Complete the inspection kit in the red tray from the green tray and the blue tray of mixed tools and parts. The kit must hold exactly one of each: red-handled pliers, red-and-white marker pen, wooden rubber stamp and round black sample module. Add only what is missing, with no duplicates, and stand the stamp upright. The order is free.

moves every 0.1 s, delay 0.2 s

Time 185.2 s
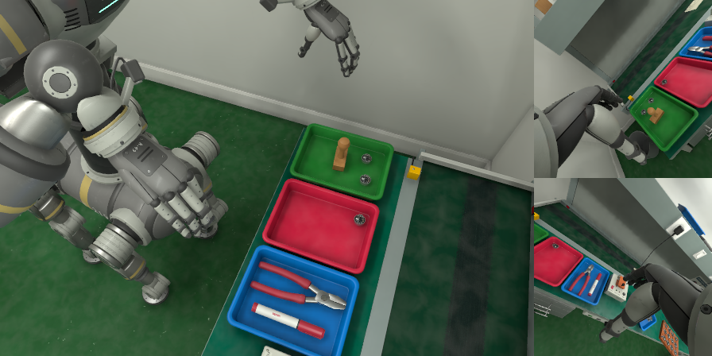C555 R470614320500600500585500447080t513490603i518589604m503590605r489590602l476588586e394611294 L528629409500600500415500553080t513510603i518411604m503410605r489410602l476412586e514626490

hold
R503504499500503500500t500503501i500497501m500496500r500496500l500497501e500499500 L501500504t500497501i500503501m500504500r500504500l500503501
R507511497500507500500t500507501i500493501m500493500r500493500l500495503e501497499 L503500509t500493501i500507501m500507500r500507500l500505503
R512518495499511499500t500510501i500490501m500490500r500490500l500493504e504496499 L505500517t500490501i500510501m500510500r500510500l500507504
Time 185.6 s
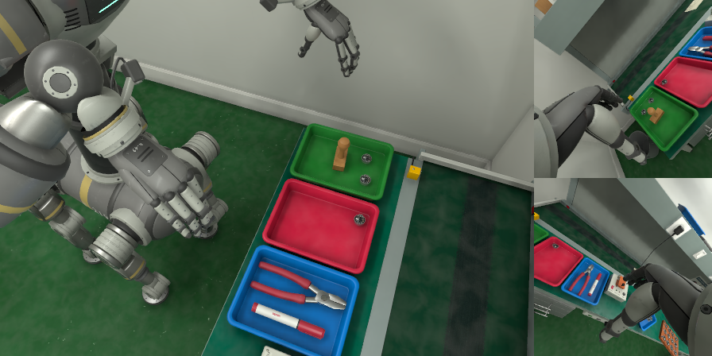C555 R470614320500600500585500447080t513490603i518589604m503590605r489590602l476588586e394611294 L528629409500600500415500553080t513510603i518411604m503410605r489410602l476412586e514626490

R516524493499515499500t500511500i500490500m500490500r500490500e509500500 L507500523t500489500i500510500m500510500r500510500l500506503
R517526493499518499500t500510500i500490500m500489500r500490500l501494503e515506502 L507500523t500490500i500510500m500511500r500511500l501506503
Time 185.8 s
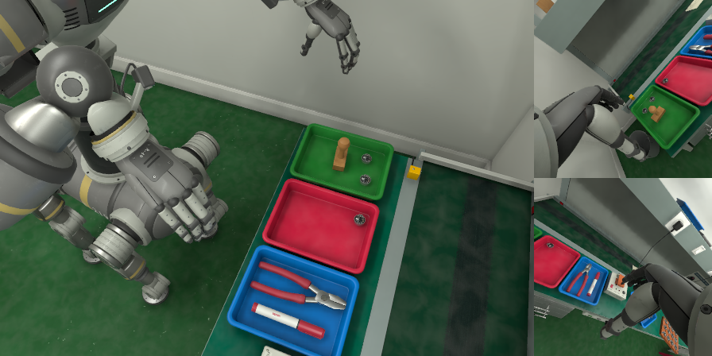C555 R472617319500600500581500441076t513495605i518583606m503584605r490584602l476584588e394610294 L528629412500600500415500553076t513505605i518417606m503416605r490416602l476416588e513625492

R517527493499518499500t500510500i500490500m500489500r500490500l501493502e517506503 L505500519t500490500i500510500m500511500r500511500l501507502
R518528493499517499500t500511500i500490500m500489500r500489500l500490502e517502502 L503500511t500489500i500510500m500511500r500511500l500509502
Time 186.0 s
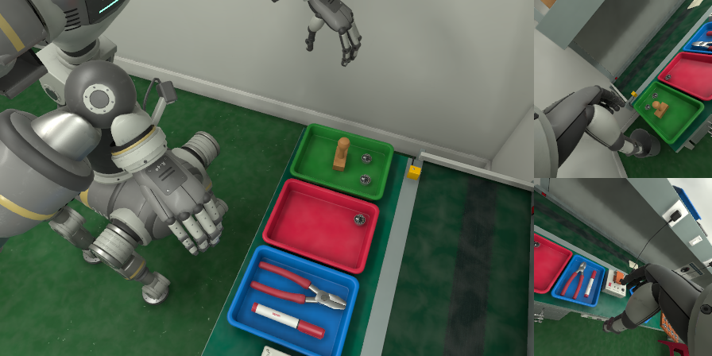C555 R476623317501600499573499432062t513502605i518576606m503577605r490577602l476580590e396610294 L530629417500600500415500553062t513498605i518424606m503423605r490422602l476420590e510623498

R518528492499518499500t500511500i500489500m500489500r500489500l500490500e518498501 Lt500494500i500501500m500501500r500505500l500507500
R518527492499518499500t500510500i500493500r500490500l499492499e520497502 Lt501482497i500507499m500504499r500504500l499505499
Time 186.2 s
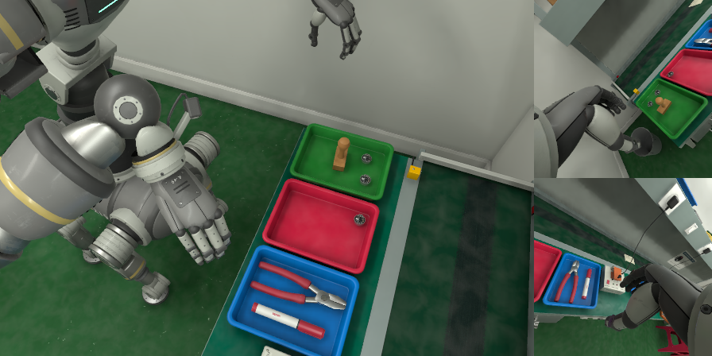C555 R479629316501600498563498423049t513508605i518570606m503570605r490571602l477574592e399612294 L531629420500600500415500553050t513492605i518430606m503430605r490430602l478426592e508621504

R518527493498517499500t500508499i500495499m500498499r500494500l500493498e522496503 Lt499500500i500503500m500503500l499497499
R518527493498517499500t500498500i500498500m500499500r500499500l500505499e523496504 L500500500t499500500i500501500m500501500l500499499
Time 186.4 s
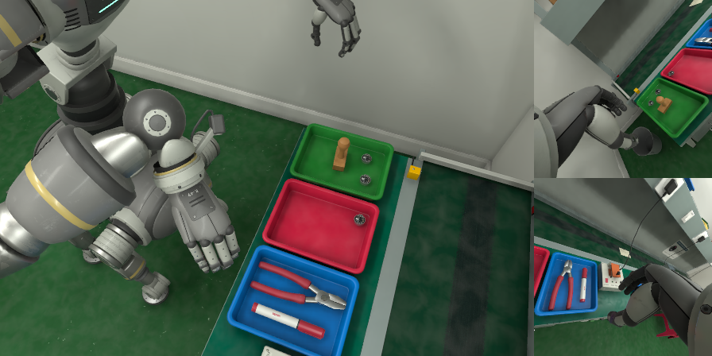C555 R482633315501600498555497417039t513513605i518565606m503565605r490565602l477568593e403612294 L531629421500600500415500553043t513488605i518433606m503433605r490433602l477431593e507620505

R518527493499518499500t500499500i500497500m500497500r500499500l500504500e524496505 Lt500505501i500500501m500502500l500502500
R518527493499518499500t500502500i500499500m500499500l500499500e526496506 Li500501500
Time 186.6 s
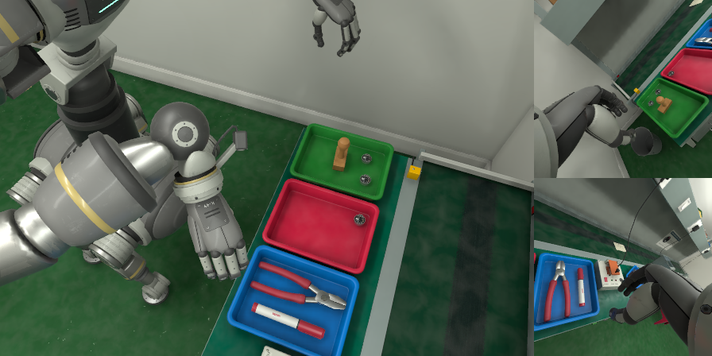C555 R487641312502600496541495409029t513519604i518561605m503562605r490560602l477563592e408611295 L531629421500600500415500553034t513482604i518436605m503435605r490435602l477430592e507620505

R518527493499517500500t501519496i500492498m500496499l500494500e527496507 Lt500501500i500501500l500502500
R518528492499517500500t500501500i500499500m500499500l500499500e528496508
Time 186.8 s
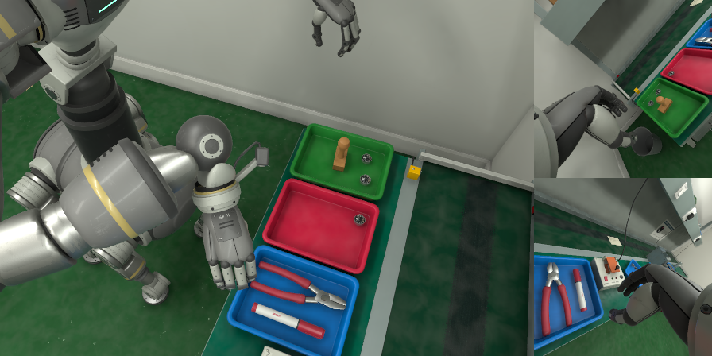C555 R491647311502600495527495404030t513517604i518559605m503560605r490560602l477567592e413610296 L531629421500600500415500553037t513485604i518435606m503435605r490435602l477432592e507620505

R518527492498518500500t500502500i500498500m500499500l500498500e529496510 L500500500
R518527493498518500500t500493502i500503501m500500501l500498500e530496513
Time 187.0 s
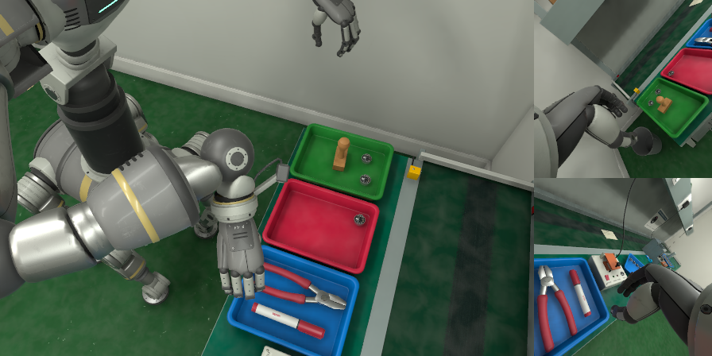C555 R495653309501600494515494401017t513527603i518555604m503559605r490559602l477563592e419609297 L531629421500600500415500553036t513485604i518436606m504436605r490435602l477434592e507620505

R518527493499517500500t500496501e530497515
R517527493499517500500e530498516
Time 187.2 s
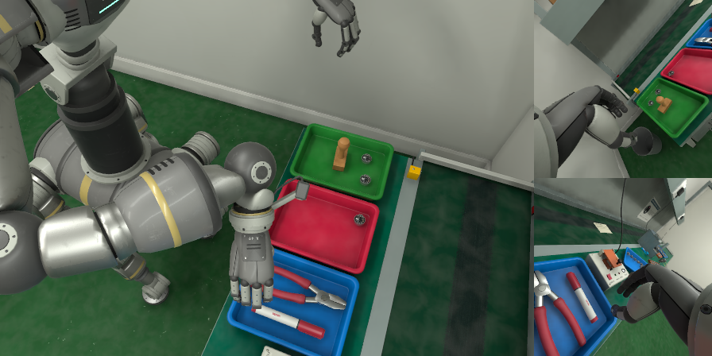C555 R499659307500600492501492400021t513524604i518556605m503559605r490559602l477563592e426608299 L531629421500600500415500553037t513485604i518436606m504436605r490435602l477434592e507620505

R517528493499518500500i500501500e530502519
R516524494498516500500e526507520
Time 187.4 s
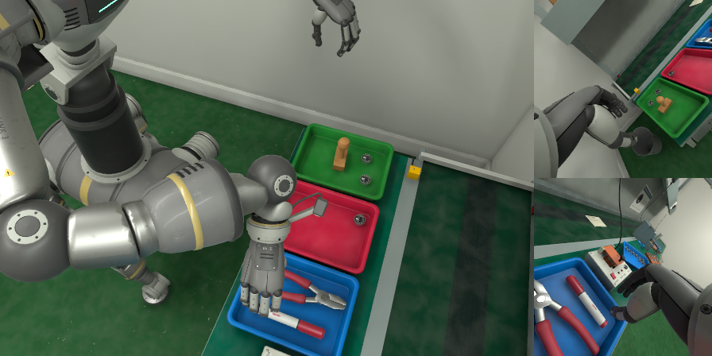C555 R503665305498600492488492401024t513521605i518558605m503559605r490559602l477561592e432607302 L531629421500600500415500553037t513485604i518436606m504436605r490435602l477434592e507620505

R512520496499512500500
R507513497499508500500
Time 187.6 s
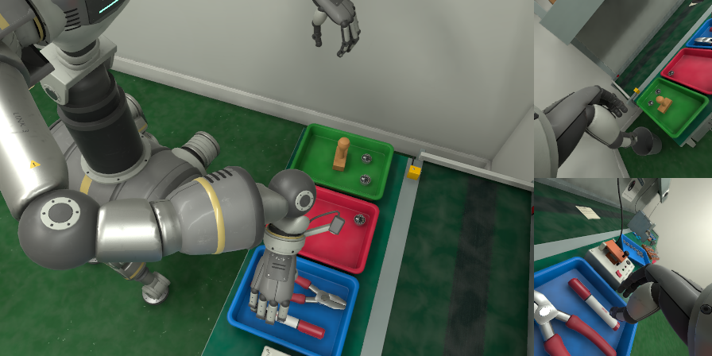C555 R507671304497600491474491404025t513520605i518558605m503559606r490559602l477561592e439608306 L531630421500600500415500553037t513485604i518436606m504436605r490435602l477434592e507620505

hold
hold
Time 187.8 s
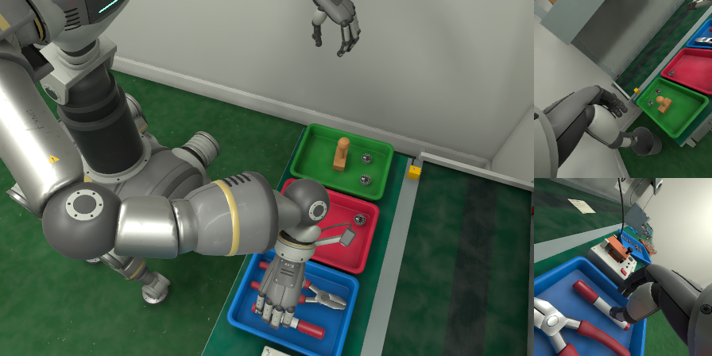C555 R509675303496599491467490406026t513520605i518558605m503559606r490559602l477561592e444610310 L531629421500600500415500553037t513485604i518436606m504436605r490435602l477434592e507620505

hold
R500502500
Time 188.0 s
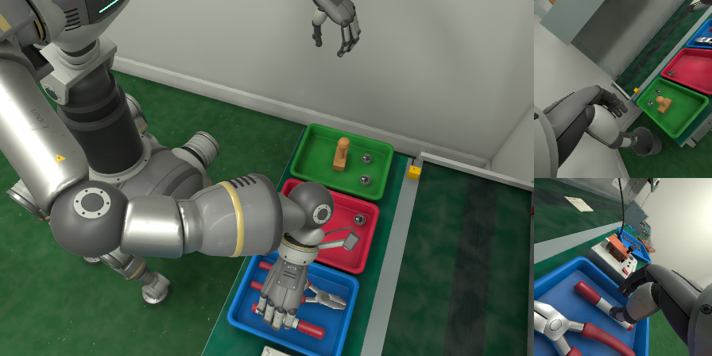C555 R509675303496599490465489407026t513520605i518558605m503559606r490559602l477561592e445611312 L531629421500600500415500553037t513485604i518436606m504436605r490435602l477434592e507620505

R500509500
R500515500
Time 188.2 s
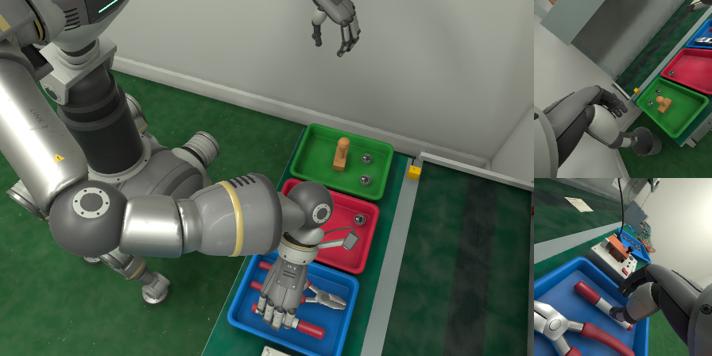C555 R509675303496599490465489407026t513520605i518558605m503559606r490559602l477561592e445611312 L531629421500600500415500553037t513485604i518436606m504436605r490435602l477434592e507620505

R500516500
R500515501
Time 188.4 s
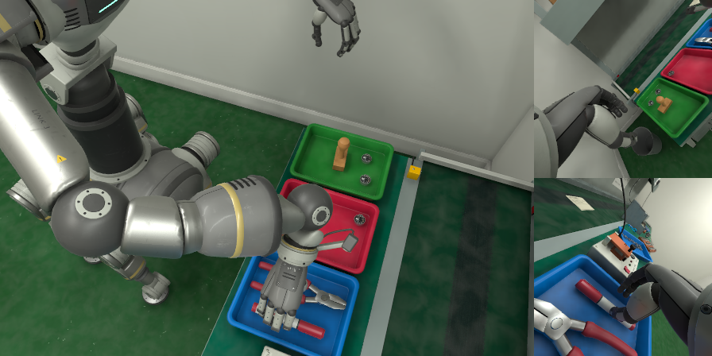C555 R509678303496599490466489407026t513520605i518558605m503559606r490559602l477561592e445612312 L531629421500600500415500553037t513485604i518436606m504436605r490435602l477434592e507620505

R500513501
R500511500
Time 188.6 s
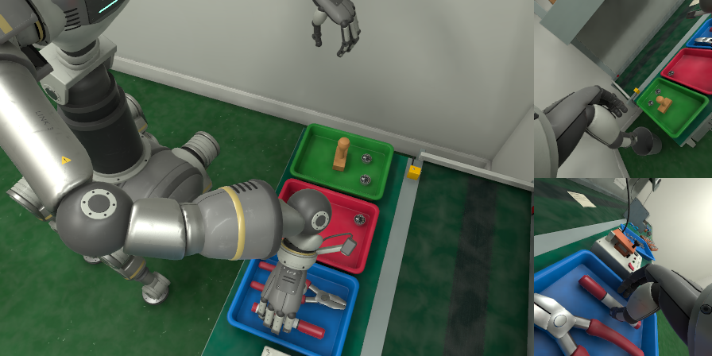C555 R509681303496599490466489407026t513520605i518558605m503559606r490559602l477561592e446614313 L531629421500600500415500553037t513485604i518436606m504436605r490435602l477434592e507620505

R500507500
hold
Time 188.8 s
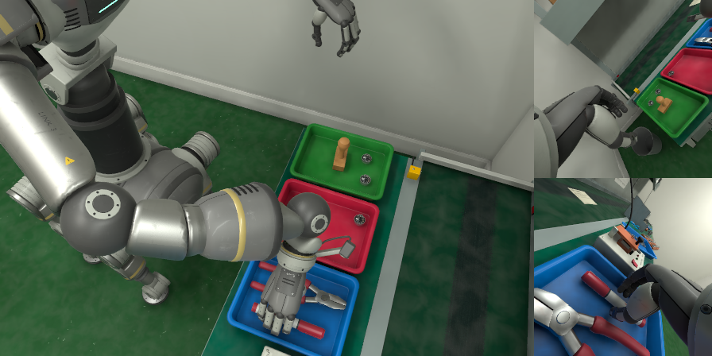C555 R509684303496599490466489407026t513520605i518558605m503559606r490559602l477561592e446615314 L531629421500600500415500553037t513485604i518436606m504436605r490435602l477434592e507620505

hold
Rt500502500i500498500m500498500r500498500l500498500
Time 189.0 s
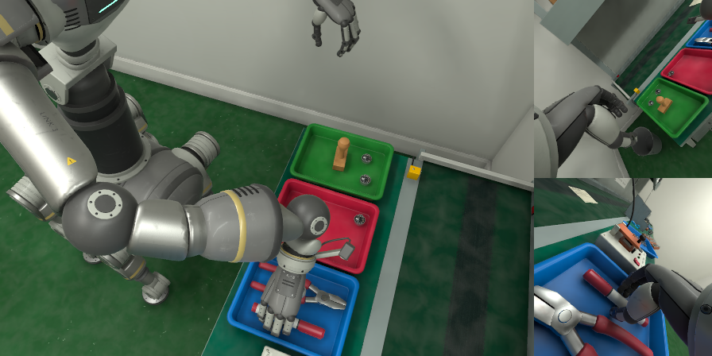C555 R509685303496599490466489407025t513520605i518558605m503559606r490559602l477561592e446616315 L531629421500600500415500553037t513485604i518436606m504436605r490435602l477434592e507620505

Rt500506500i500495500m500494500r500495500l500495500
Ri500495500r500495500l500495500
Rt500505500i500495500m500494500r500495500l500495500
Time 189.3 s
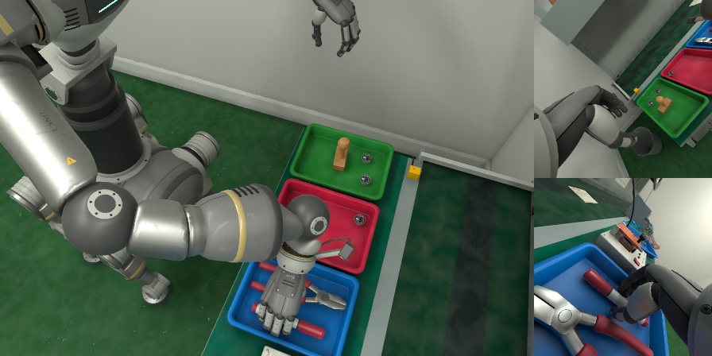C555 R509685303496599490466489407025t513520605i518558605m503559606r490559602l477561592e446616315 L531629421500600500415500553037t513485604i518436606m504436605r490435602l477434592e507620505

R500500500t500501500i500499500m500499500r500495500l500495500
Rt500506498i500498499m500499499r500494500l500494500
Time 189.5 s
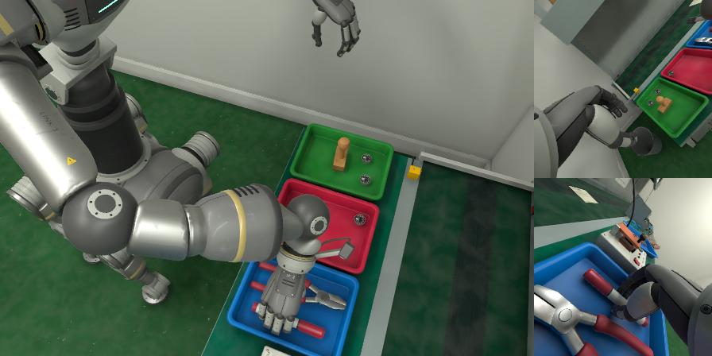C555 R509685303496599490466490407017t513524605i518554605m503554606r490555602l477557592e446616315 L531629421500600500415500553037t513485604i518436606m504436605r490435602l477434592e507620505

Rt501510497i500496499m500498499
Rt501512496i500494498m500497498r500498499
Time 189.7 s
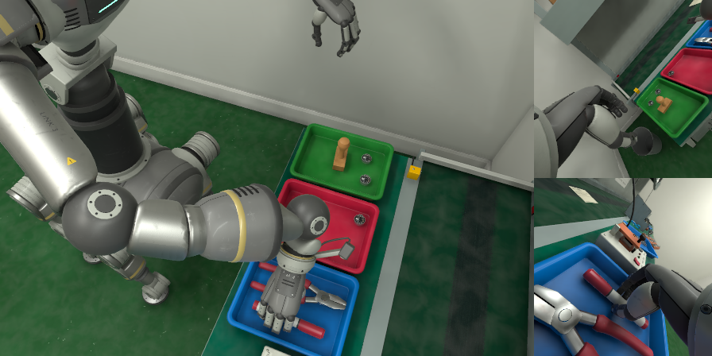C555 R509685303496599490466489407015t513525605i518553606m503552606r490552602l477554592e446616315 L531629421500600500415500553037t513485604i518436606m504436605r490435602l477434592e507620505

R500499500r500497499
R500493500i500493498m500496499l500499500
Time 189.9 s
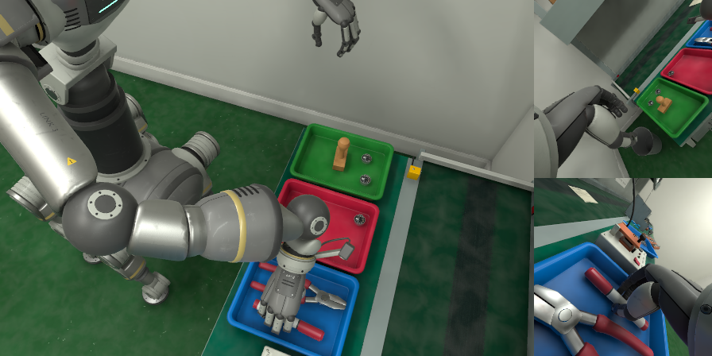C555 R509685303496599490466489407013t513527604i518553605m503552605r489550603l477550592e446616315 L531629421500600500415500553037t513485604i518436606m504436605r490435602l477434592e507620505

R500486500t500510497m500497499r500498499
R501476502
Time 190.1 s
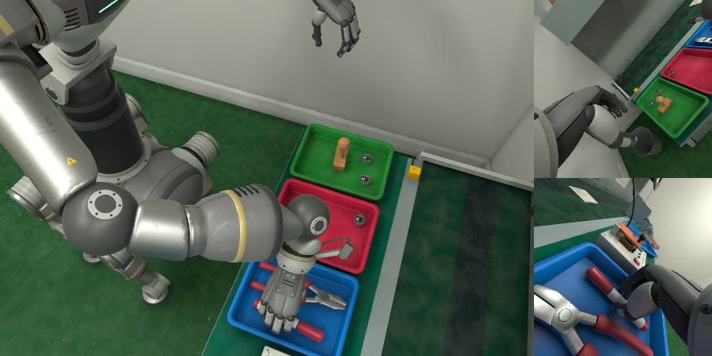C555 R509685303496599490466489407012t514527604i518553605m503552605r489550602l477550592e446616315 L531629421500600500415500553037t513485604i518436606m504436605r490435602l477434592e507620505

R501470504t499511497i499493498
R503476508
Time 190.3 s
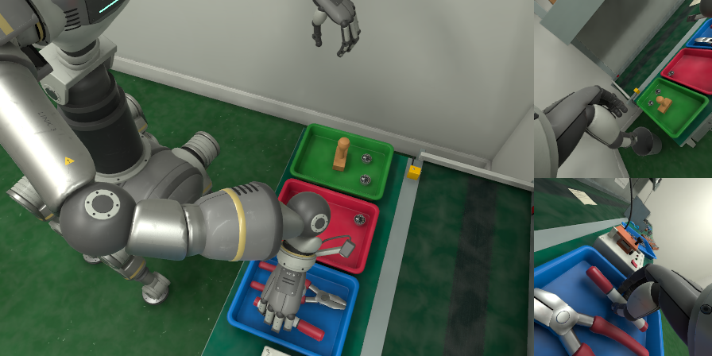C555 R509683303496599490466489407012t514527604i518553605m503552605r489549602l477549592e446614314 L531629421500600500415500553037t513485604i518436606m504436605r490435602l477434592e507620505

R504487512
R503495510
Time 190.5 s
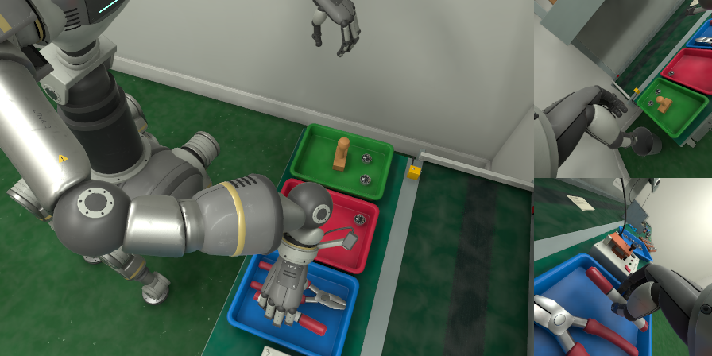C555 R509676304496599490466489407012t513527604i518553605m503551605r489549602l477549592e445611312 L531629421500600500415500553037t513485604i518436606m504436605r490435602l477434592e507620505

hold
hold
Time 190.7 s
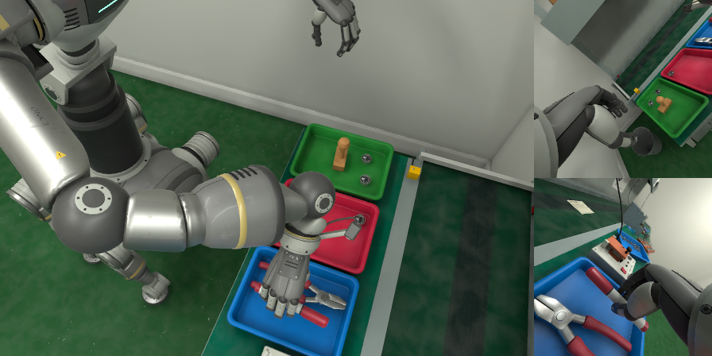C555 R510672306496599490466489407012t513527604i517553605m503551605r489549602l477549592e446610313 L531629421500600500415500553037t513485604i518436606m504436605r490435602l477434592e507620505

hold
R502500508501498500500e503496501
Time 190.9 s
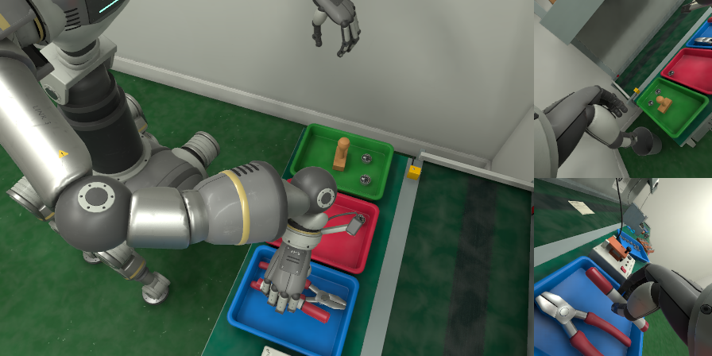C555 R510672307496599490466489407012t513527604i517553605m503551605r489549602l477549592e447610313 L531629421500600500415500553037t513485604i518436606m504436605r490435602l477434592e507620505

R505500518501496499500e507492504
R509499531502493499500
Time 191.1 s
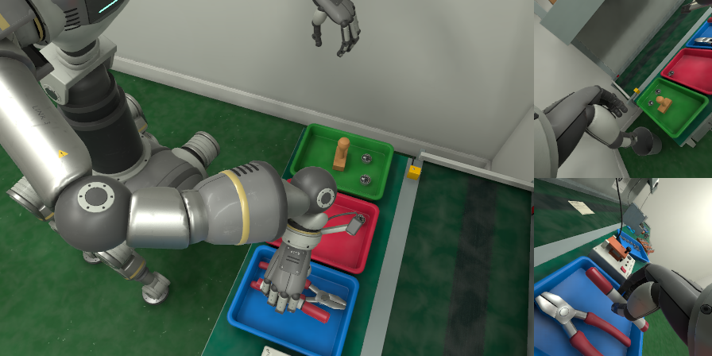C555 R510672308496599490466490407012t513527604i517553605m503551605r489549602l477549592e447610313 L531629421500600500415500553037t513485604i518436606m504436605r490435602l477434592e507620505

R511499541502491500500
R513499546502490500500
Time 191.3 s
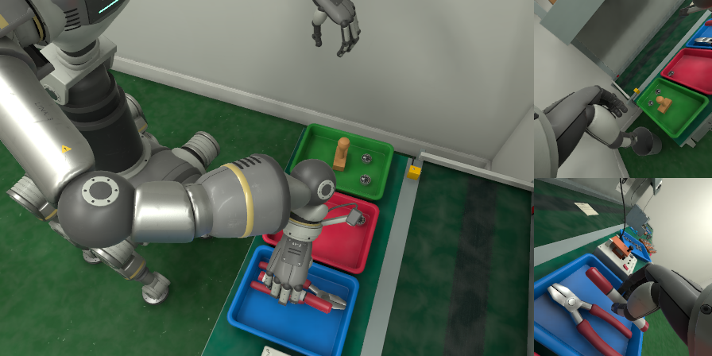C555 R512672313498600491469491405012t513527604i517553605m503551605r489549602l477549592e448608314 L531629421500600500415500553037t513485604i518436606m504436605r490435602l477434592e507620505

R514500548503490499500e519493518
R513499549503490499500e520492520
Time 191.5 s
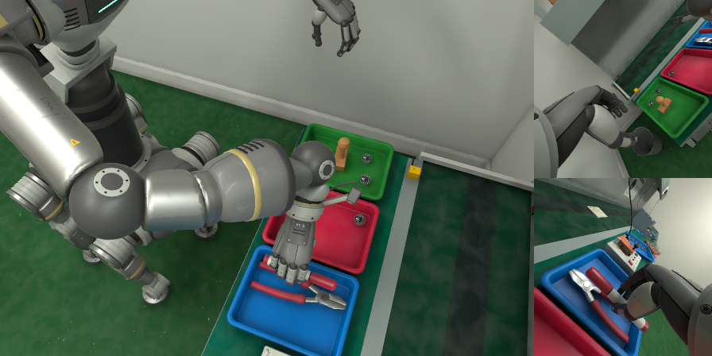C555 R514672320498600492475492404012t513527604i517553605m503551605r489549602l477549592e451608316 L531629421500600500415500553037t513485604i518436606m504436605r490435602l477434592e507620505

R513498549503490500500
R513500549503490500500
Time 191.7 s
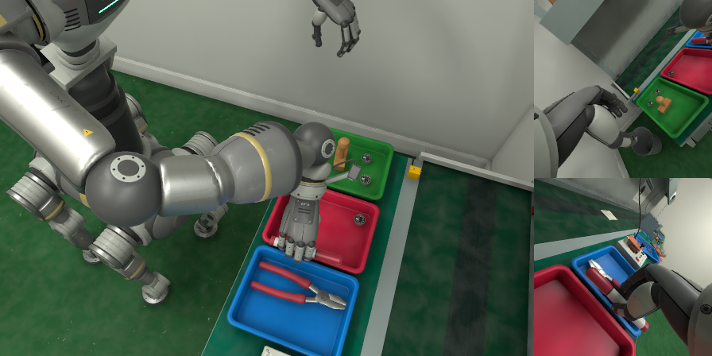C555 R517672330499600494482494402012t513527604i517553605m503551605r489549602l477549592e455607320 L531630421500600500415500553037t513485604i518436606m504436605r490435602l477434592e507620505

R514502547503490500500t498511496r501499500
R512511541503490500500
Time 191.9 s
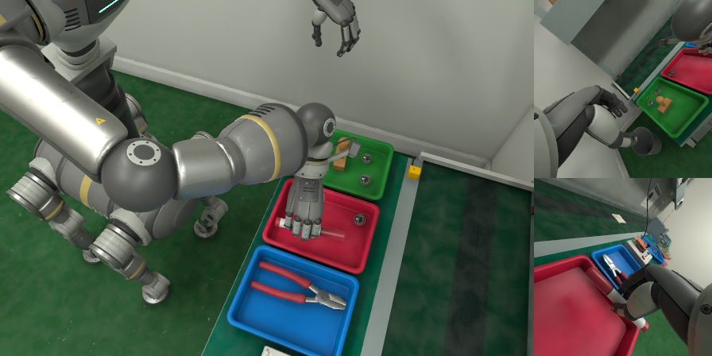C555 R521671344500600497492497400012t513527604i517553605m503551605r489549602l477549592e459606325 L531629421500600500415500553037t513485604i518436606m504436605r490435602l477434592e507620505

R509522532502491500500
R504527517501494500500
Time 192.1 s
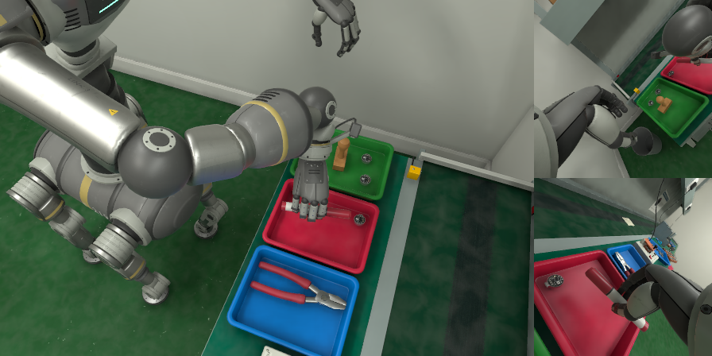C555 R524672354500600499499499400012t512527604i517552605m503552605r490550602l477549592e463607331 L531629421500600500415500553037t513485604i518436606m504436605r490435602l477434592e507620505

R502524505
R500518500
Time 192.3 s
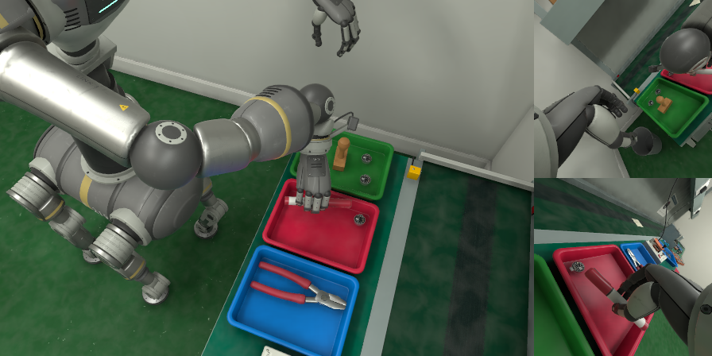C555 R526678360500600500506500400012t512527604i517552605m503552605r490550602l477549592e465609336 L531629421500600500415500553037t513485604i518436606m504436605r490435602l477434592e507620505

R500512500
R500506500
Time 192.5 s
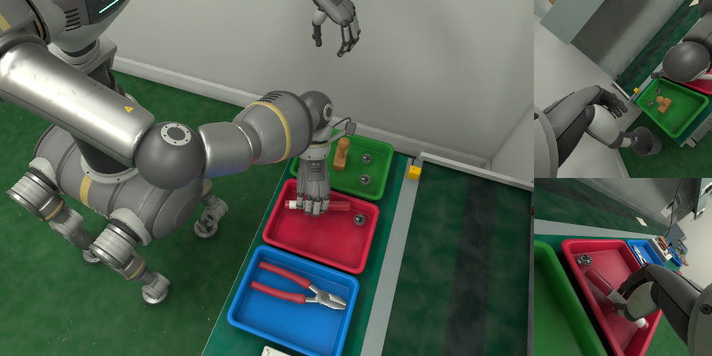C555 R526683360500600500506500400012t512527604i517552605m503552605r490550602l477549592e466612338 L531629421500600500415500553037t513485604i518436606m504436605r490435602l477434592e507620505

R500502500
hold
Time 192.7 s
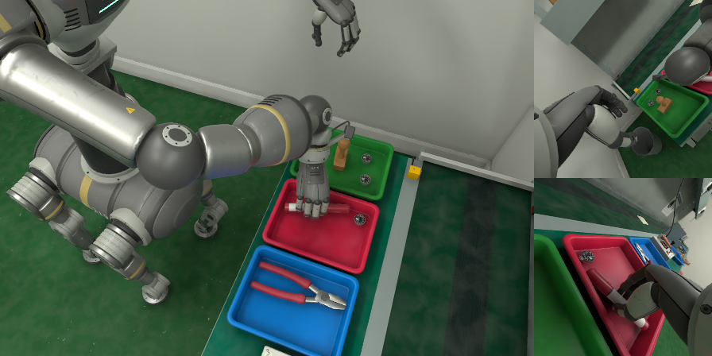C555 R526685360500600500506500400012t512527604i517552605m503552605r490550602l477549592e466614338 L531629421500600500415500553037t513485604i518436606m504436605r490435602l477434592e507620505

hold
Rt500508498i500495499m500498500
Rt500503500i500498500m500499500r500499500
Rt500499500i500501500m500500499r500501500
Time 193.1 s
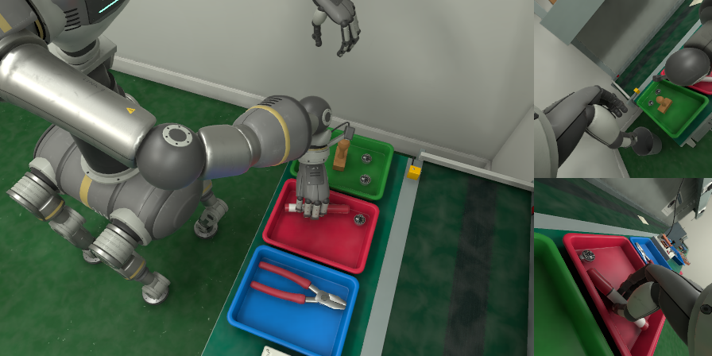C555 R526685360500600500506500400012t512527604i517552605m503552605r490550602l477549592e466614339 L531629421500600500415500553037t513485604i518436606m504436605r490435602l477434592e507620505

Rm500501500l500501500
Ri500501500r500501500l500502500
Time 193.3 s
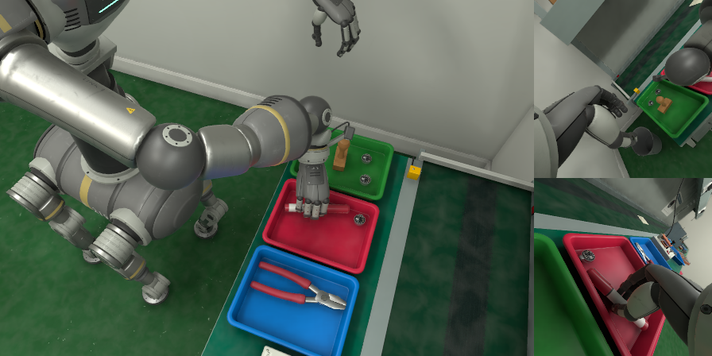C555 R526685360500600500506500400014t512526605i517553605m503552605r490550603l477549592e466614339 L531629421500600500415500553037t513485604i518436606m504436605r490435602l477434592e507620505

Rt500499500i500501500m500502500r500502500l500502500
Rt500497500i500503500m500503500r500503500l500504500
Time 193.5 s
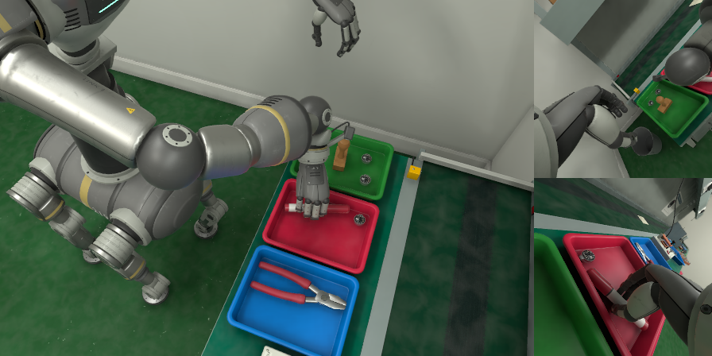C555 R526685360500600500506500400015t512525604i517554605m503553605r490551602l477549592e466614339 L531629421500600500415500553037t513485604i518436606m504436605r490435602l477434592e507620505

Rt500496500i500504500m500504500r500504500l500504500
Ri500503500r500505500l500505500
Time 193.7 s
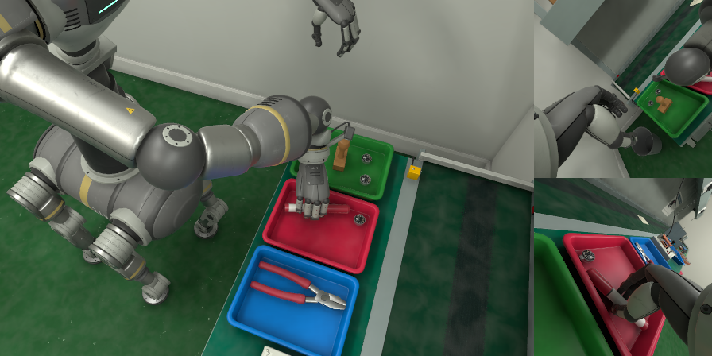C555 R526685360500600500506500400016t512525604i517554605m503553605r490551602l476550592e466614339 L531629421500600500415500553037t513485604i518436606m504436605r490435602l477434592e507620505

Rm500502500r500505500l500507500
hold
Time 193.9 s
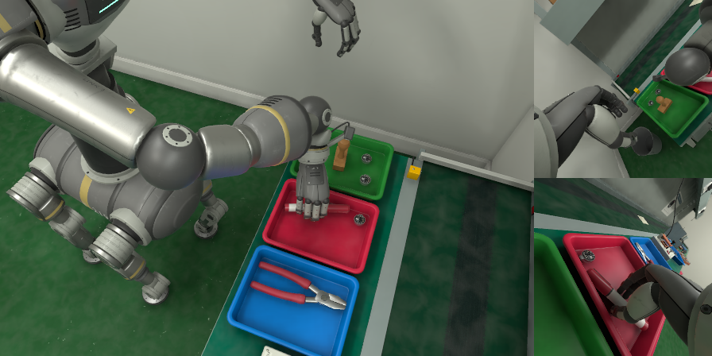C555 R526685360500600500506500400022t512522604i517557605m503556605r490555602l476554592e466614339 L531629421500600500415500553037t513485604i518436606m504436605r490435602l477434592e507620505

Rm500501500
hold
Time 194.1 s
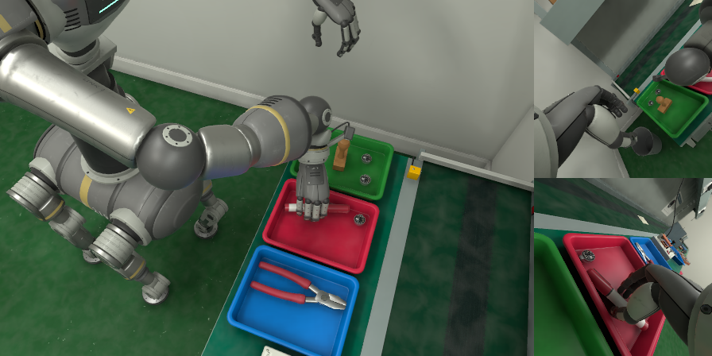C555 R526685360500600500506500400023t512521604i517558605m503557605r490557602l476557592e466614339 L531629421500600500415500553037t513485604i518436606m504436605r490435602l477434592e507620505

hold
R500491500t500497500i500503500m500503500r500503500l500503500
R499480498500501500500t500493500i500507500m500507500r500506500l500507500
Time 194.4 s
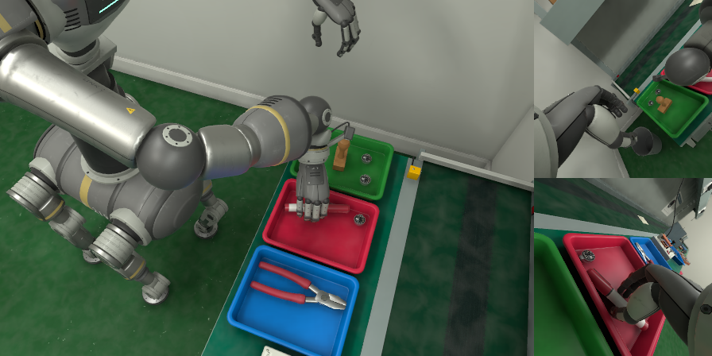C555 R526685360500600500506500400024t512521604i517558605m503558605r490559602l476560592e466614339 L531629421500600500415500553037t513485604i518436606m504436605r490435602l477434592e507620505

R498470489500505500500t500490500i500510500m500509500r500509500l501510500
R495468479500508500500t500489500i500511500m500510500r500510500l501508500
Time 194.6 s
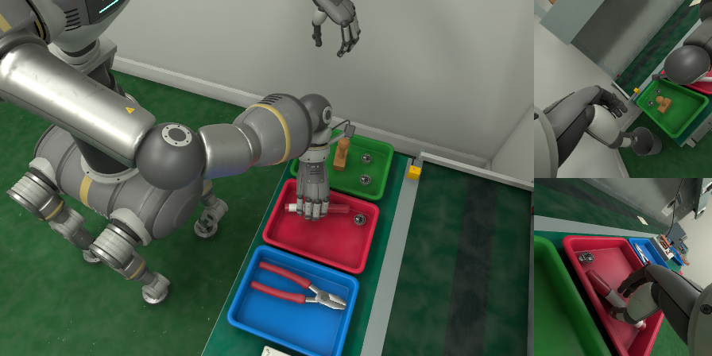C555 R526682360500600500506500400027t512520604i517559605m503560605r490560603l476562592e466613338 L531629421500600500415500553037t513485604i518436606m504436605r490435602l477434592e507620505

R491480464500511500500t500491500i500509500m500509500r500509500l500508500
R488496453500513500500l500505500
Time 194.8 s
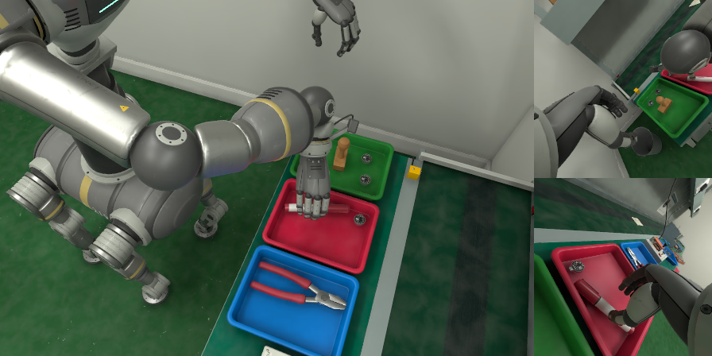C555 R525675357500600500502500400040t512513604i517566605m503566605r490566603l477569592e465610336 L531629421500600500415500553037t513485604i518436606m504436605r490435602l477434592e507620505

R487504447500514500500
R487505447500514500500
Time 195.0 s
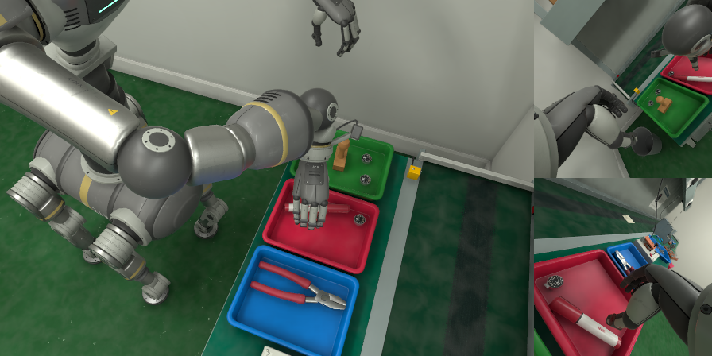C555 R523672348500600500493500400051t512508604i517572605m503572605r490572603l477574592e463607330 L531629421500600500415500553037t513485604i518436606m504436605r490435602l477434592e507620505

R487505449500513500500
R488505452500512500500
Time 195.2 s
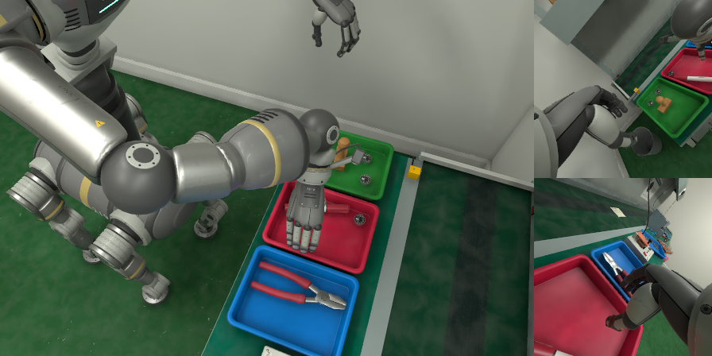C555 R520673337500600500482500402054t512506604i517573605m503573605r490573603l477575592e459607325 L531630421500600500415500553037t513485604i518436606m504436605r490435602l477434592e507620505

R491504462500510500500
R494502474500507500500
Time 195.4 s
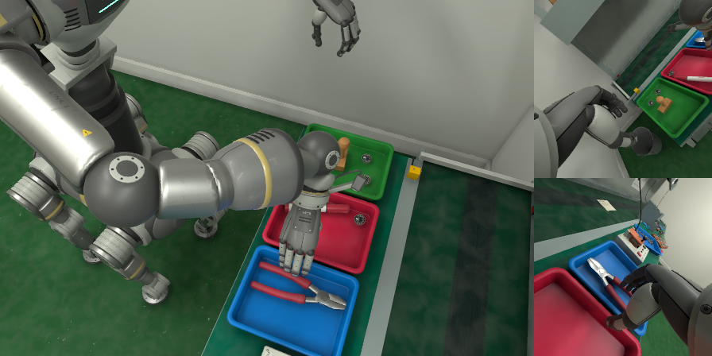C555 R517674326501600500473500404054t512506604i517573605m503573605r490573603l477575592e455607320 L531629421500600500415500553037t513485604i518436606m504436605r490435602l477434592e507620505

R497501488
R499500496500501500500
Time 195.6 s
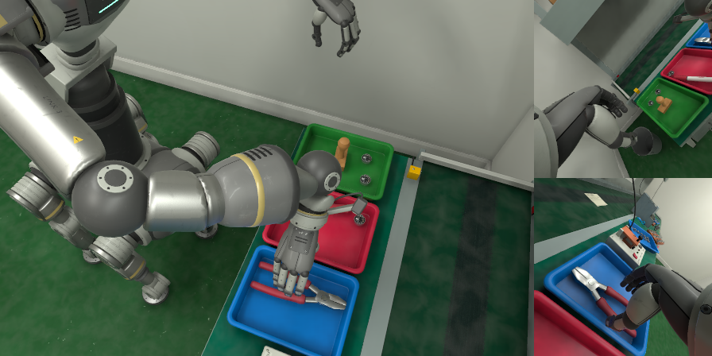C555 R515675318501600500466500406054t512506604i517573605m503573605r490573603l477575592e452607317 L531629421500600500415500553037t513485604i518436606m504436605r490435602l477434592e507620505

R500500500
hold
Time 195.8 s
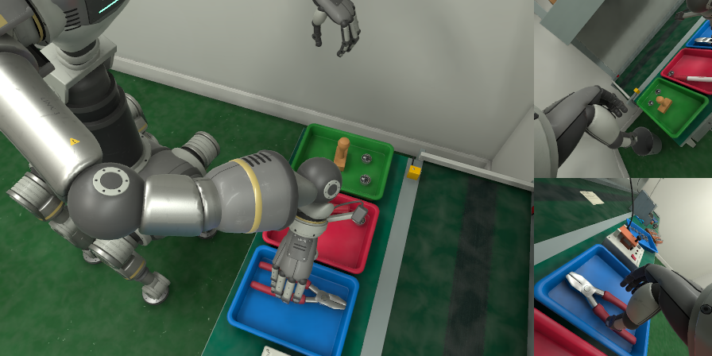C555 R515675316501600500465500406054t512506604i517573605m503573605r490573603l477575592e451607316 L531629421500600500415500553037t513485604i518436606m504436605r490435602l477434592e507620505

hold
hold
R500509499
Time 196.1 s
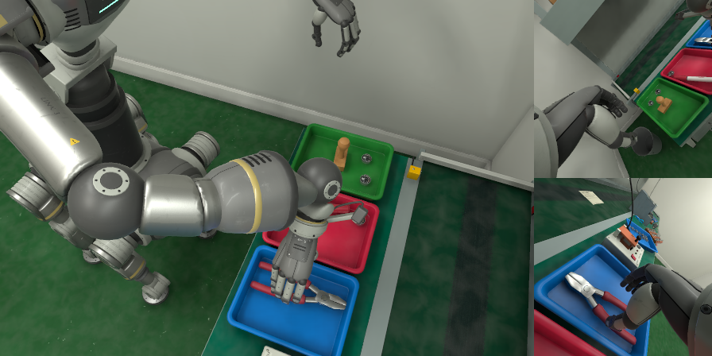C555 R515675316500600500464500407054t512506604i517573605m503573605r490573603l477575592e451607316 L531629421500600500415500553037t513485604i518436606m504436605r490435602l477434592e507620505

R499517499500501500500
R499519499
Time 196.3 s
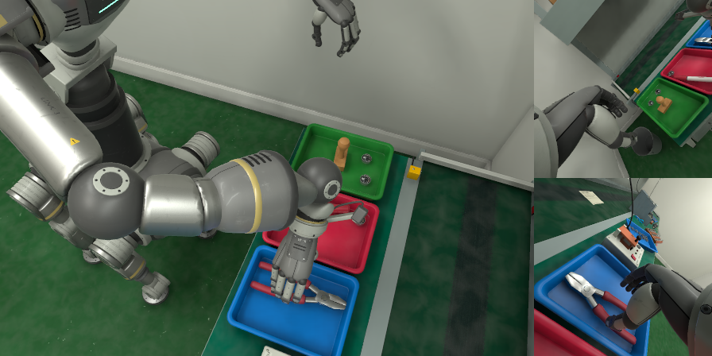C555 R515675316501600500464500407054t512506604i517573605m503573605r490573603l477575592e451607316 L531629421500600500415500553037t513485604i518436606m504436605r490435602l477434592e507620505

R500516499
R499514500
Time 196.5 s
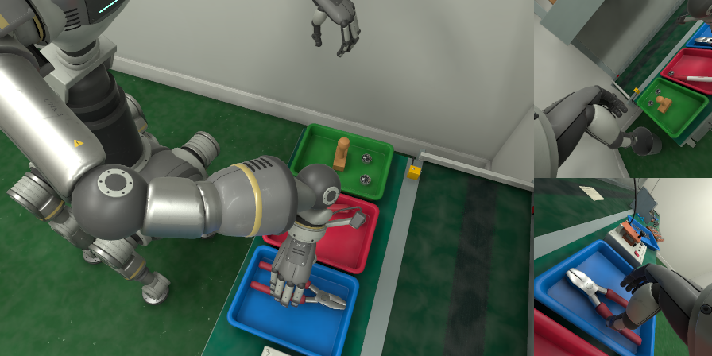C555 R514680316500600500463500407054t512506604i517573605m503573605r490573603l477575592e451609317 L531629421500600500415500553037t513485604i518436606m504436605r490435602l477434592e507620505

R499511500
R500507500
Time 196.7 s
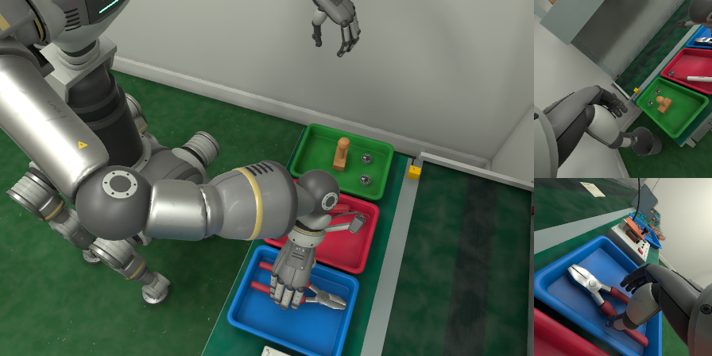C555 R514683316500600500463500407054t512506604i517573605m503573605r490573603l477575592e452611318 L531629421500600500415500553037t513485604i518436606m504436605r490435602l477434592e507620505

hold
R500500500t501500500
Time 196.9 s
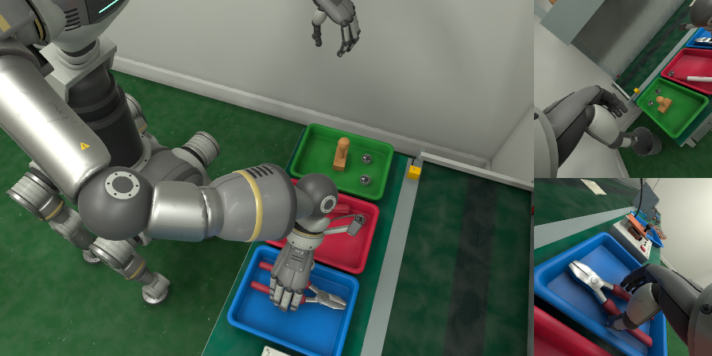C555 R514685316500600500464500407055t512506604i517573605m503573605r490573603l477575592e452612318 L531629421500600500415500553037t513485604i518436606m504436605r490435602l477434592e507620505

hold
Rt500503500i500499500m501498500r500499500l500499500
Rt500507500i500495500m500495500r500496500l500496500
Rt500510500i500492500m500491500r500492500l500493500
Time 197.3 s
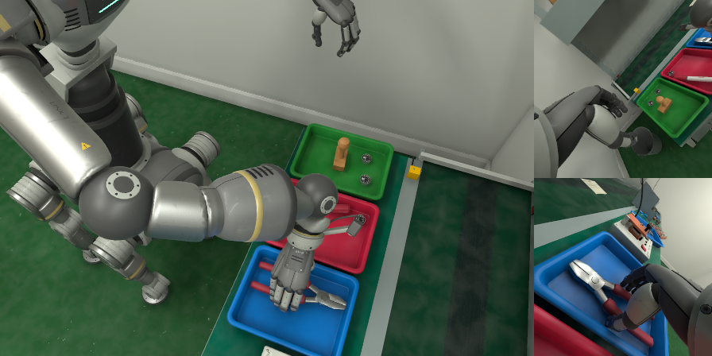C555 R514686316500600500464500407055t513506604i517573605m503573605r490573603l477575592e452613318 L531629421500600500415500553037t513485604i518436606m504436605r490435602l477434592e507620505

Rt500500501i500490500m500495500r500490500
Rt500501500i501500500m501500500r500500499l500496500
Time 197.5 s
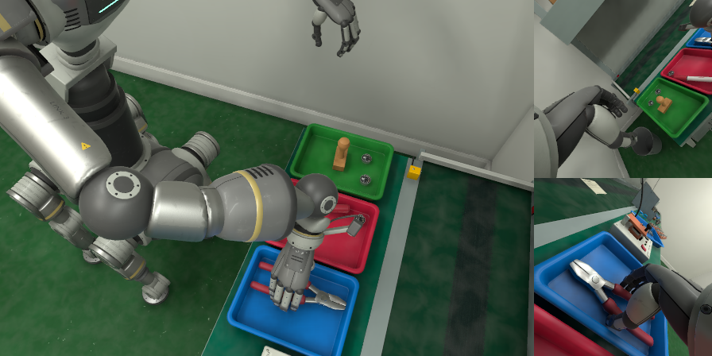C555 R514686316500600500464500407049t513508604i517570605m503570605r490571603l477571592e452613318 L531629421500600500415500553037t513485604i518436606m504436605r490435602l477434592e507620505

Rt500515499i500497500m500499500r500500499
Rt501528495i500492499m500496499r500498499
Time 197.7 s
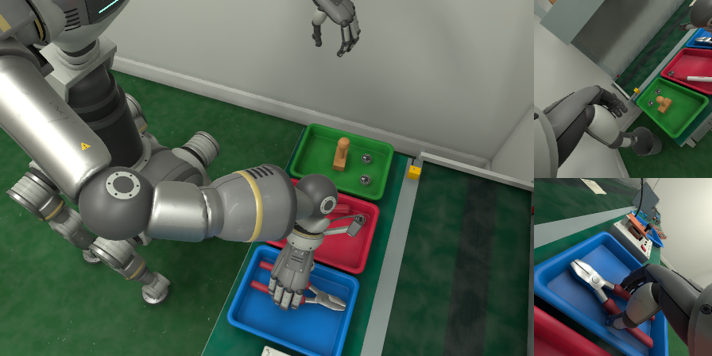C555 R514686316500600500463500407048t513507605i517567606m503568605r490569603l477568592e452612318 L531629421500600500415500553037t513485604i518436606m504436605r490435602l477434592e507620505

Rt502533492i499486497m500492498
R500499500t502530492i499484497m500491498
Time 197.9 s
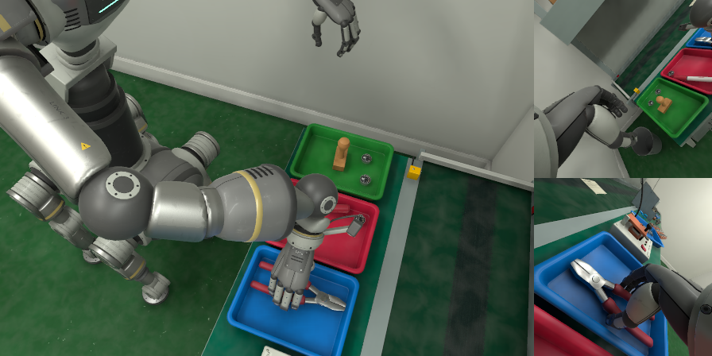C555 R514685316500600500464500407047t513509605i518568606m503569605r490570602l477566592e452612318 L531629421500600500415500553037t513485604i518436606m504436605r490435602l477434592e507620505

R500493500t501530492i500482497m500489498l500498500
R500485500r501495500
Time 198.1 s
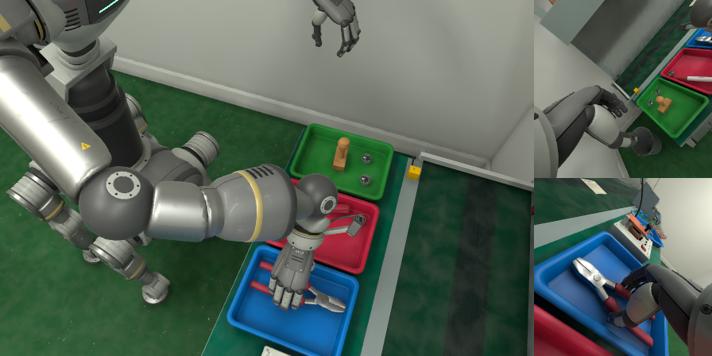C555 R514686316500600500463500407045t514511605i517568605m503569605r489570602l477566592e452612318 L531629421500600500415500553037t513485604i518436606m504436605r490435602l477434592e507620505

R501475501
R502469504
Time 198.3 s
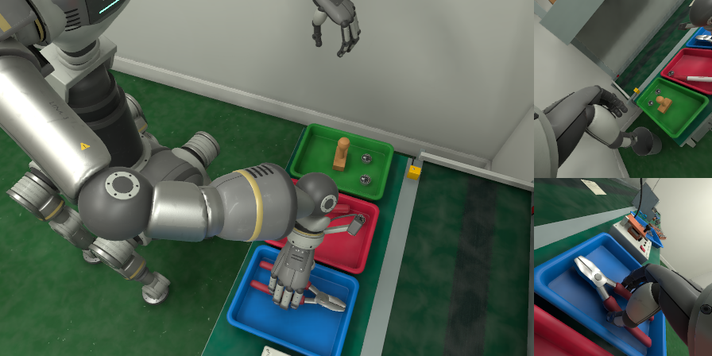C555 R514684316500600500463500407044t514511605i518568605m503569605r489570602l477565592e452612318 L531629421500600500415500553037t513485604i518436606m504436605r490435602l477434592e507620505

R504475509
R504486512
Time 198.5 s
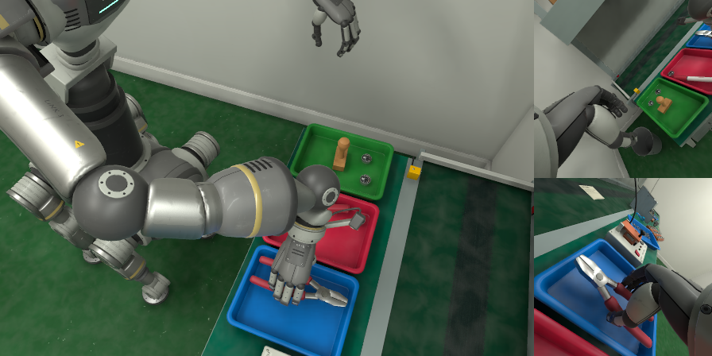C555 R514678316501600500463500407043t514512605i518567605m503569605r490570602l477564592e451609317 L531629421500600500415500553037t513485604i518436606m504436605r490435602l477434592e507620505

R503495509
R502498503
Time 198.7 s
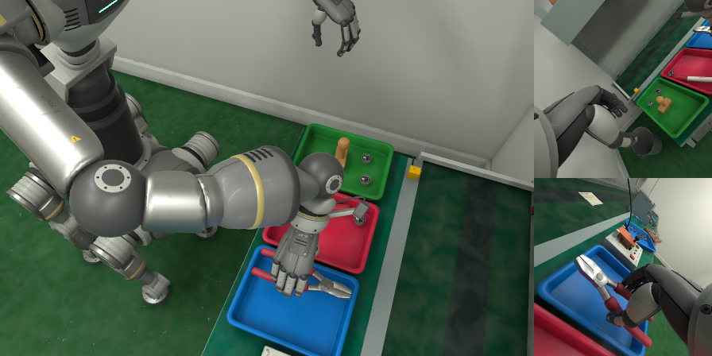C555 R515673319501600500463500407043t514512605i518567605m503569605r490570602l477564592e452606316 L531629421500600500415500553037t513485604i518436606m504436605r490435602l477434592e507620505

hold
R500499500
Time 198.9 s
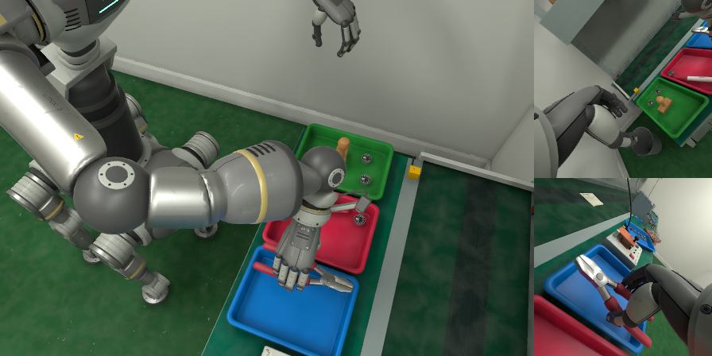C555 R516673320500600500463500407043t514512605i518567605m503569605r490570602l477564592e453606317 L531630421500600500415500553037t513485604i518436606m504436605r490435602l477434592e507620505

R500499501
R503499507500497501500
R507499516500494501500
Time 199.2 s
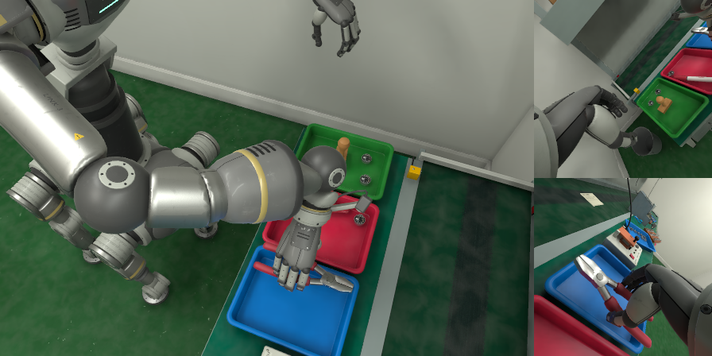C555 R516673320501600500463500407043t514512605i518567605m503569605r490570602l477564592e453606317 L531629421500600500415500553037t513485604i518436606m504436605r490435602l477434592e507620505

R511498527500490502500
R514498537501486502500t499530492
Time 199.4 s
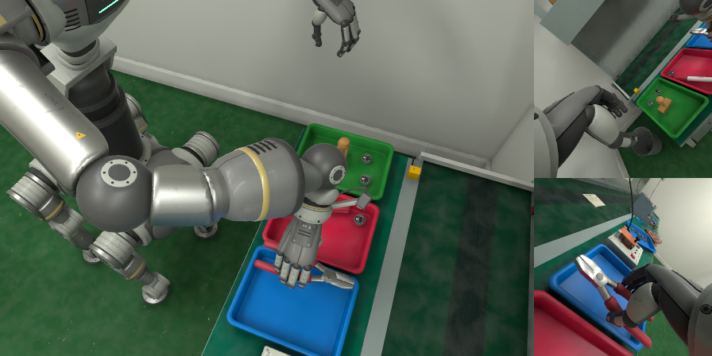C555 R517672322500600500466500406043t514512605i518567605m503569605r490570602l477564592e453606318 L531629421500600500415500553037t513485604i518436606m504436605r490435602l477434592e507620505

R517498542501484502500
R517500542500483503500
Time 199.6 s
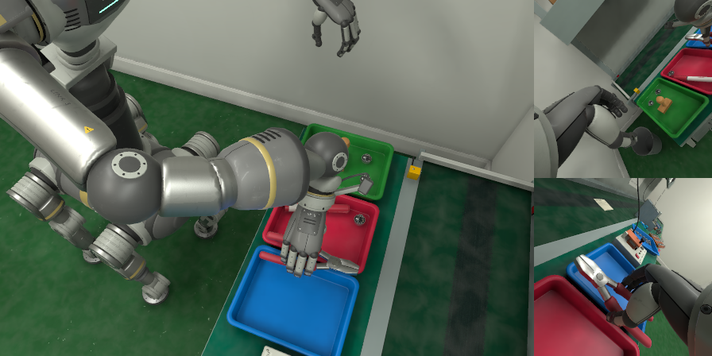C555 R520672329498600500474500403043t514512605i518567605m503569605r490570602l477564592e456606321 L531629421500600500415500553037t513485604i518436606m504436605r490435602l477434592e507620505

R514511534500484503500
R510523525500487502500
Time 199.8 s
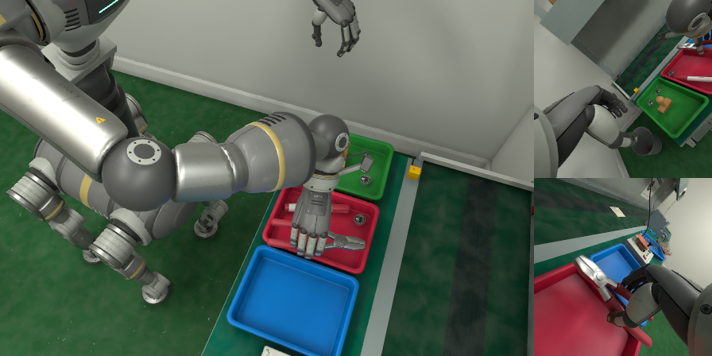C555 R524672338497600501487500401043t513512605i518567605m503569605r490570602l477564592e460606325 L531629421500600500415500553037t513485604i518436606m504436605r490435602l477434592e507620505

R505526513500493501500
R501522504
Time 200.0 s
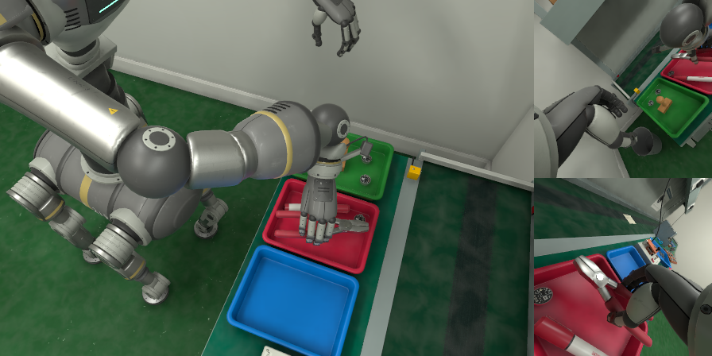C555 R526675345494600500498500400043t513512605i518567605m503569605r490570602l477564592e463606330 L531629421500600500415500553037t513485604i518436606m504436605r490435602l477434592e507620505

R500516500
R499511500
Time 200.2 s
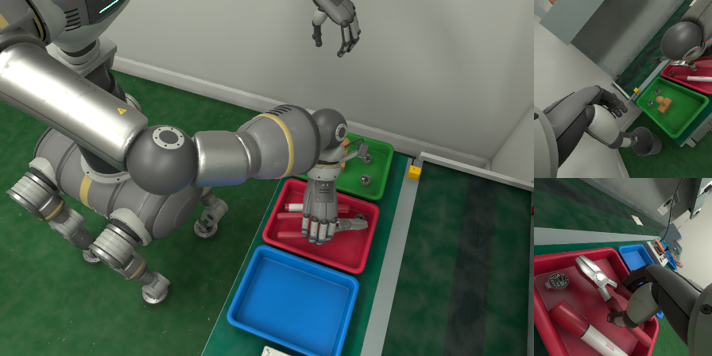C555 R527681347493600500502500400043t513512605i518567605m503569605r490570602l477564592e464610334 L531630421500600500415500553037t513485604i518436606m504436605r490435602l477434592e507620505

R500505500
hold
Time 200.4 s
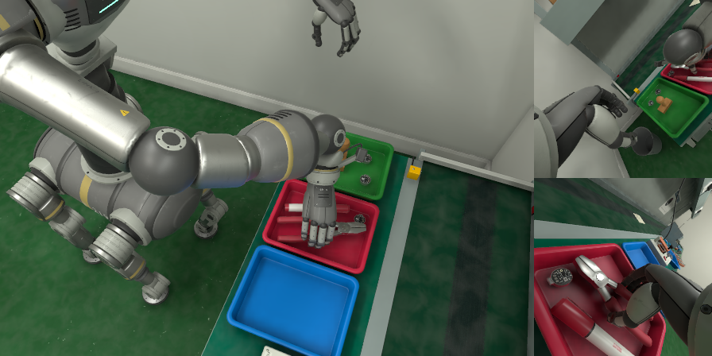C555 R527685347494600500502500400043t513512605i518567605m503569605r490570602l477564592e464612335 L531629421500600500415500553037t513485604i518436606m504436605r490435602l477434592e507620505

hold
hold
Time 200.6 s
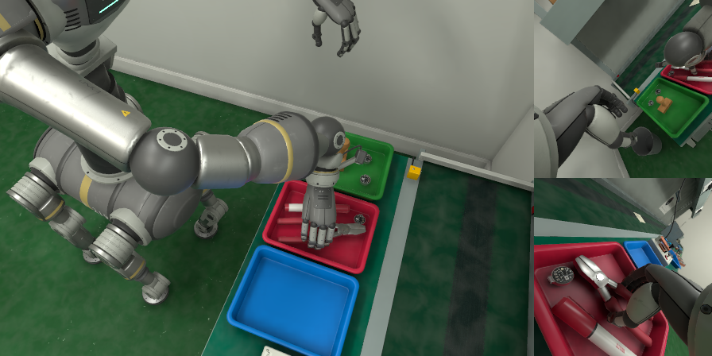C555 R527685347494600500502500400043t513512605i518567605m503569605r490570602l477564592e464613335 L531629421500600500415500553037t513485604i518436606m504436605r490435602l477434592e507620505

R500500500t500516497i499492499m500495499r500498500
Rt500501500i500499500m500499500r500499500
Rt500499500i500501500m500501500r500501500l500501500
hold
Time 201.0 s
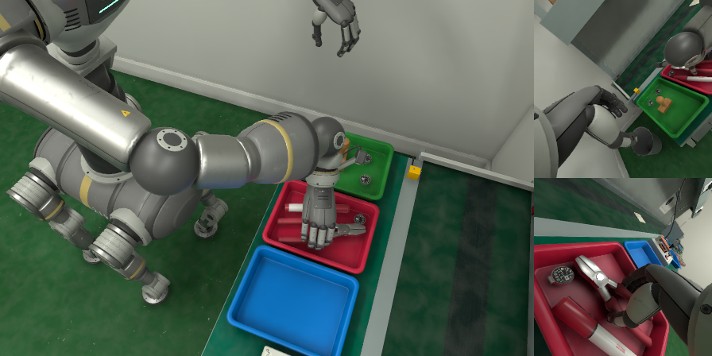C555 R527685347494600500502500400044t513512605i518567605m503569605r490570602l477564592e464613335 L531629421500600500415500553037t513485604i518436606m504436605r490435602l477434592e507620505

Rt500501500i500501500m500501500r500502500l500502500
Rt499500500i500501500m500502500r500502500l500502500
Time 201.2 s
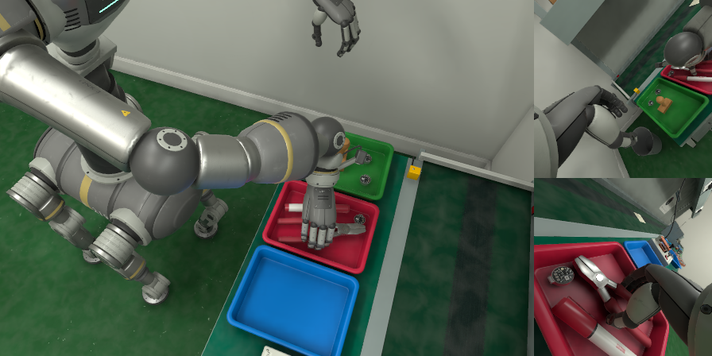C555 R527685347494600500502500400047t513509605i518568605m503570605r490571602l477565592e464613335 L531629421500600500415500553037t513485604i518436606m504436605r490435602l477434592e507620505

Rt500496500i500505500m500505500r500505500l500506500
Rt500494500i500507500m500505500r500505500l501506500
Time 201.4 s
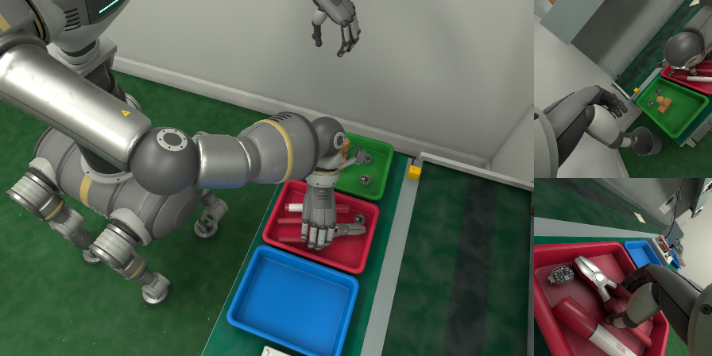C555 R527685347494600500502500400048t513509605i518569605m503570605r490572602l477566592e464613335 L531629421500600500415500553037t513485604i518436606m504436605r490435602l477434592e507620505

Rt500496500i500505500m500503500r500503500l501505500
Rt500499500i500501500m501500500r500500499
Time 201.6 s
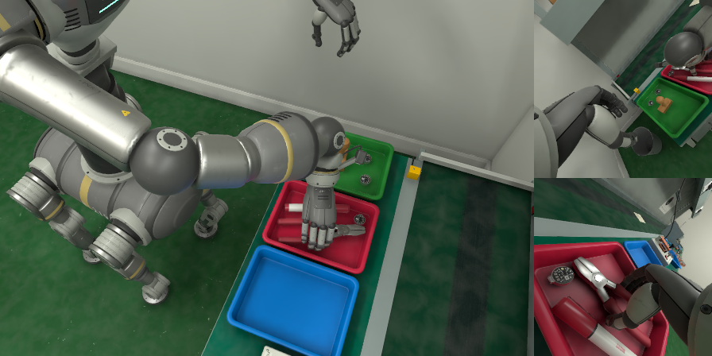C555 R527685347494600500502500400053t513507605i518572605m503573605r490575602l477570592e464613335 L531629421500600500415500553037t513485604i518436606m504436605r490435602l477434592e507620505

Rt500501500i500498500m500498500r500498500l500502500
Rt500502500r500498500l499502500
Rr500498500
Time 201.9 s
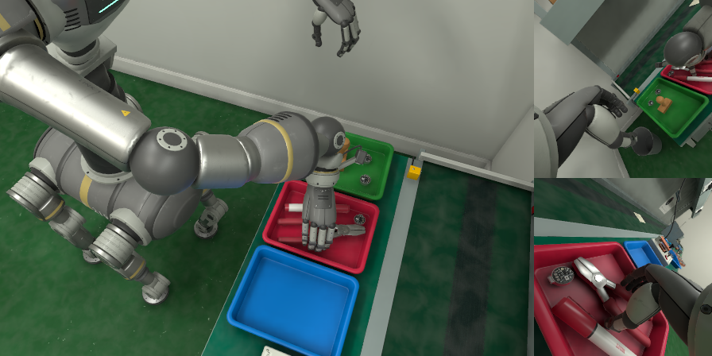C555 R527685347494600500502500400057t513504605i518574605m504574605r490575602l477574592e464613335 L531629421500600500415500553037t513485604i518436606m504436605r490435602l477434592e507620505

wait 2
R500492500 L503506493
R500482500 L506514485
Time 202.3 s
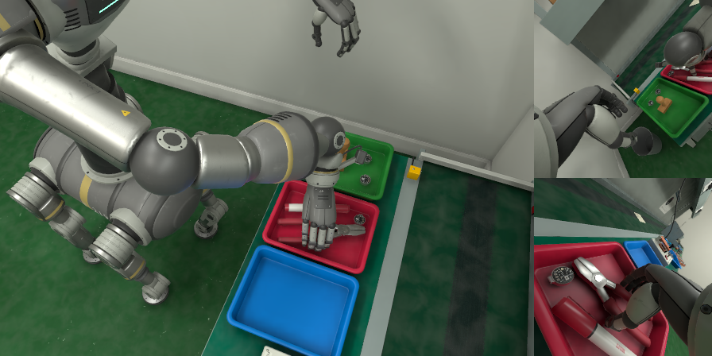C555 R527685347494600500502500400055t513505605i518573605m503573605r490574602l477574592e464613335 L531629421500600500415500553037t513485604i518436606m504436605r490435602l477434592e507620505

R500469499500499500500e497485489 L510524476
R499458499500497499500 L513531469
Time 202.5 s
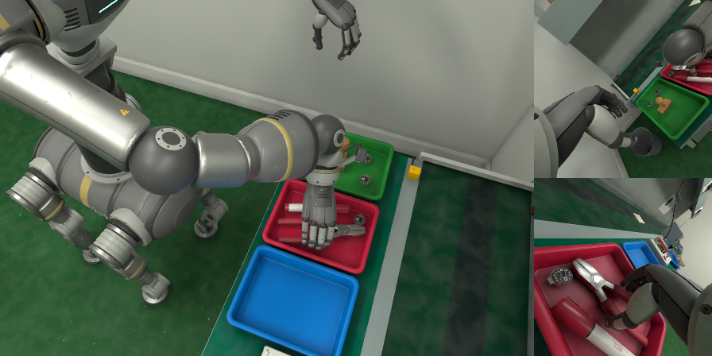C555 R527683347494600500502500400055t513505605i518573605m503573605r490574602l477574592e464612335 L532631419500600500415500553037t512485604i518436606m504436605r490435602l477434592e508621504

R496453496500493499500 L514535464
R491454491500489499500 L514538464
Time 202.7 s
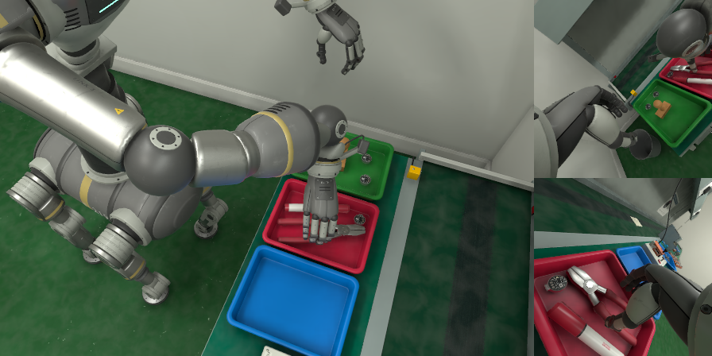C555 R527675347494600500503500400055t513505605i518573605m503573605r490574602l477574592e464609333 L535637413500600500415499553037t512485604i518436606m504436605r490435602l477434592e509625499

R481463482501488499500 L513539467
R472474473501488498500 L512539472
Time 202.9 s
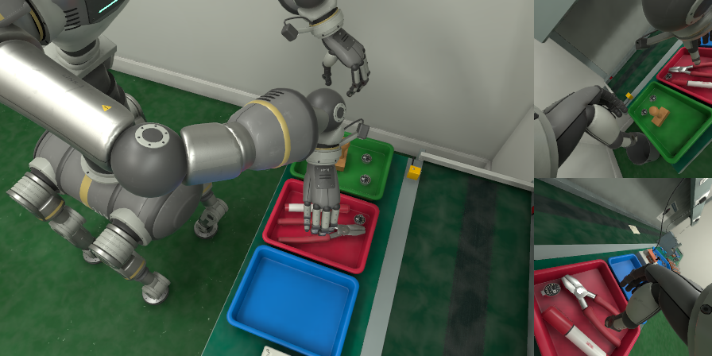C555 R526665346495600499510500400055t513505605i518573605m503573605r490574602l477574592e462603328 L538645405499600500415499553037t512485604i518436606m504436605r490435602l477434592e510631492

R467483467501487498500 L508532480
R466488466500487499500 L504523488
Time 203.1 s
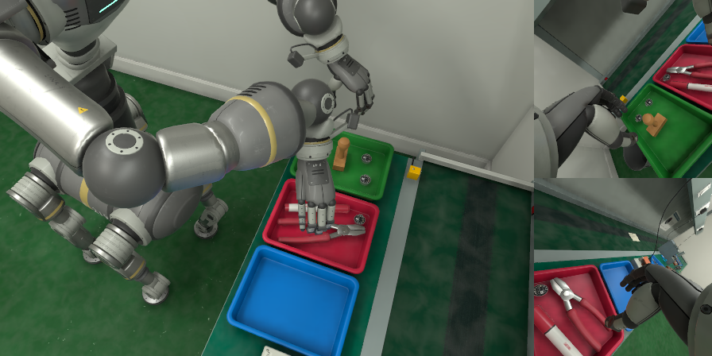C555 R521658341497600499519500402055t513505605i518573605m503573605r490574602l477574592e458597321 L540654398499600501415499553037t512485604i518436606m504436605r490435602l477434592e509636486

R466491467500488499500 L502512495
R468491469501489499500
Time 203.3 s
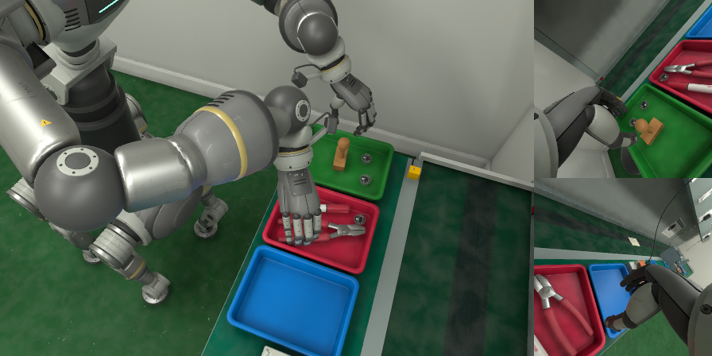C555 R514654334498600500529500404055t513505605i518573605m503573605r490574602l477574592e449593311 L542660394499600501415499553037t512485604i518436606m504436605r490435602l477434592e508639482

R475493476501491499500
R484496484500494500500
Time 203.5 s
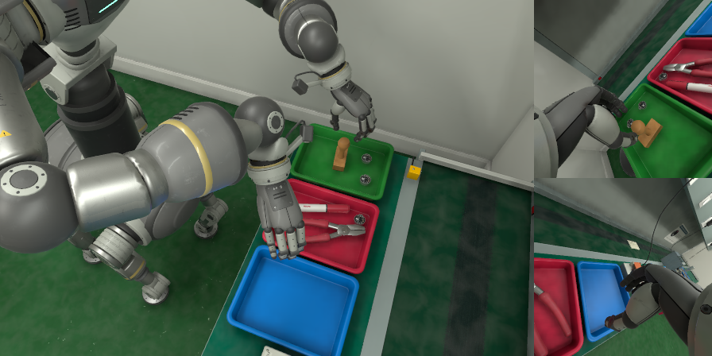C555 R508653329499600499535500406055t513505605i518573605m503573605r490574602l477574592e438591304 L542662393500600500415499553037t512485604i518436606m504436605r490435602l477434592e508641481

R492499492500497500500
hold
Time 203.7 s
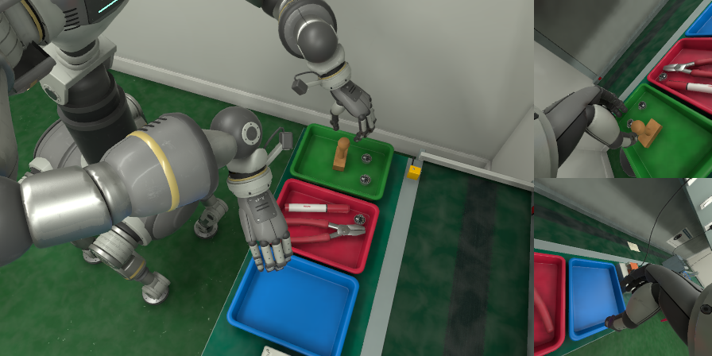C555 R501651322500600500543500410055t513505605i518573605m503573605r490574602l477574592e429589299 L542662393500600500415500553037t512485604i518436606m504436605r490435602l477434592e508641481

hold
hold
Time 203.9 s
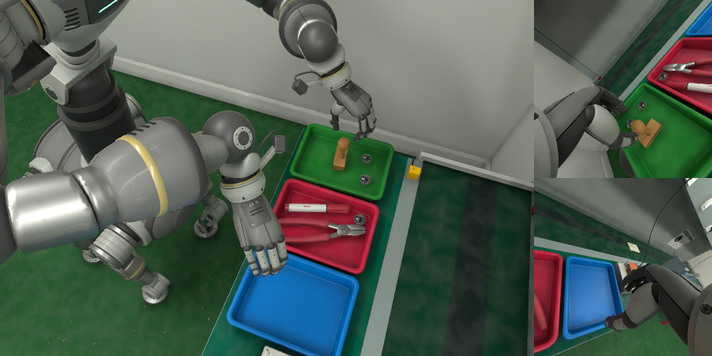C555 R500651321500600500545500410055t513505605i518573605m503573605r490574602l477574592e426589297 L542662393500600500415500553037t512485604i518436606m504436605r490435602l477434592e508641481

hold
L500500500
L500504500
R500500500 L500512500
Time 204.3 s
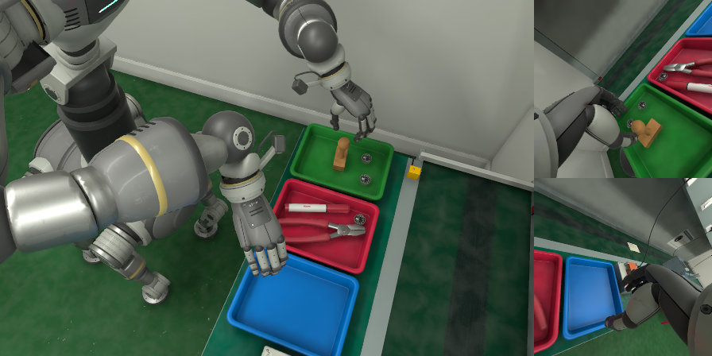C555 R500651321500600500544500410055t513505605i518573605m503573605r490574602l477574592e426589297 L542662393500600500415500553037t512485604i518436606m504436605r490435602l477434592e508641481

L500522500
L500531500
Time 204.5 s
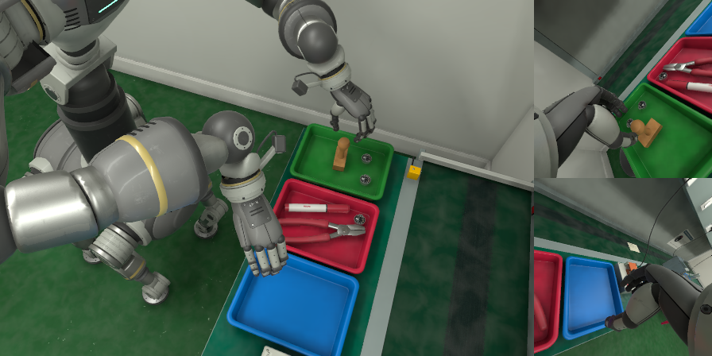C555 R500651321500600500544500410055t513505605i518573605m503573605r490574602l477574592e426589297 L542663393500600500415500552037t512485604i518436606m504436605r490435602l477434592e507641481

L500531500
L500524500
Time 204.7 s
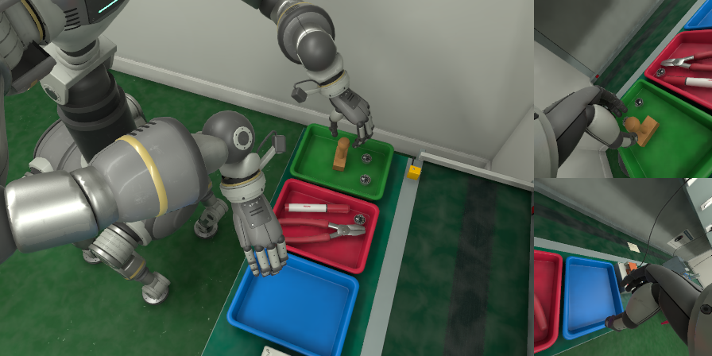C555 R500651321500600500544500410055t513505605i518573605m503573605r490574602l477574592e426589297 L542667394500600500415499552037t512485604i518436606m504436605r490435602l477434592e506642481

L500513500
L500505500
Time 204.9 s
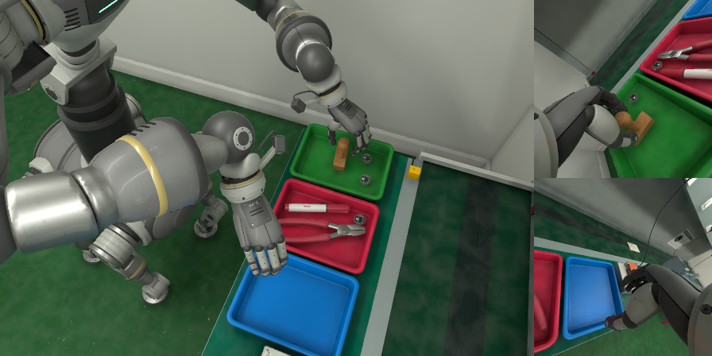C555 R500651321500600500544500410055t513505605i518573605m503573605r490574602l477574592e426589297 L542676394500600500415499552037t512485604i518436606m504436605r490435602l477434592e504645482

hold
hold
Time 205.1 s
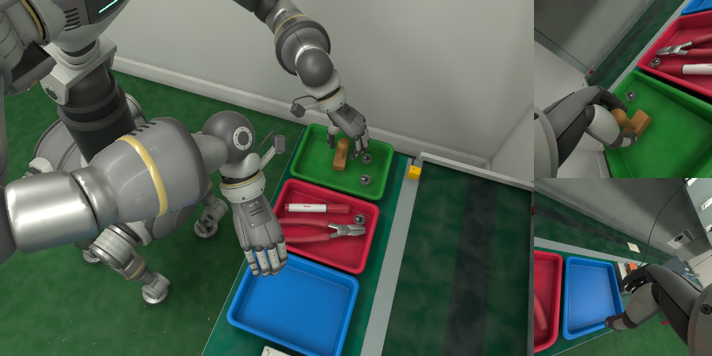C555 R500651321500600500544500410055t513505605i518573605m503573605r490574602l477574592e426589297 L542678394500600500415500552037t512485604i518436606m504436605r490435602l477434592e503646482

Lt500499500i500503500m500501500r500502500l500501500
Lt500495500i500506500m500505500r500505500l500504500
Lt500492500i500509500m500508500r500508500l500508500
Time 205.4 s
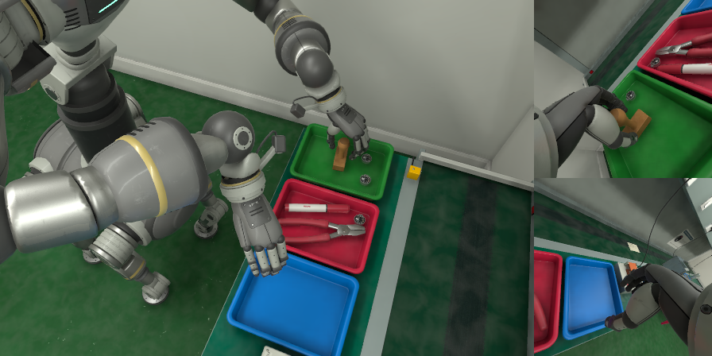C555 R500651321500600500544500410055t513505605i518573605m503573605r490574602l477574592e426589297 L542678394500600500415500552037t512485604i518436606m504436605r490435602l477434592e503646482

Lt500489500i500510500m500510500r500510500l500510500
Lt500489500m500511500r500511500l500511500
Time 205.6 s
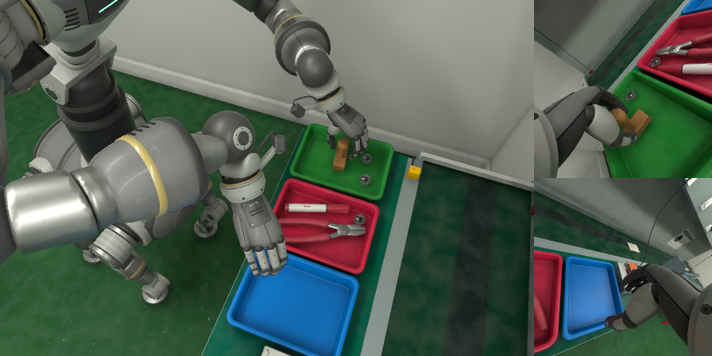C555 R500651321500600500544500410055t513505605i518573605m503573605r490574602l477574592e426589297 L542678394500600500415500552030t513483604i518440606m504439605r490439602l477437592e503646482

Lt500494500i500507499m500505500r500505500l500505500
Lt500497500m500504500r500504500l500505500
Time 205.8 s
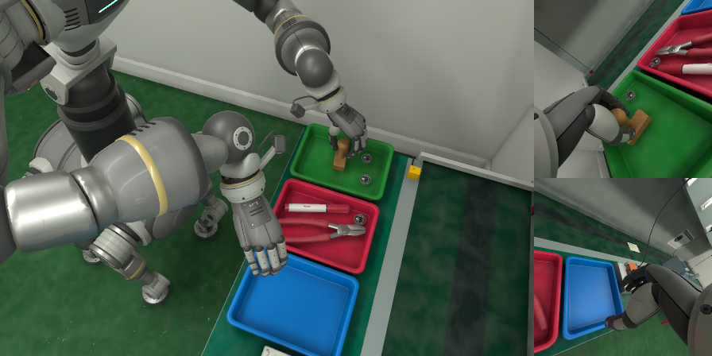C555 R500651321500600500544500410055t513505605i518573605m503573605r490574602l477574592e426589297 L542678394500600500415500552017t513476605i518447606m504446605r490445602l477443592e503646482

Li500502500m499500500r500504500l500504500
Lt501496499m500501500r500506500l500506500
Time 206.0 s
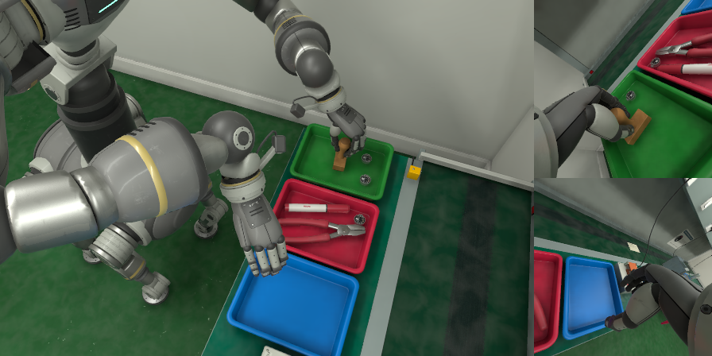C555 R500651321500600500544500410055t513505605i518573605m503573605r490574602l477574592e426589297 L542678394500600500415500552010t513472605i518449606m504450605r490449602l477447592e503646482

Li500502499
L500499500t500495499i500504499m500502500r500504500l500504500
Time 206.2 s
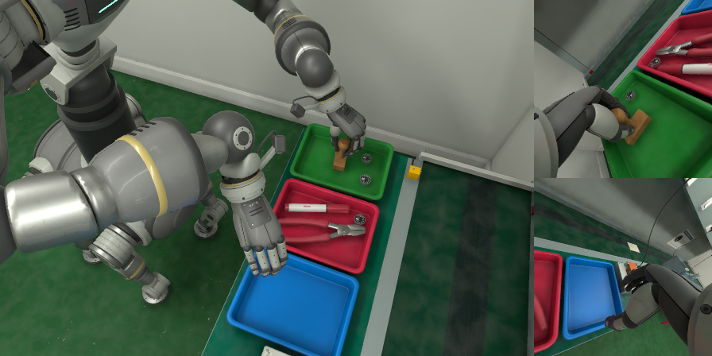C555 R500651321500600500544500410055t513505605i518573605m503573605r490574602l477574592e426589297 L542678394500600500415500552010t512473605i518450605m503450605r490451602l477450592e503646482

L500494500
L500486499e506493501
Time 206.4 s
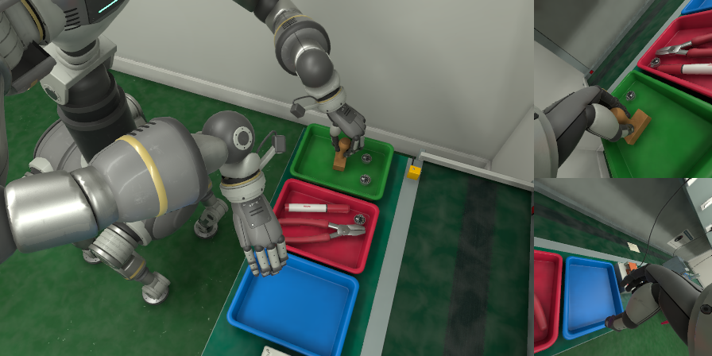C555 R500651321500600500544500410055t513505605i518573605m503573605r490574602l477574592e426589297 L542678394500600500415500552009t513472604i518450606m503451605r490455602l477453592e503646482

L500475498t501495499i500505499m500501500r500501500l500501500
L499470496
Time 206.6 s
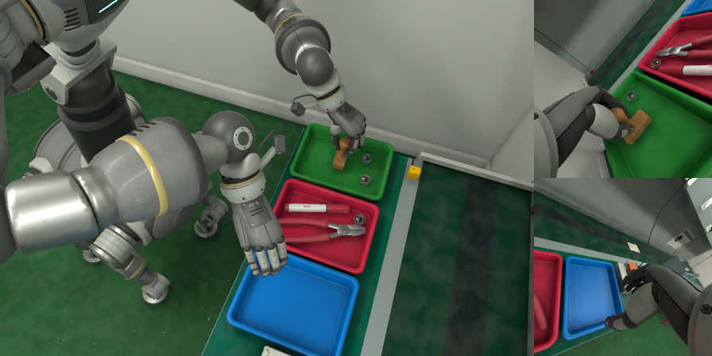C555 R500651321500600500544500410055t513505605i518573605m503573605r490574602l477574592e426589297 L542676394500600500415500552007t512471605i518450606m503452605r490456603l477455592e503645482

L499476491
L499487487500501500500
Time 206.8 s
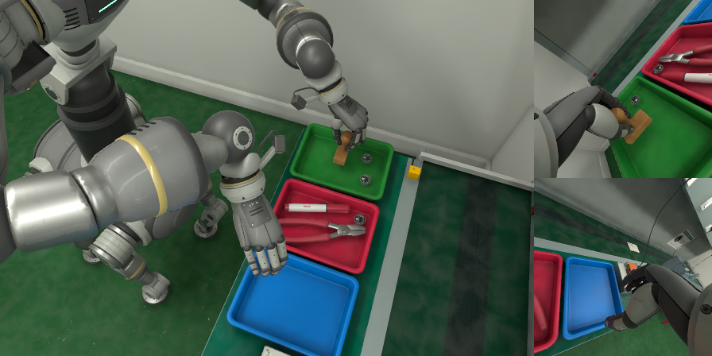C555 R500651321500600500544500410055t513505605i518573605m503573605r490574602l477574592e426589297 L542670393500600500415500552007t512471605i518450606m503452605r490457603l476455592e505643482

L499495490t501496499
Lt501497499i499504499
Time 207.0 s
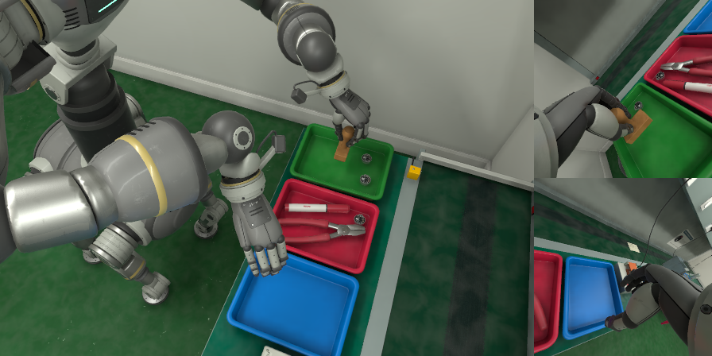C555 R500651321500600500544500410055t513505605i518573605m503573605r490574602l477574592e426589297 L542665391500600500415500553007t512471605i518451606m503452605r490457603l476456592e507642479

Lt502498499i499503499
hold
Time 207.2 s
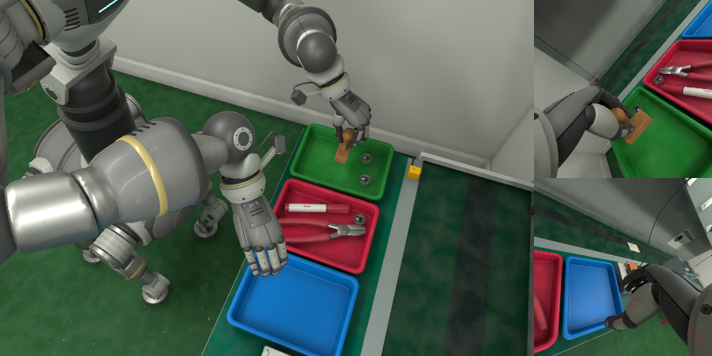C555 R500651321500600500544500410055t513505605i518573605m503573605r490574602l477574592e426589297 L542665389500600500415500553007t512471605i518451606m503452605r490457603l476456592e507642477

L500500499t501498500
L500500492500504500500t500497499
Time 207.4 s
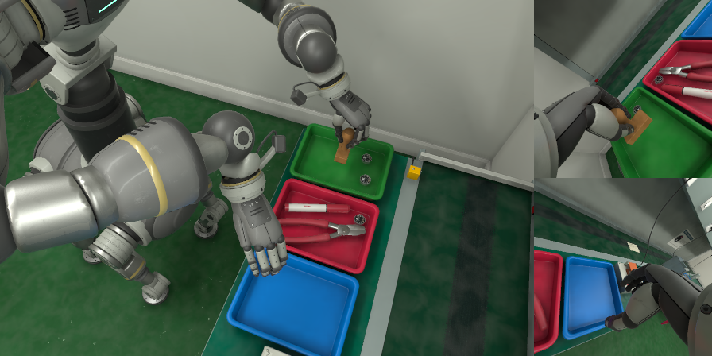C555 R500651321500600500544500410055t513505605i518573605m503573605r490574602l477574592e426589297 L542665389500600500415500553008t513472605i518451606m503452605r490457603l476456592e508642477

L499500482500508500500t500495499i500503499
L498499472500513500500t501496499
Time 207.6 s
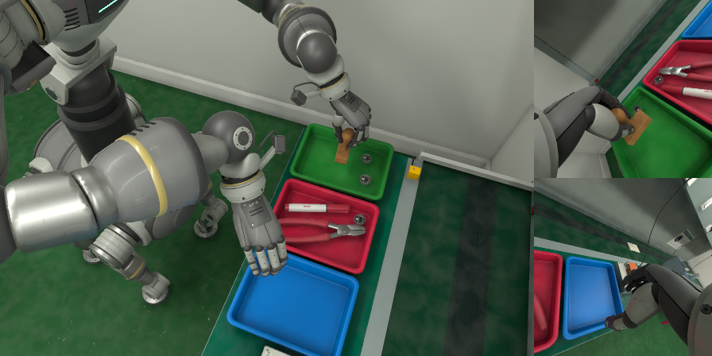C555 R500651321500600500544500410055t513505605i518573605m503573605r490574602l477574592e426589297 L542665388500600500416500554008t513472605i518451606m503453605r490457603l476456592e507642477

L498499465500516500500
L497499462500518500500
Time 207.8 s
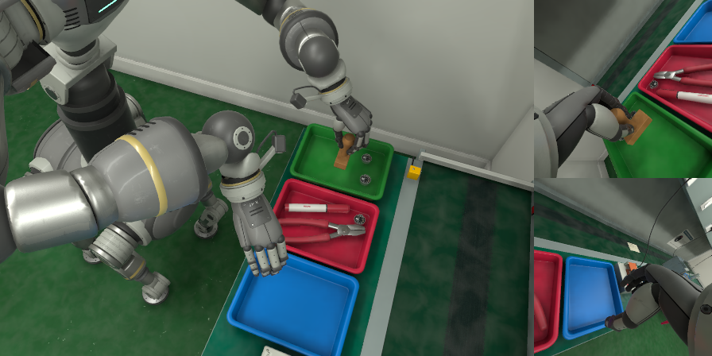C555 R500651321500600500544500410055t513505605i518573605m503573605r490574602l477574592e426589297 L541665384500600500420500560007t512472605i518451606m503453605r490457603l476456592e508642474

L497499461499518499500
L497499461499518499500
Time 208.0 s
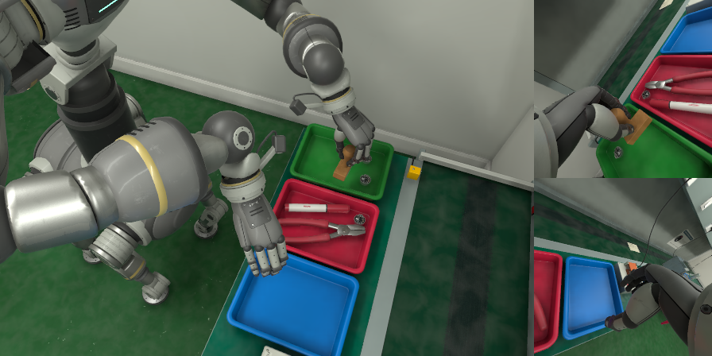C555 R500651321500600500544500410055t513505605i518573605m503573605r490574602l477574592e426589297 L541665376500600501429499570007t513472605i518451606m503453605r490457603l476456592e510642469

L497499461500518500500
L497499461500518500500
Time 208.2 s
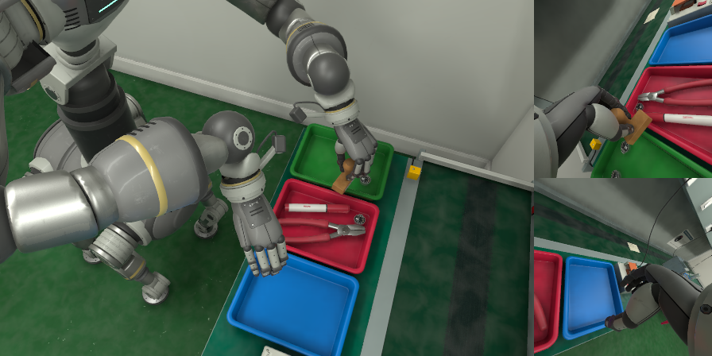C555 R500651321500600500544500410055t513505605i518573605m503573605r490574602l477574592e426589297 L540664367500600500439500579007t513472605i518451606m503453605r490457603l476456592e511642462

L497499462500518500500
L497499462500518500500
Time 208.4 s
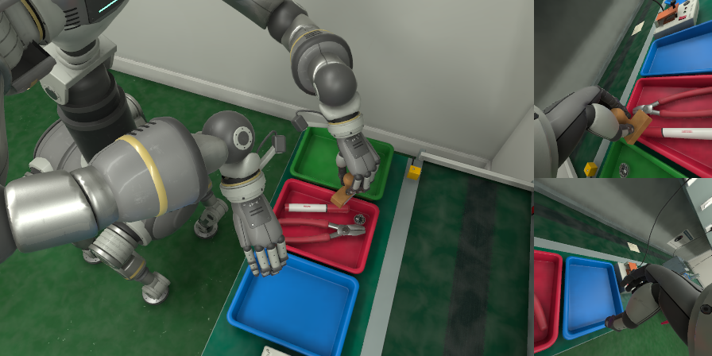C555 R500651321500600500544500410055t513505605i518573605m503573605r490574602l477574592e426589297 L539664358500600500451500587007t513472605i518451606m503453605r490457603l476456592e512640455

L498501463500518500500
L498512468500517500500
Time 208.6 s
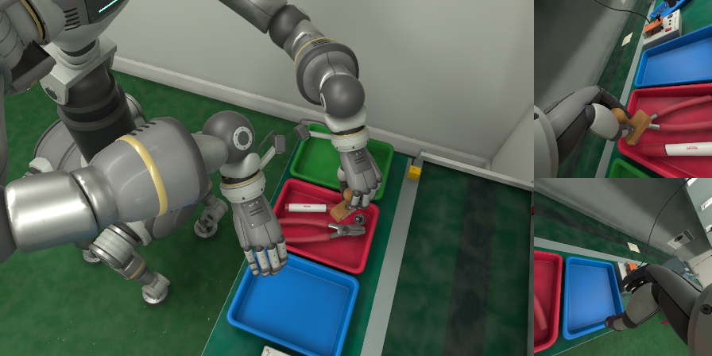C555 R500651321500600500544500410055t513505605i518573605m503573605r490574602l477574592e426589297 L538664350500600500463500593007t513472605i518451606m503453605r490457603l476456592e513638448

L498522476499515500500
L499526488499509500500
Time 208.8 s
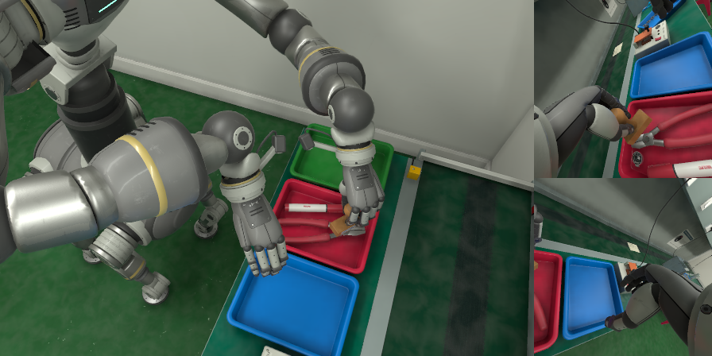C555 R500651321500600500544500410055t513505605i518573605m503573605r490574602l477574592e426589297 L538665342500600500476500597007t513472605i518451606m503453605r490457603l476456592e513636440

L500524497
L500518500
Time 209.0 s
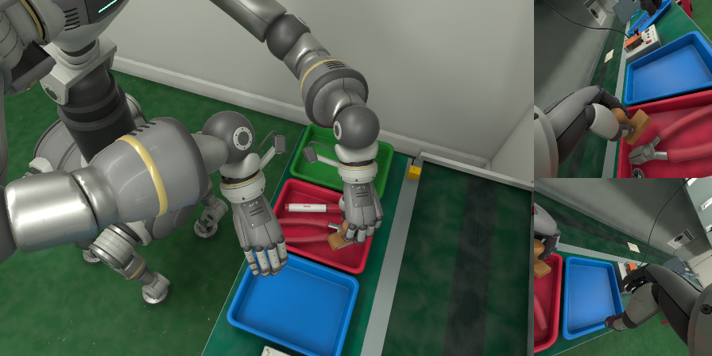C555 R500651321500600500544500410055t513505605i518573605m503573605r490574602l477574592e426589297 L537671338500600500486500599008t513472605i518451606m503453605r490457603l476456592e512636435

L500512501500500499500
L500506500
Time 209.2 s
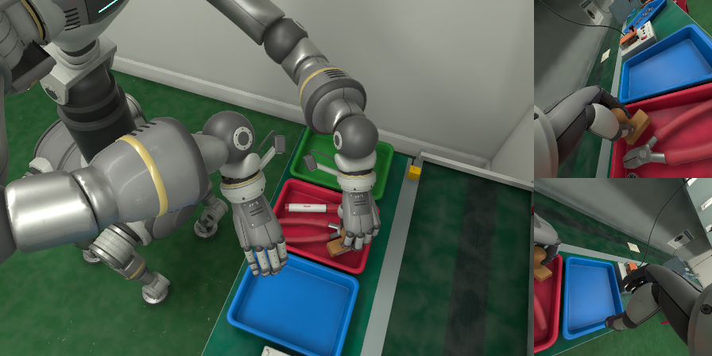C555 R500651321500600500544500410055t513505605i518573605m503573605r490574602l477574592e426589297 L537674337500600500487500599008t513472605i518451606m503453605r490457603l476456592e510637434

hold
hold
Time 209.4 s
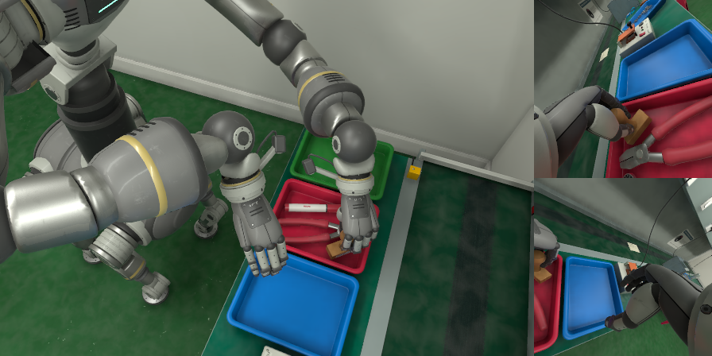C555 R500651321500600500544500410055t513505605i518573605m503573605r490574602l477574592e426589297 L537678337500600500487500599007t513472605i518451606m503453605r490457603l476456592e509638434

Lt501498500
Lt500499500i500501500
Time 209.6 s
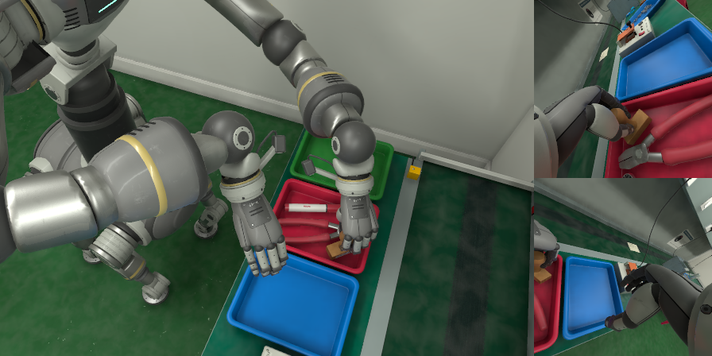C555 R500651321500600500544500410055t513505605i518573605m503573605r490574602l477574592e426589297 L537678337500600500487500599007t513472605i518451606m503453605r490457603l476456592e509638434

Lt500500499i500499500
Lt500501500m500499500r500499500l500499500
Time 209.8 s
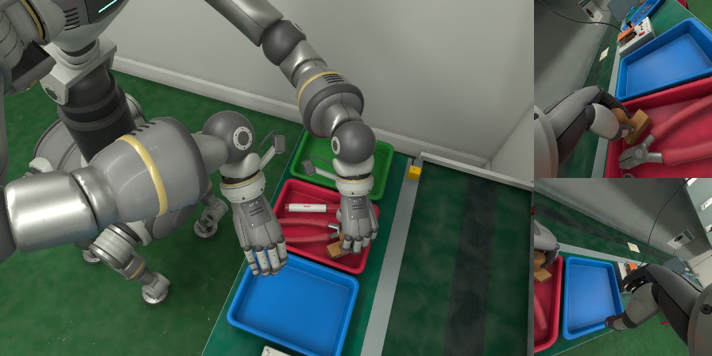C555 R500651321500600500544500410055t513505605i518573605m503573605r490574602l477574592e426589297 L537678337500600500487500599008t513472605i518451606m503453605r490457603l476456592e509638434

Lt500501500i500499500m500498500r500498500l500498500
Lt500501500i500499500r500498500l500498500
Lt500503500i500497500m500496500r500496500l500496500
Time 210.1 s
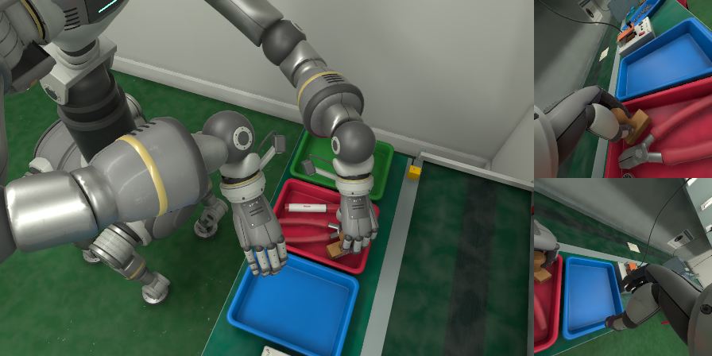C555 R500651321500600500544500410055t513505605i518573605m503573605r490574602l477574592e426589297 L537678337500600500487500599009t513473605i518450606m503452605r490457603l476455592e509638434

Lt500506500i500493500m500493500r500493500l500493500
Lt500508500i500491499m500490500r500489500l500487500
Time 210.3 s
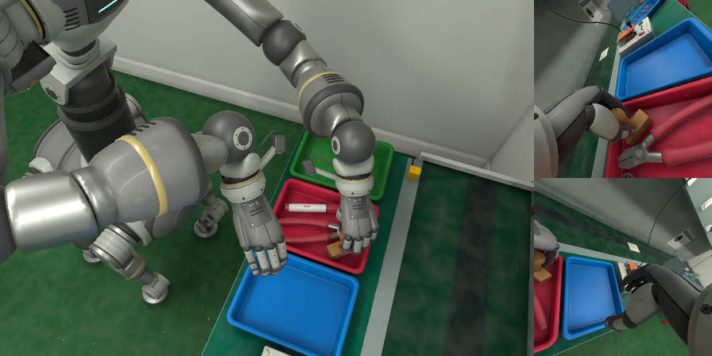C555 R500651321500600500544500410055t513505605i518573605m503573605r490574602l477574592e426589297 L537678337500600500487500599011t513474605i518449606m503451605r490456602l476454592e509638434

Lt500510500i500490499m500489500r500488500l500486500
Lt500506500l500491500
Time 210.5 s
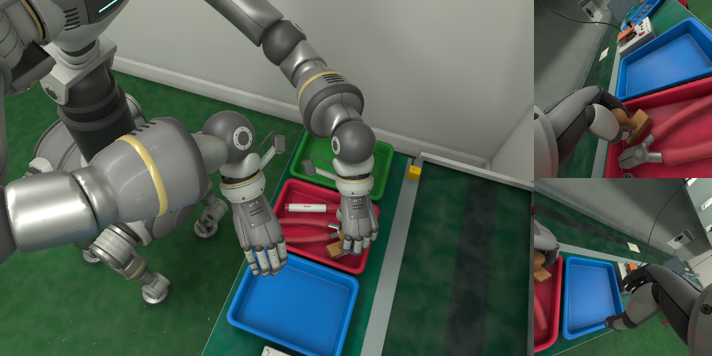C555 R500651321500600500544500410055t513505605i518573605m503573605r490574602l477574592e426589297 L537678337500600500487500599014t513475605i518448606m503449605r490454602l477452592e509638434

Lr500491500l501493499
hold
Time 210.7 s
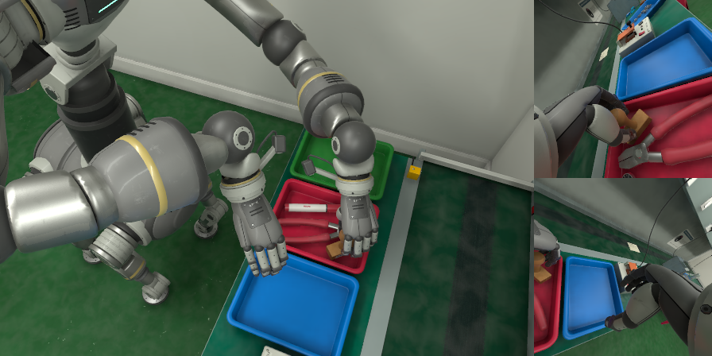C555 R500651321500600500544500410055t513505605i518573605m503573605r490574602l477574592e426589297 L537678337500600500487500599029t513482605i518440605m503441605r490444602l476441592e509638434

Ll500497500
L500499500
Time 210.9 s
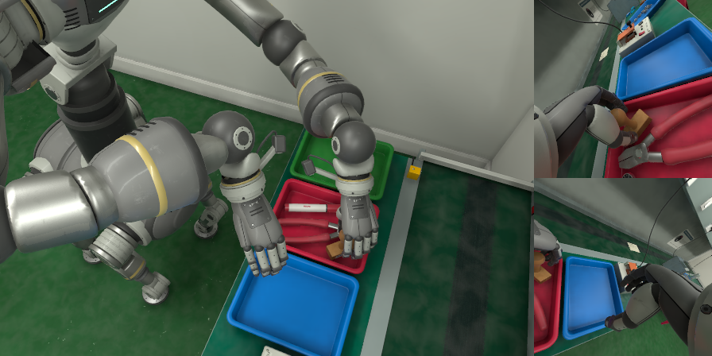C555 R500651321500600500544500410055t513505605i518573605m503573605r490574602l477574592e426589297 L537678337500600500487500599035t513484605i518437605m503437605r490439602l477437592e509638434

L500492500
L500483500e507492501
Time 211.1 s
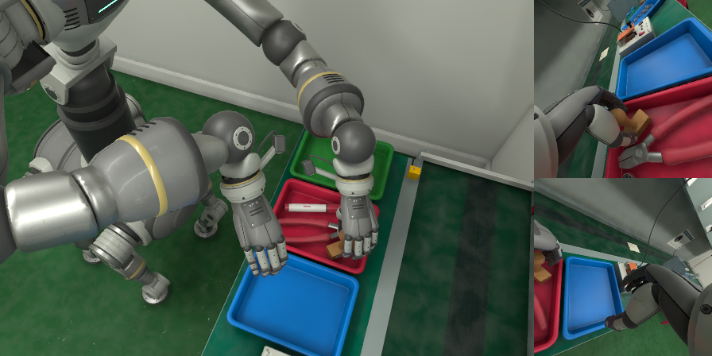C555 R500651321500600500544500410055t513505605i518573605m503573605r490574602l477574592e426589297 L537678337500600500487500599036t512485605i518436605m503437605r489436603l477434592e509638434

L500471500
L500462501
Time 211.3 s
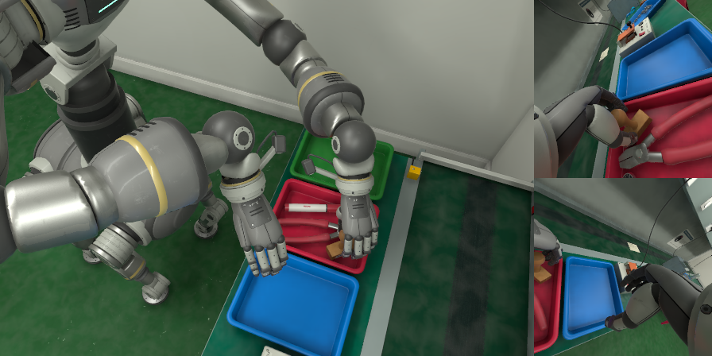C555 R500651321500600500544500410055t513505605i518573605m503573605r490574602l477574592e426589297 L537677337500600500487500599036t512485605i518436605m503437605r489436602l477434592e510638434

L498456504500496500500
L495456509500492501500
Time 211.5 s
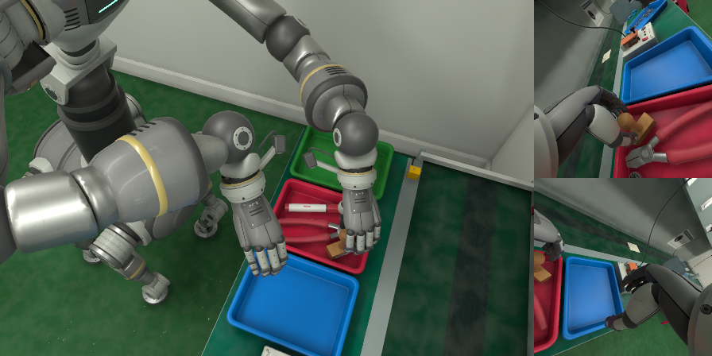C555 R500651321500600500544500410055t513505605i518573605m503573605r490574602l477574592e426589297 L537671337500600500487500599036t512485605i518436605m503437605r489436602l477434592e512635434

L490462520500490501500
L485471530500489500500
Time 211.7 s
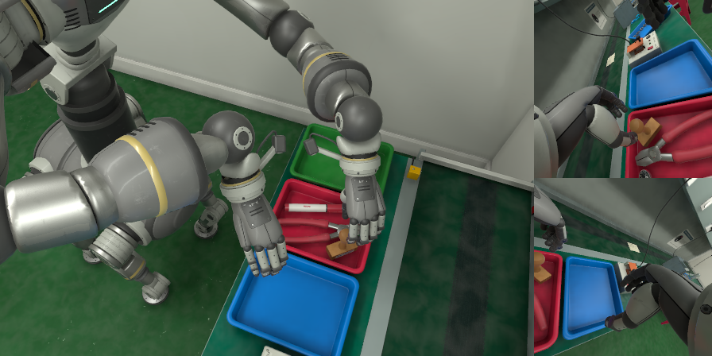C555 R500651321500600500544500410055t513505605i518573605m503573605r490574602l477574592e426589297 L537661338501600500485500599036t512485605i518436605m503437605r489436602l477434592e514632435

L482479535500490500500
L482485534501491500500
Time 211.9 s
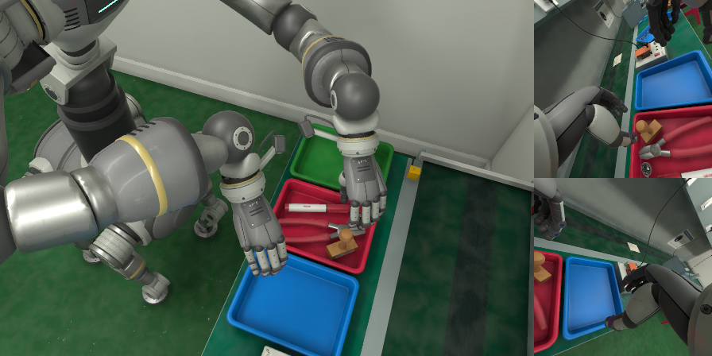C555 R500651321500600500544500410055t513505605i518573605m503573605r490574602l477574592e426589297 L535652342500600500477500597036t512485605i518436605m503437605r489436602l477434592e515631438

L486491527501493501500
L491494518500495501500
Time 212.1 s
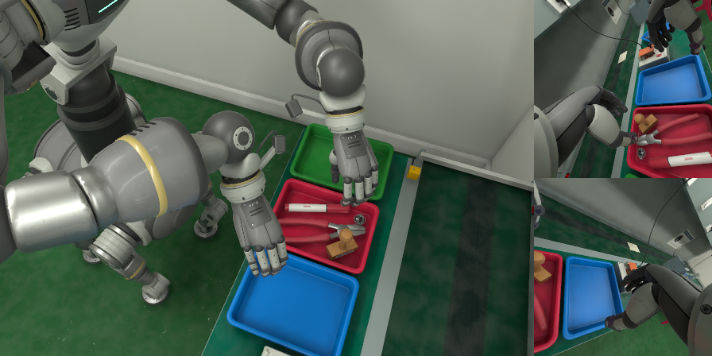C555 R500651321500600500544500410055t513505605i518573605m503573605r490574602l477574592e426589297 L531647350500600499470501595036t512485605i518436605m503437605r489436602l477434592e516632445

L495497509
hold
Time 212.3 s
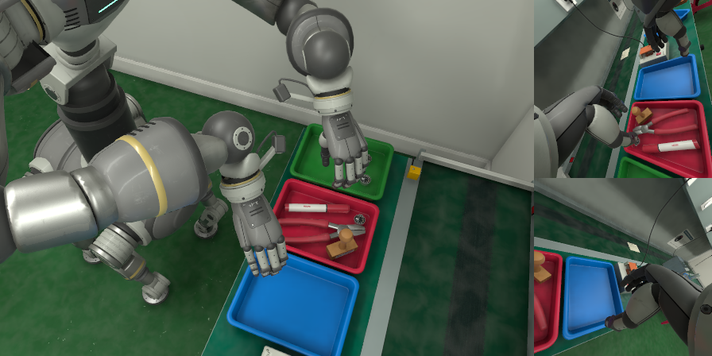C555 R500651321500600500544500410055t513505605i518573605m503573605r490574602l477574592e426589297 L528646355501600500465500594036t512485605i518436605m503437605r489436602l477434592e517633450

hold
hold
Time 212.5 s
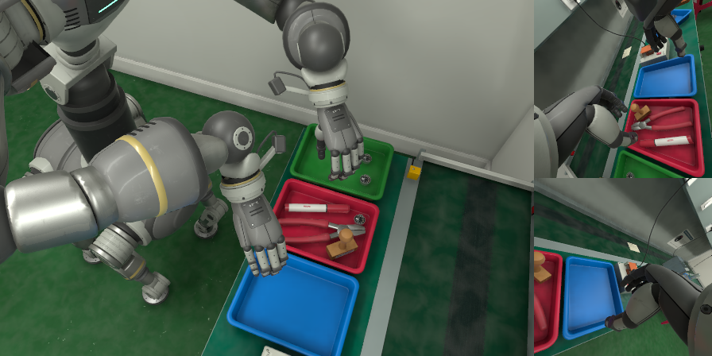C555 R500651321500600500544500410055t513505605i518573605m503573605r490574602l477574592e426589297 L527644359500600500462500592036t512485605i518436605m503437605r489436602l477434592e517633452

hold
L500500500
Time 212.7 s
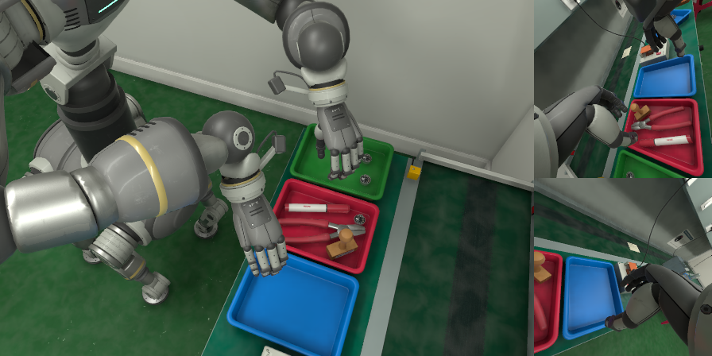C555 R500651321500600500544500410055t513505605i518573605m503573605r490574602l477574592e426589297 L527644359500600500462500593036t512485605i518436605m503437605r489436602l477434592e517633452

hold
hold
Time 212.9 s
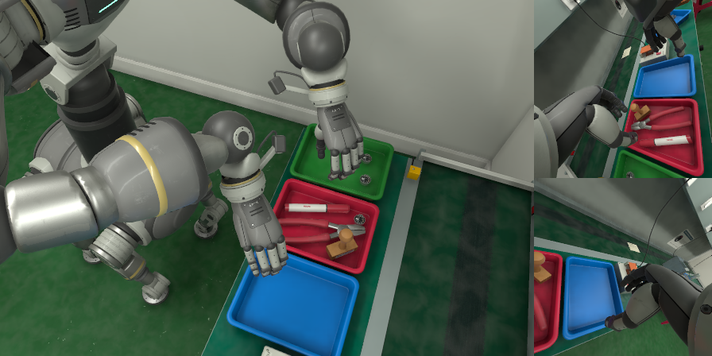C555 R500651321500600500544500410055t513505605i518573605m503573605r490574602l477574592e426589297 L527644359500600500462500593036t512485605i518436605m503437605r489436602l477434592e517633452

hold
hold
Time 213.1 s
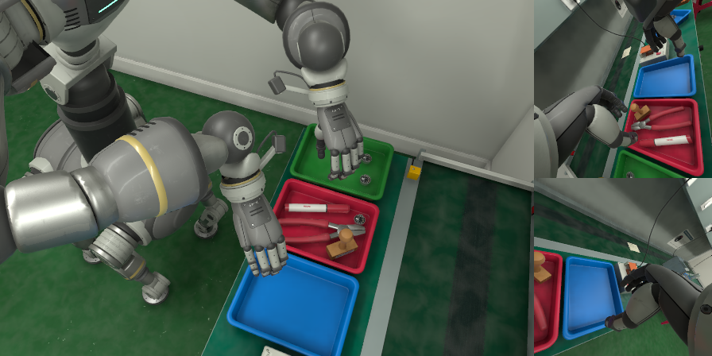C555 R500651321500600500544500410055t513505605i518573605m503573605r490574602l477574592e426589297 L527644359500600500462500593036t512485605i518436605m503437605r489436602l477434592e517633452

hold
hold
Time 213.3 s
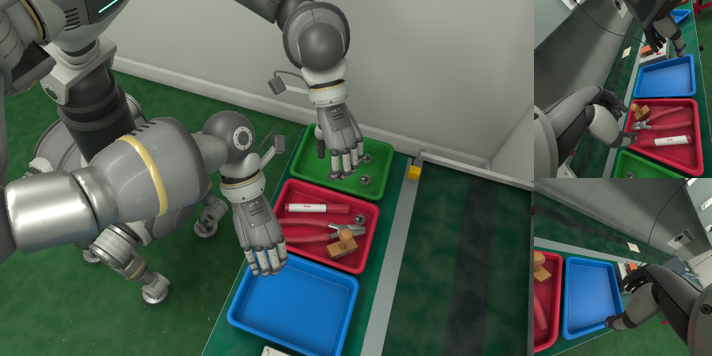C555 R500651321500600500544500410055t513505605i518573605m503573605r490574602l477574592e426589297 L527644359500600500462500593036t512485605i518436605m503437605r489436602l477434592e517633452

done
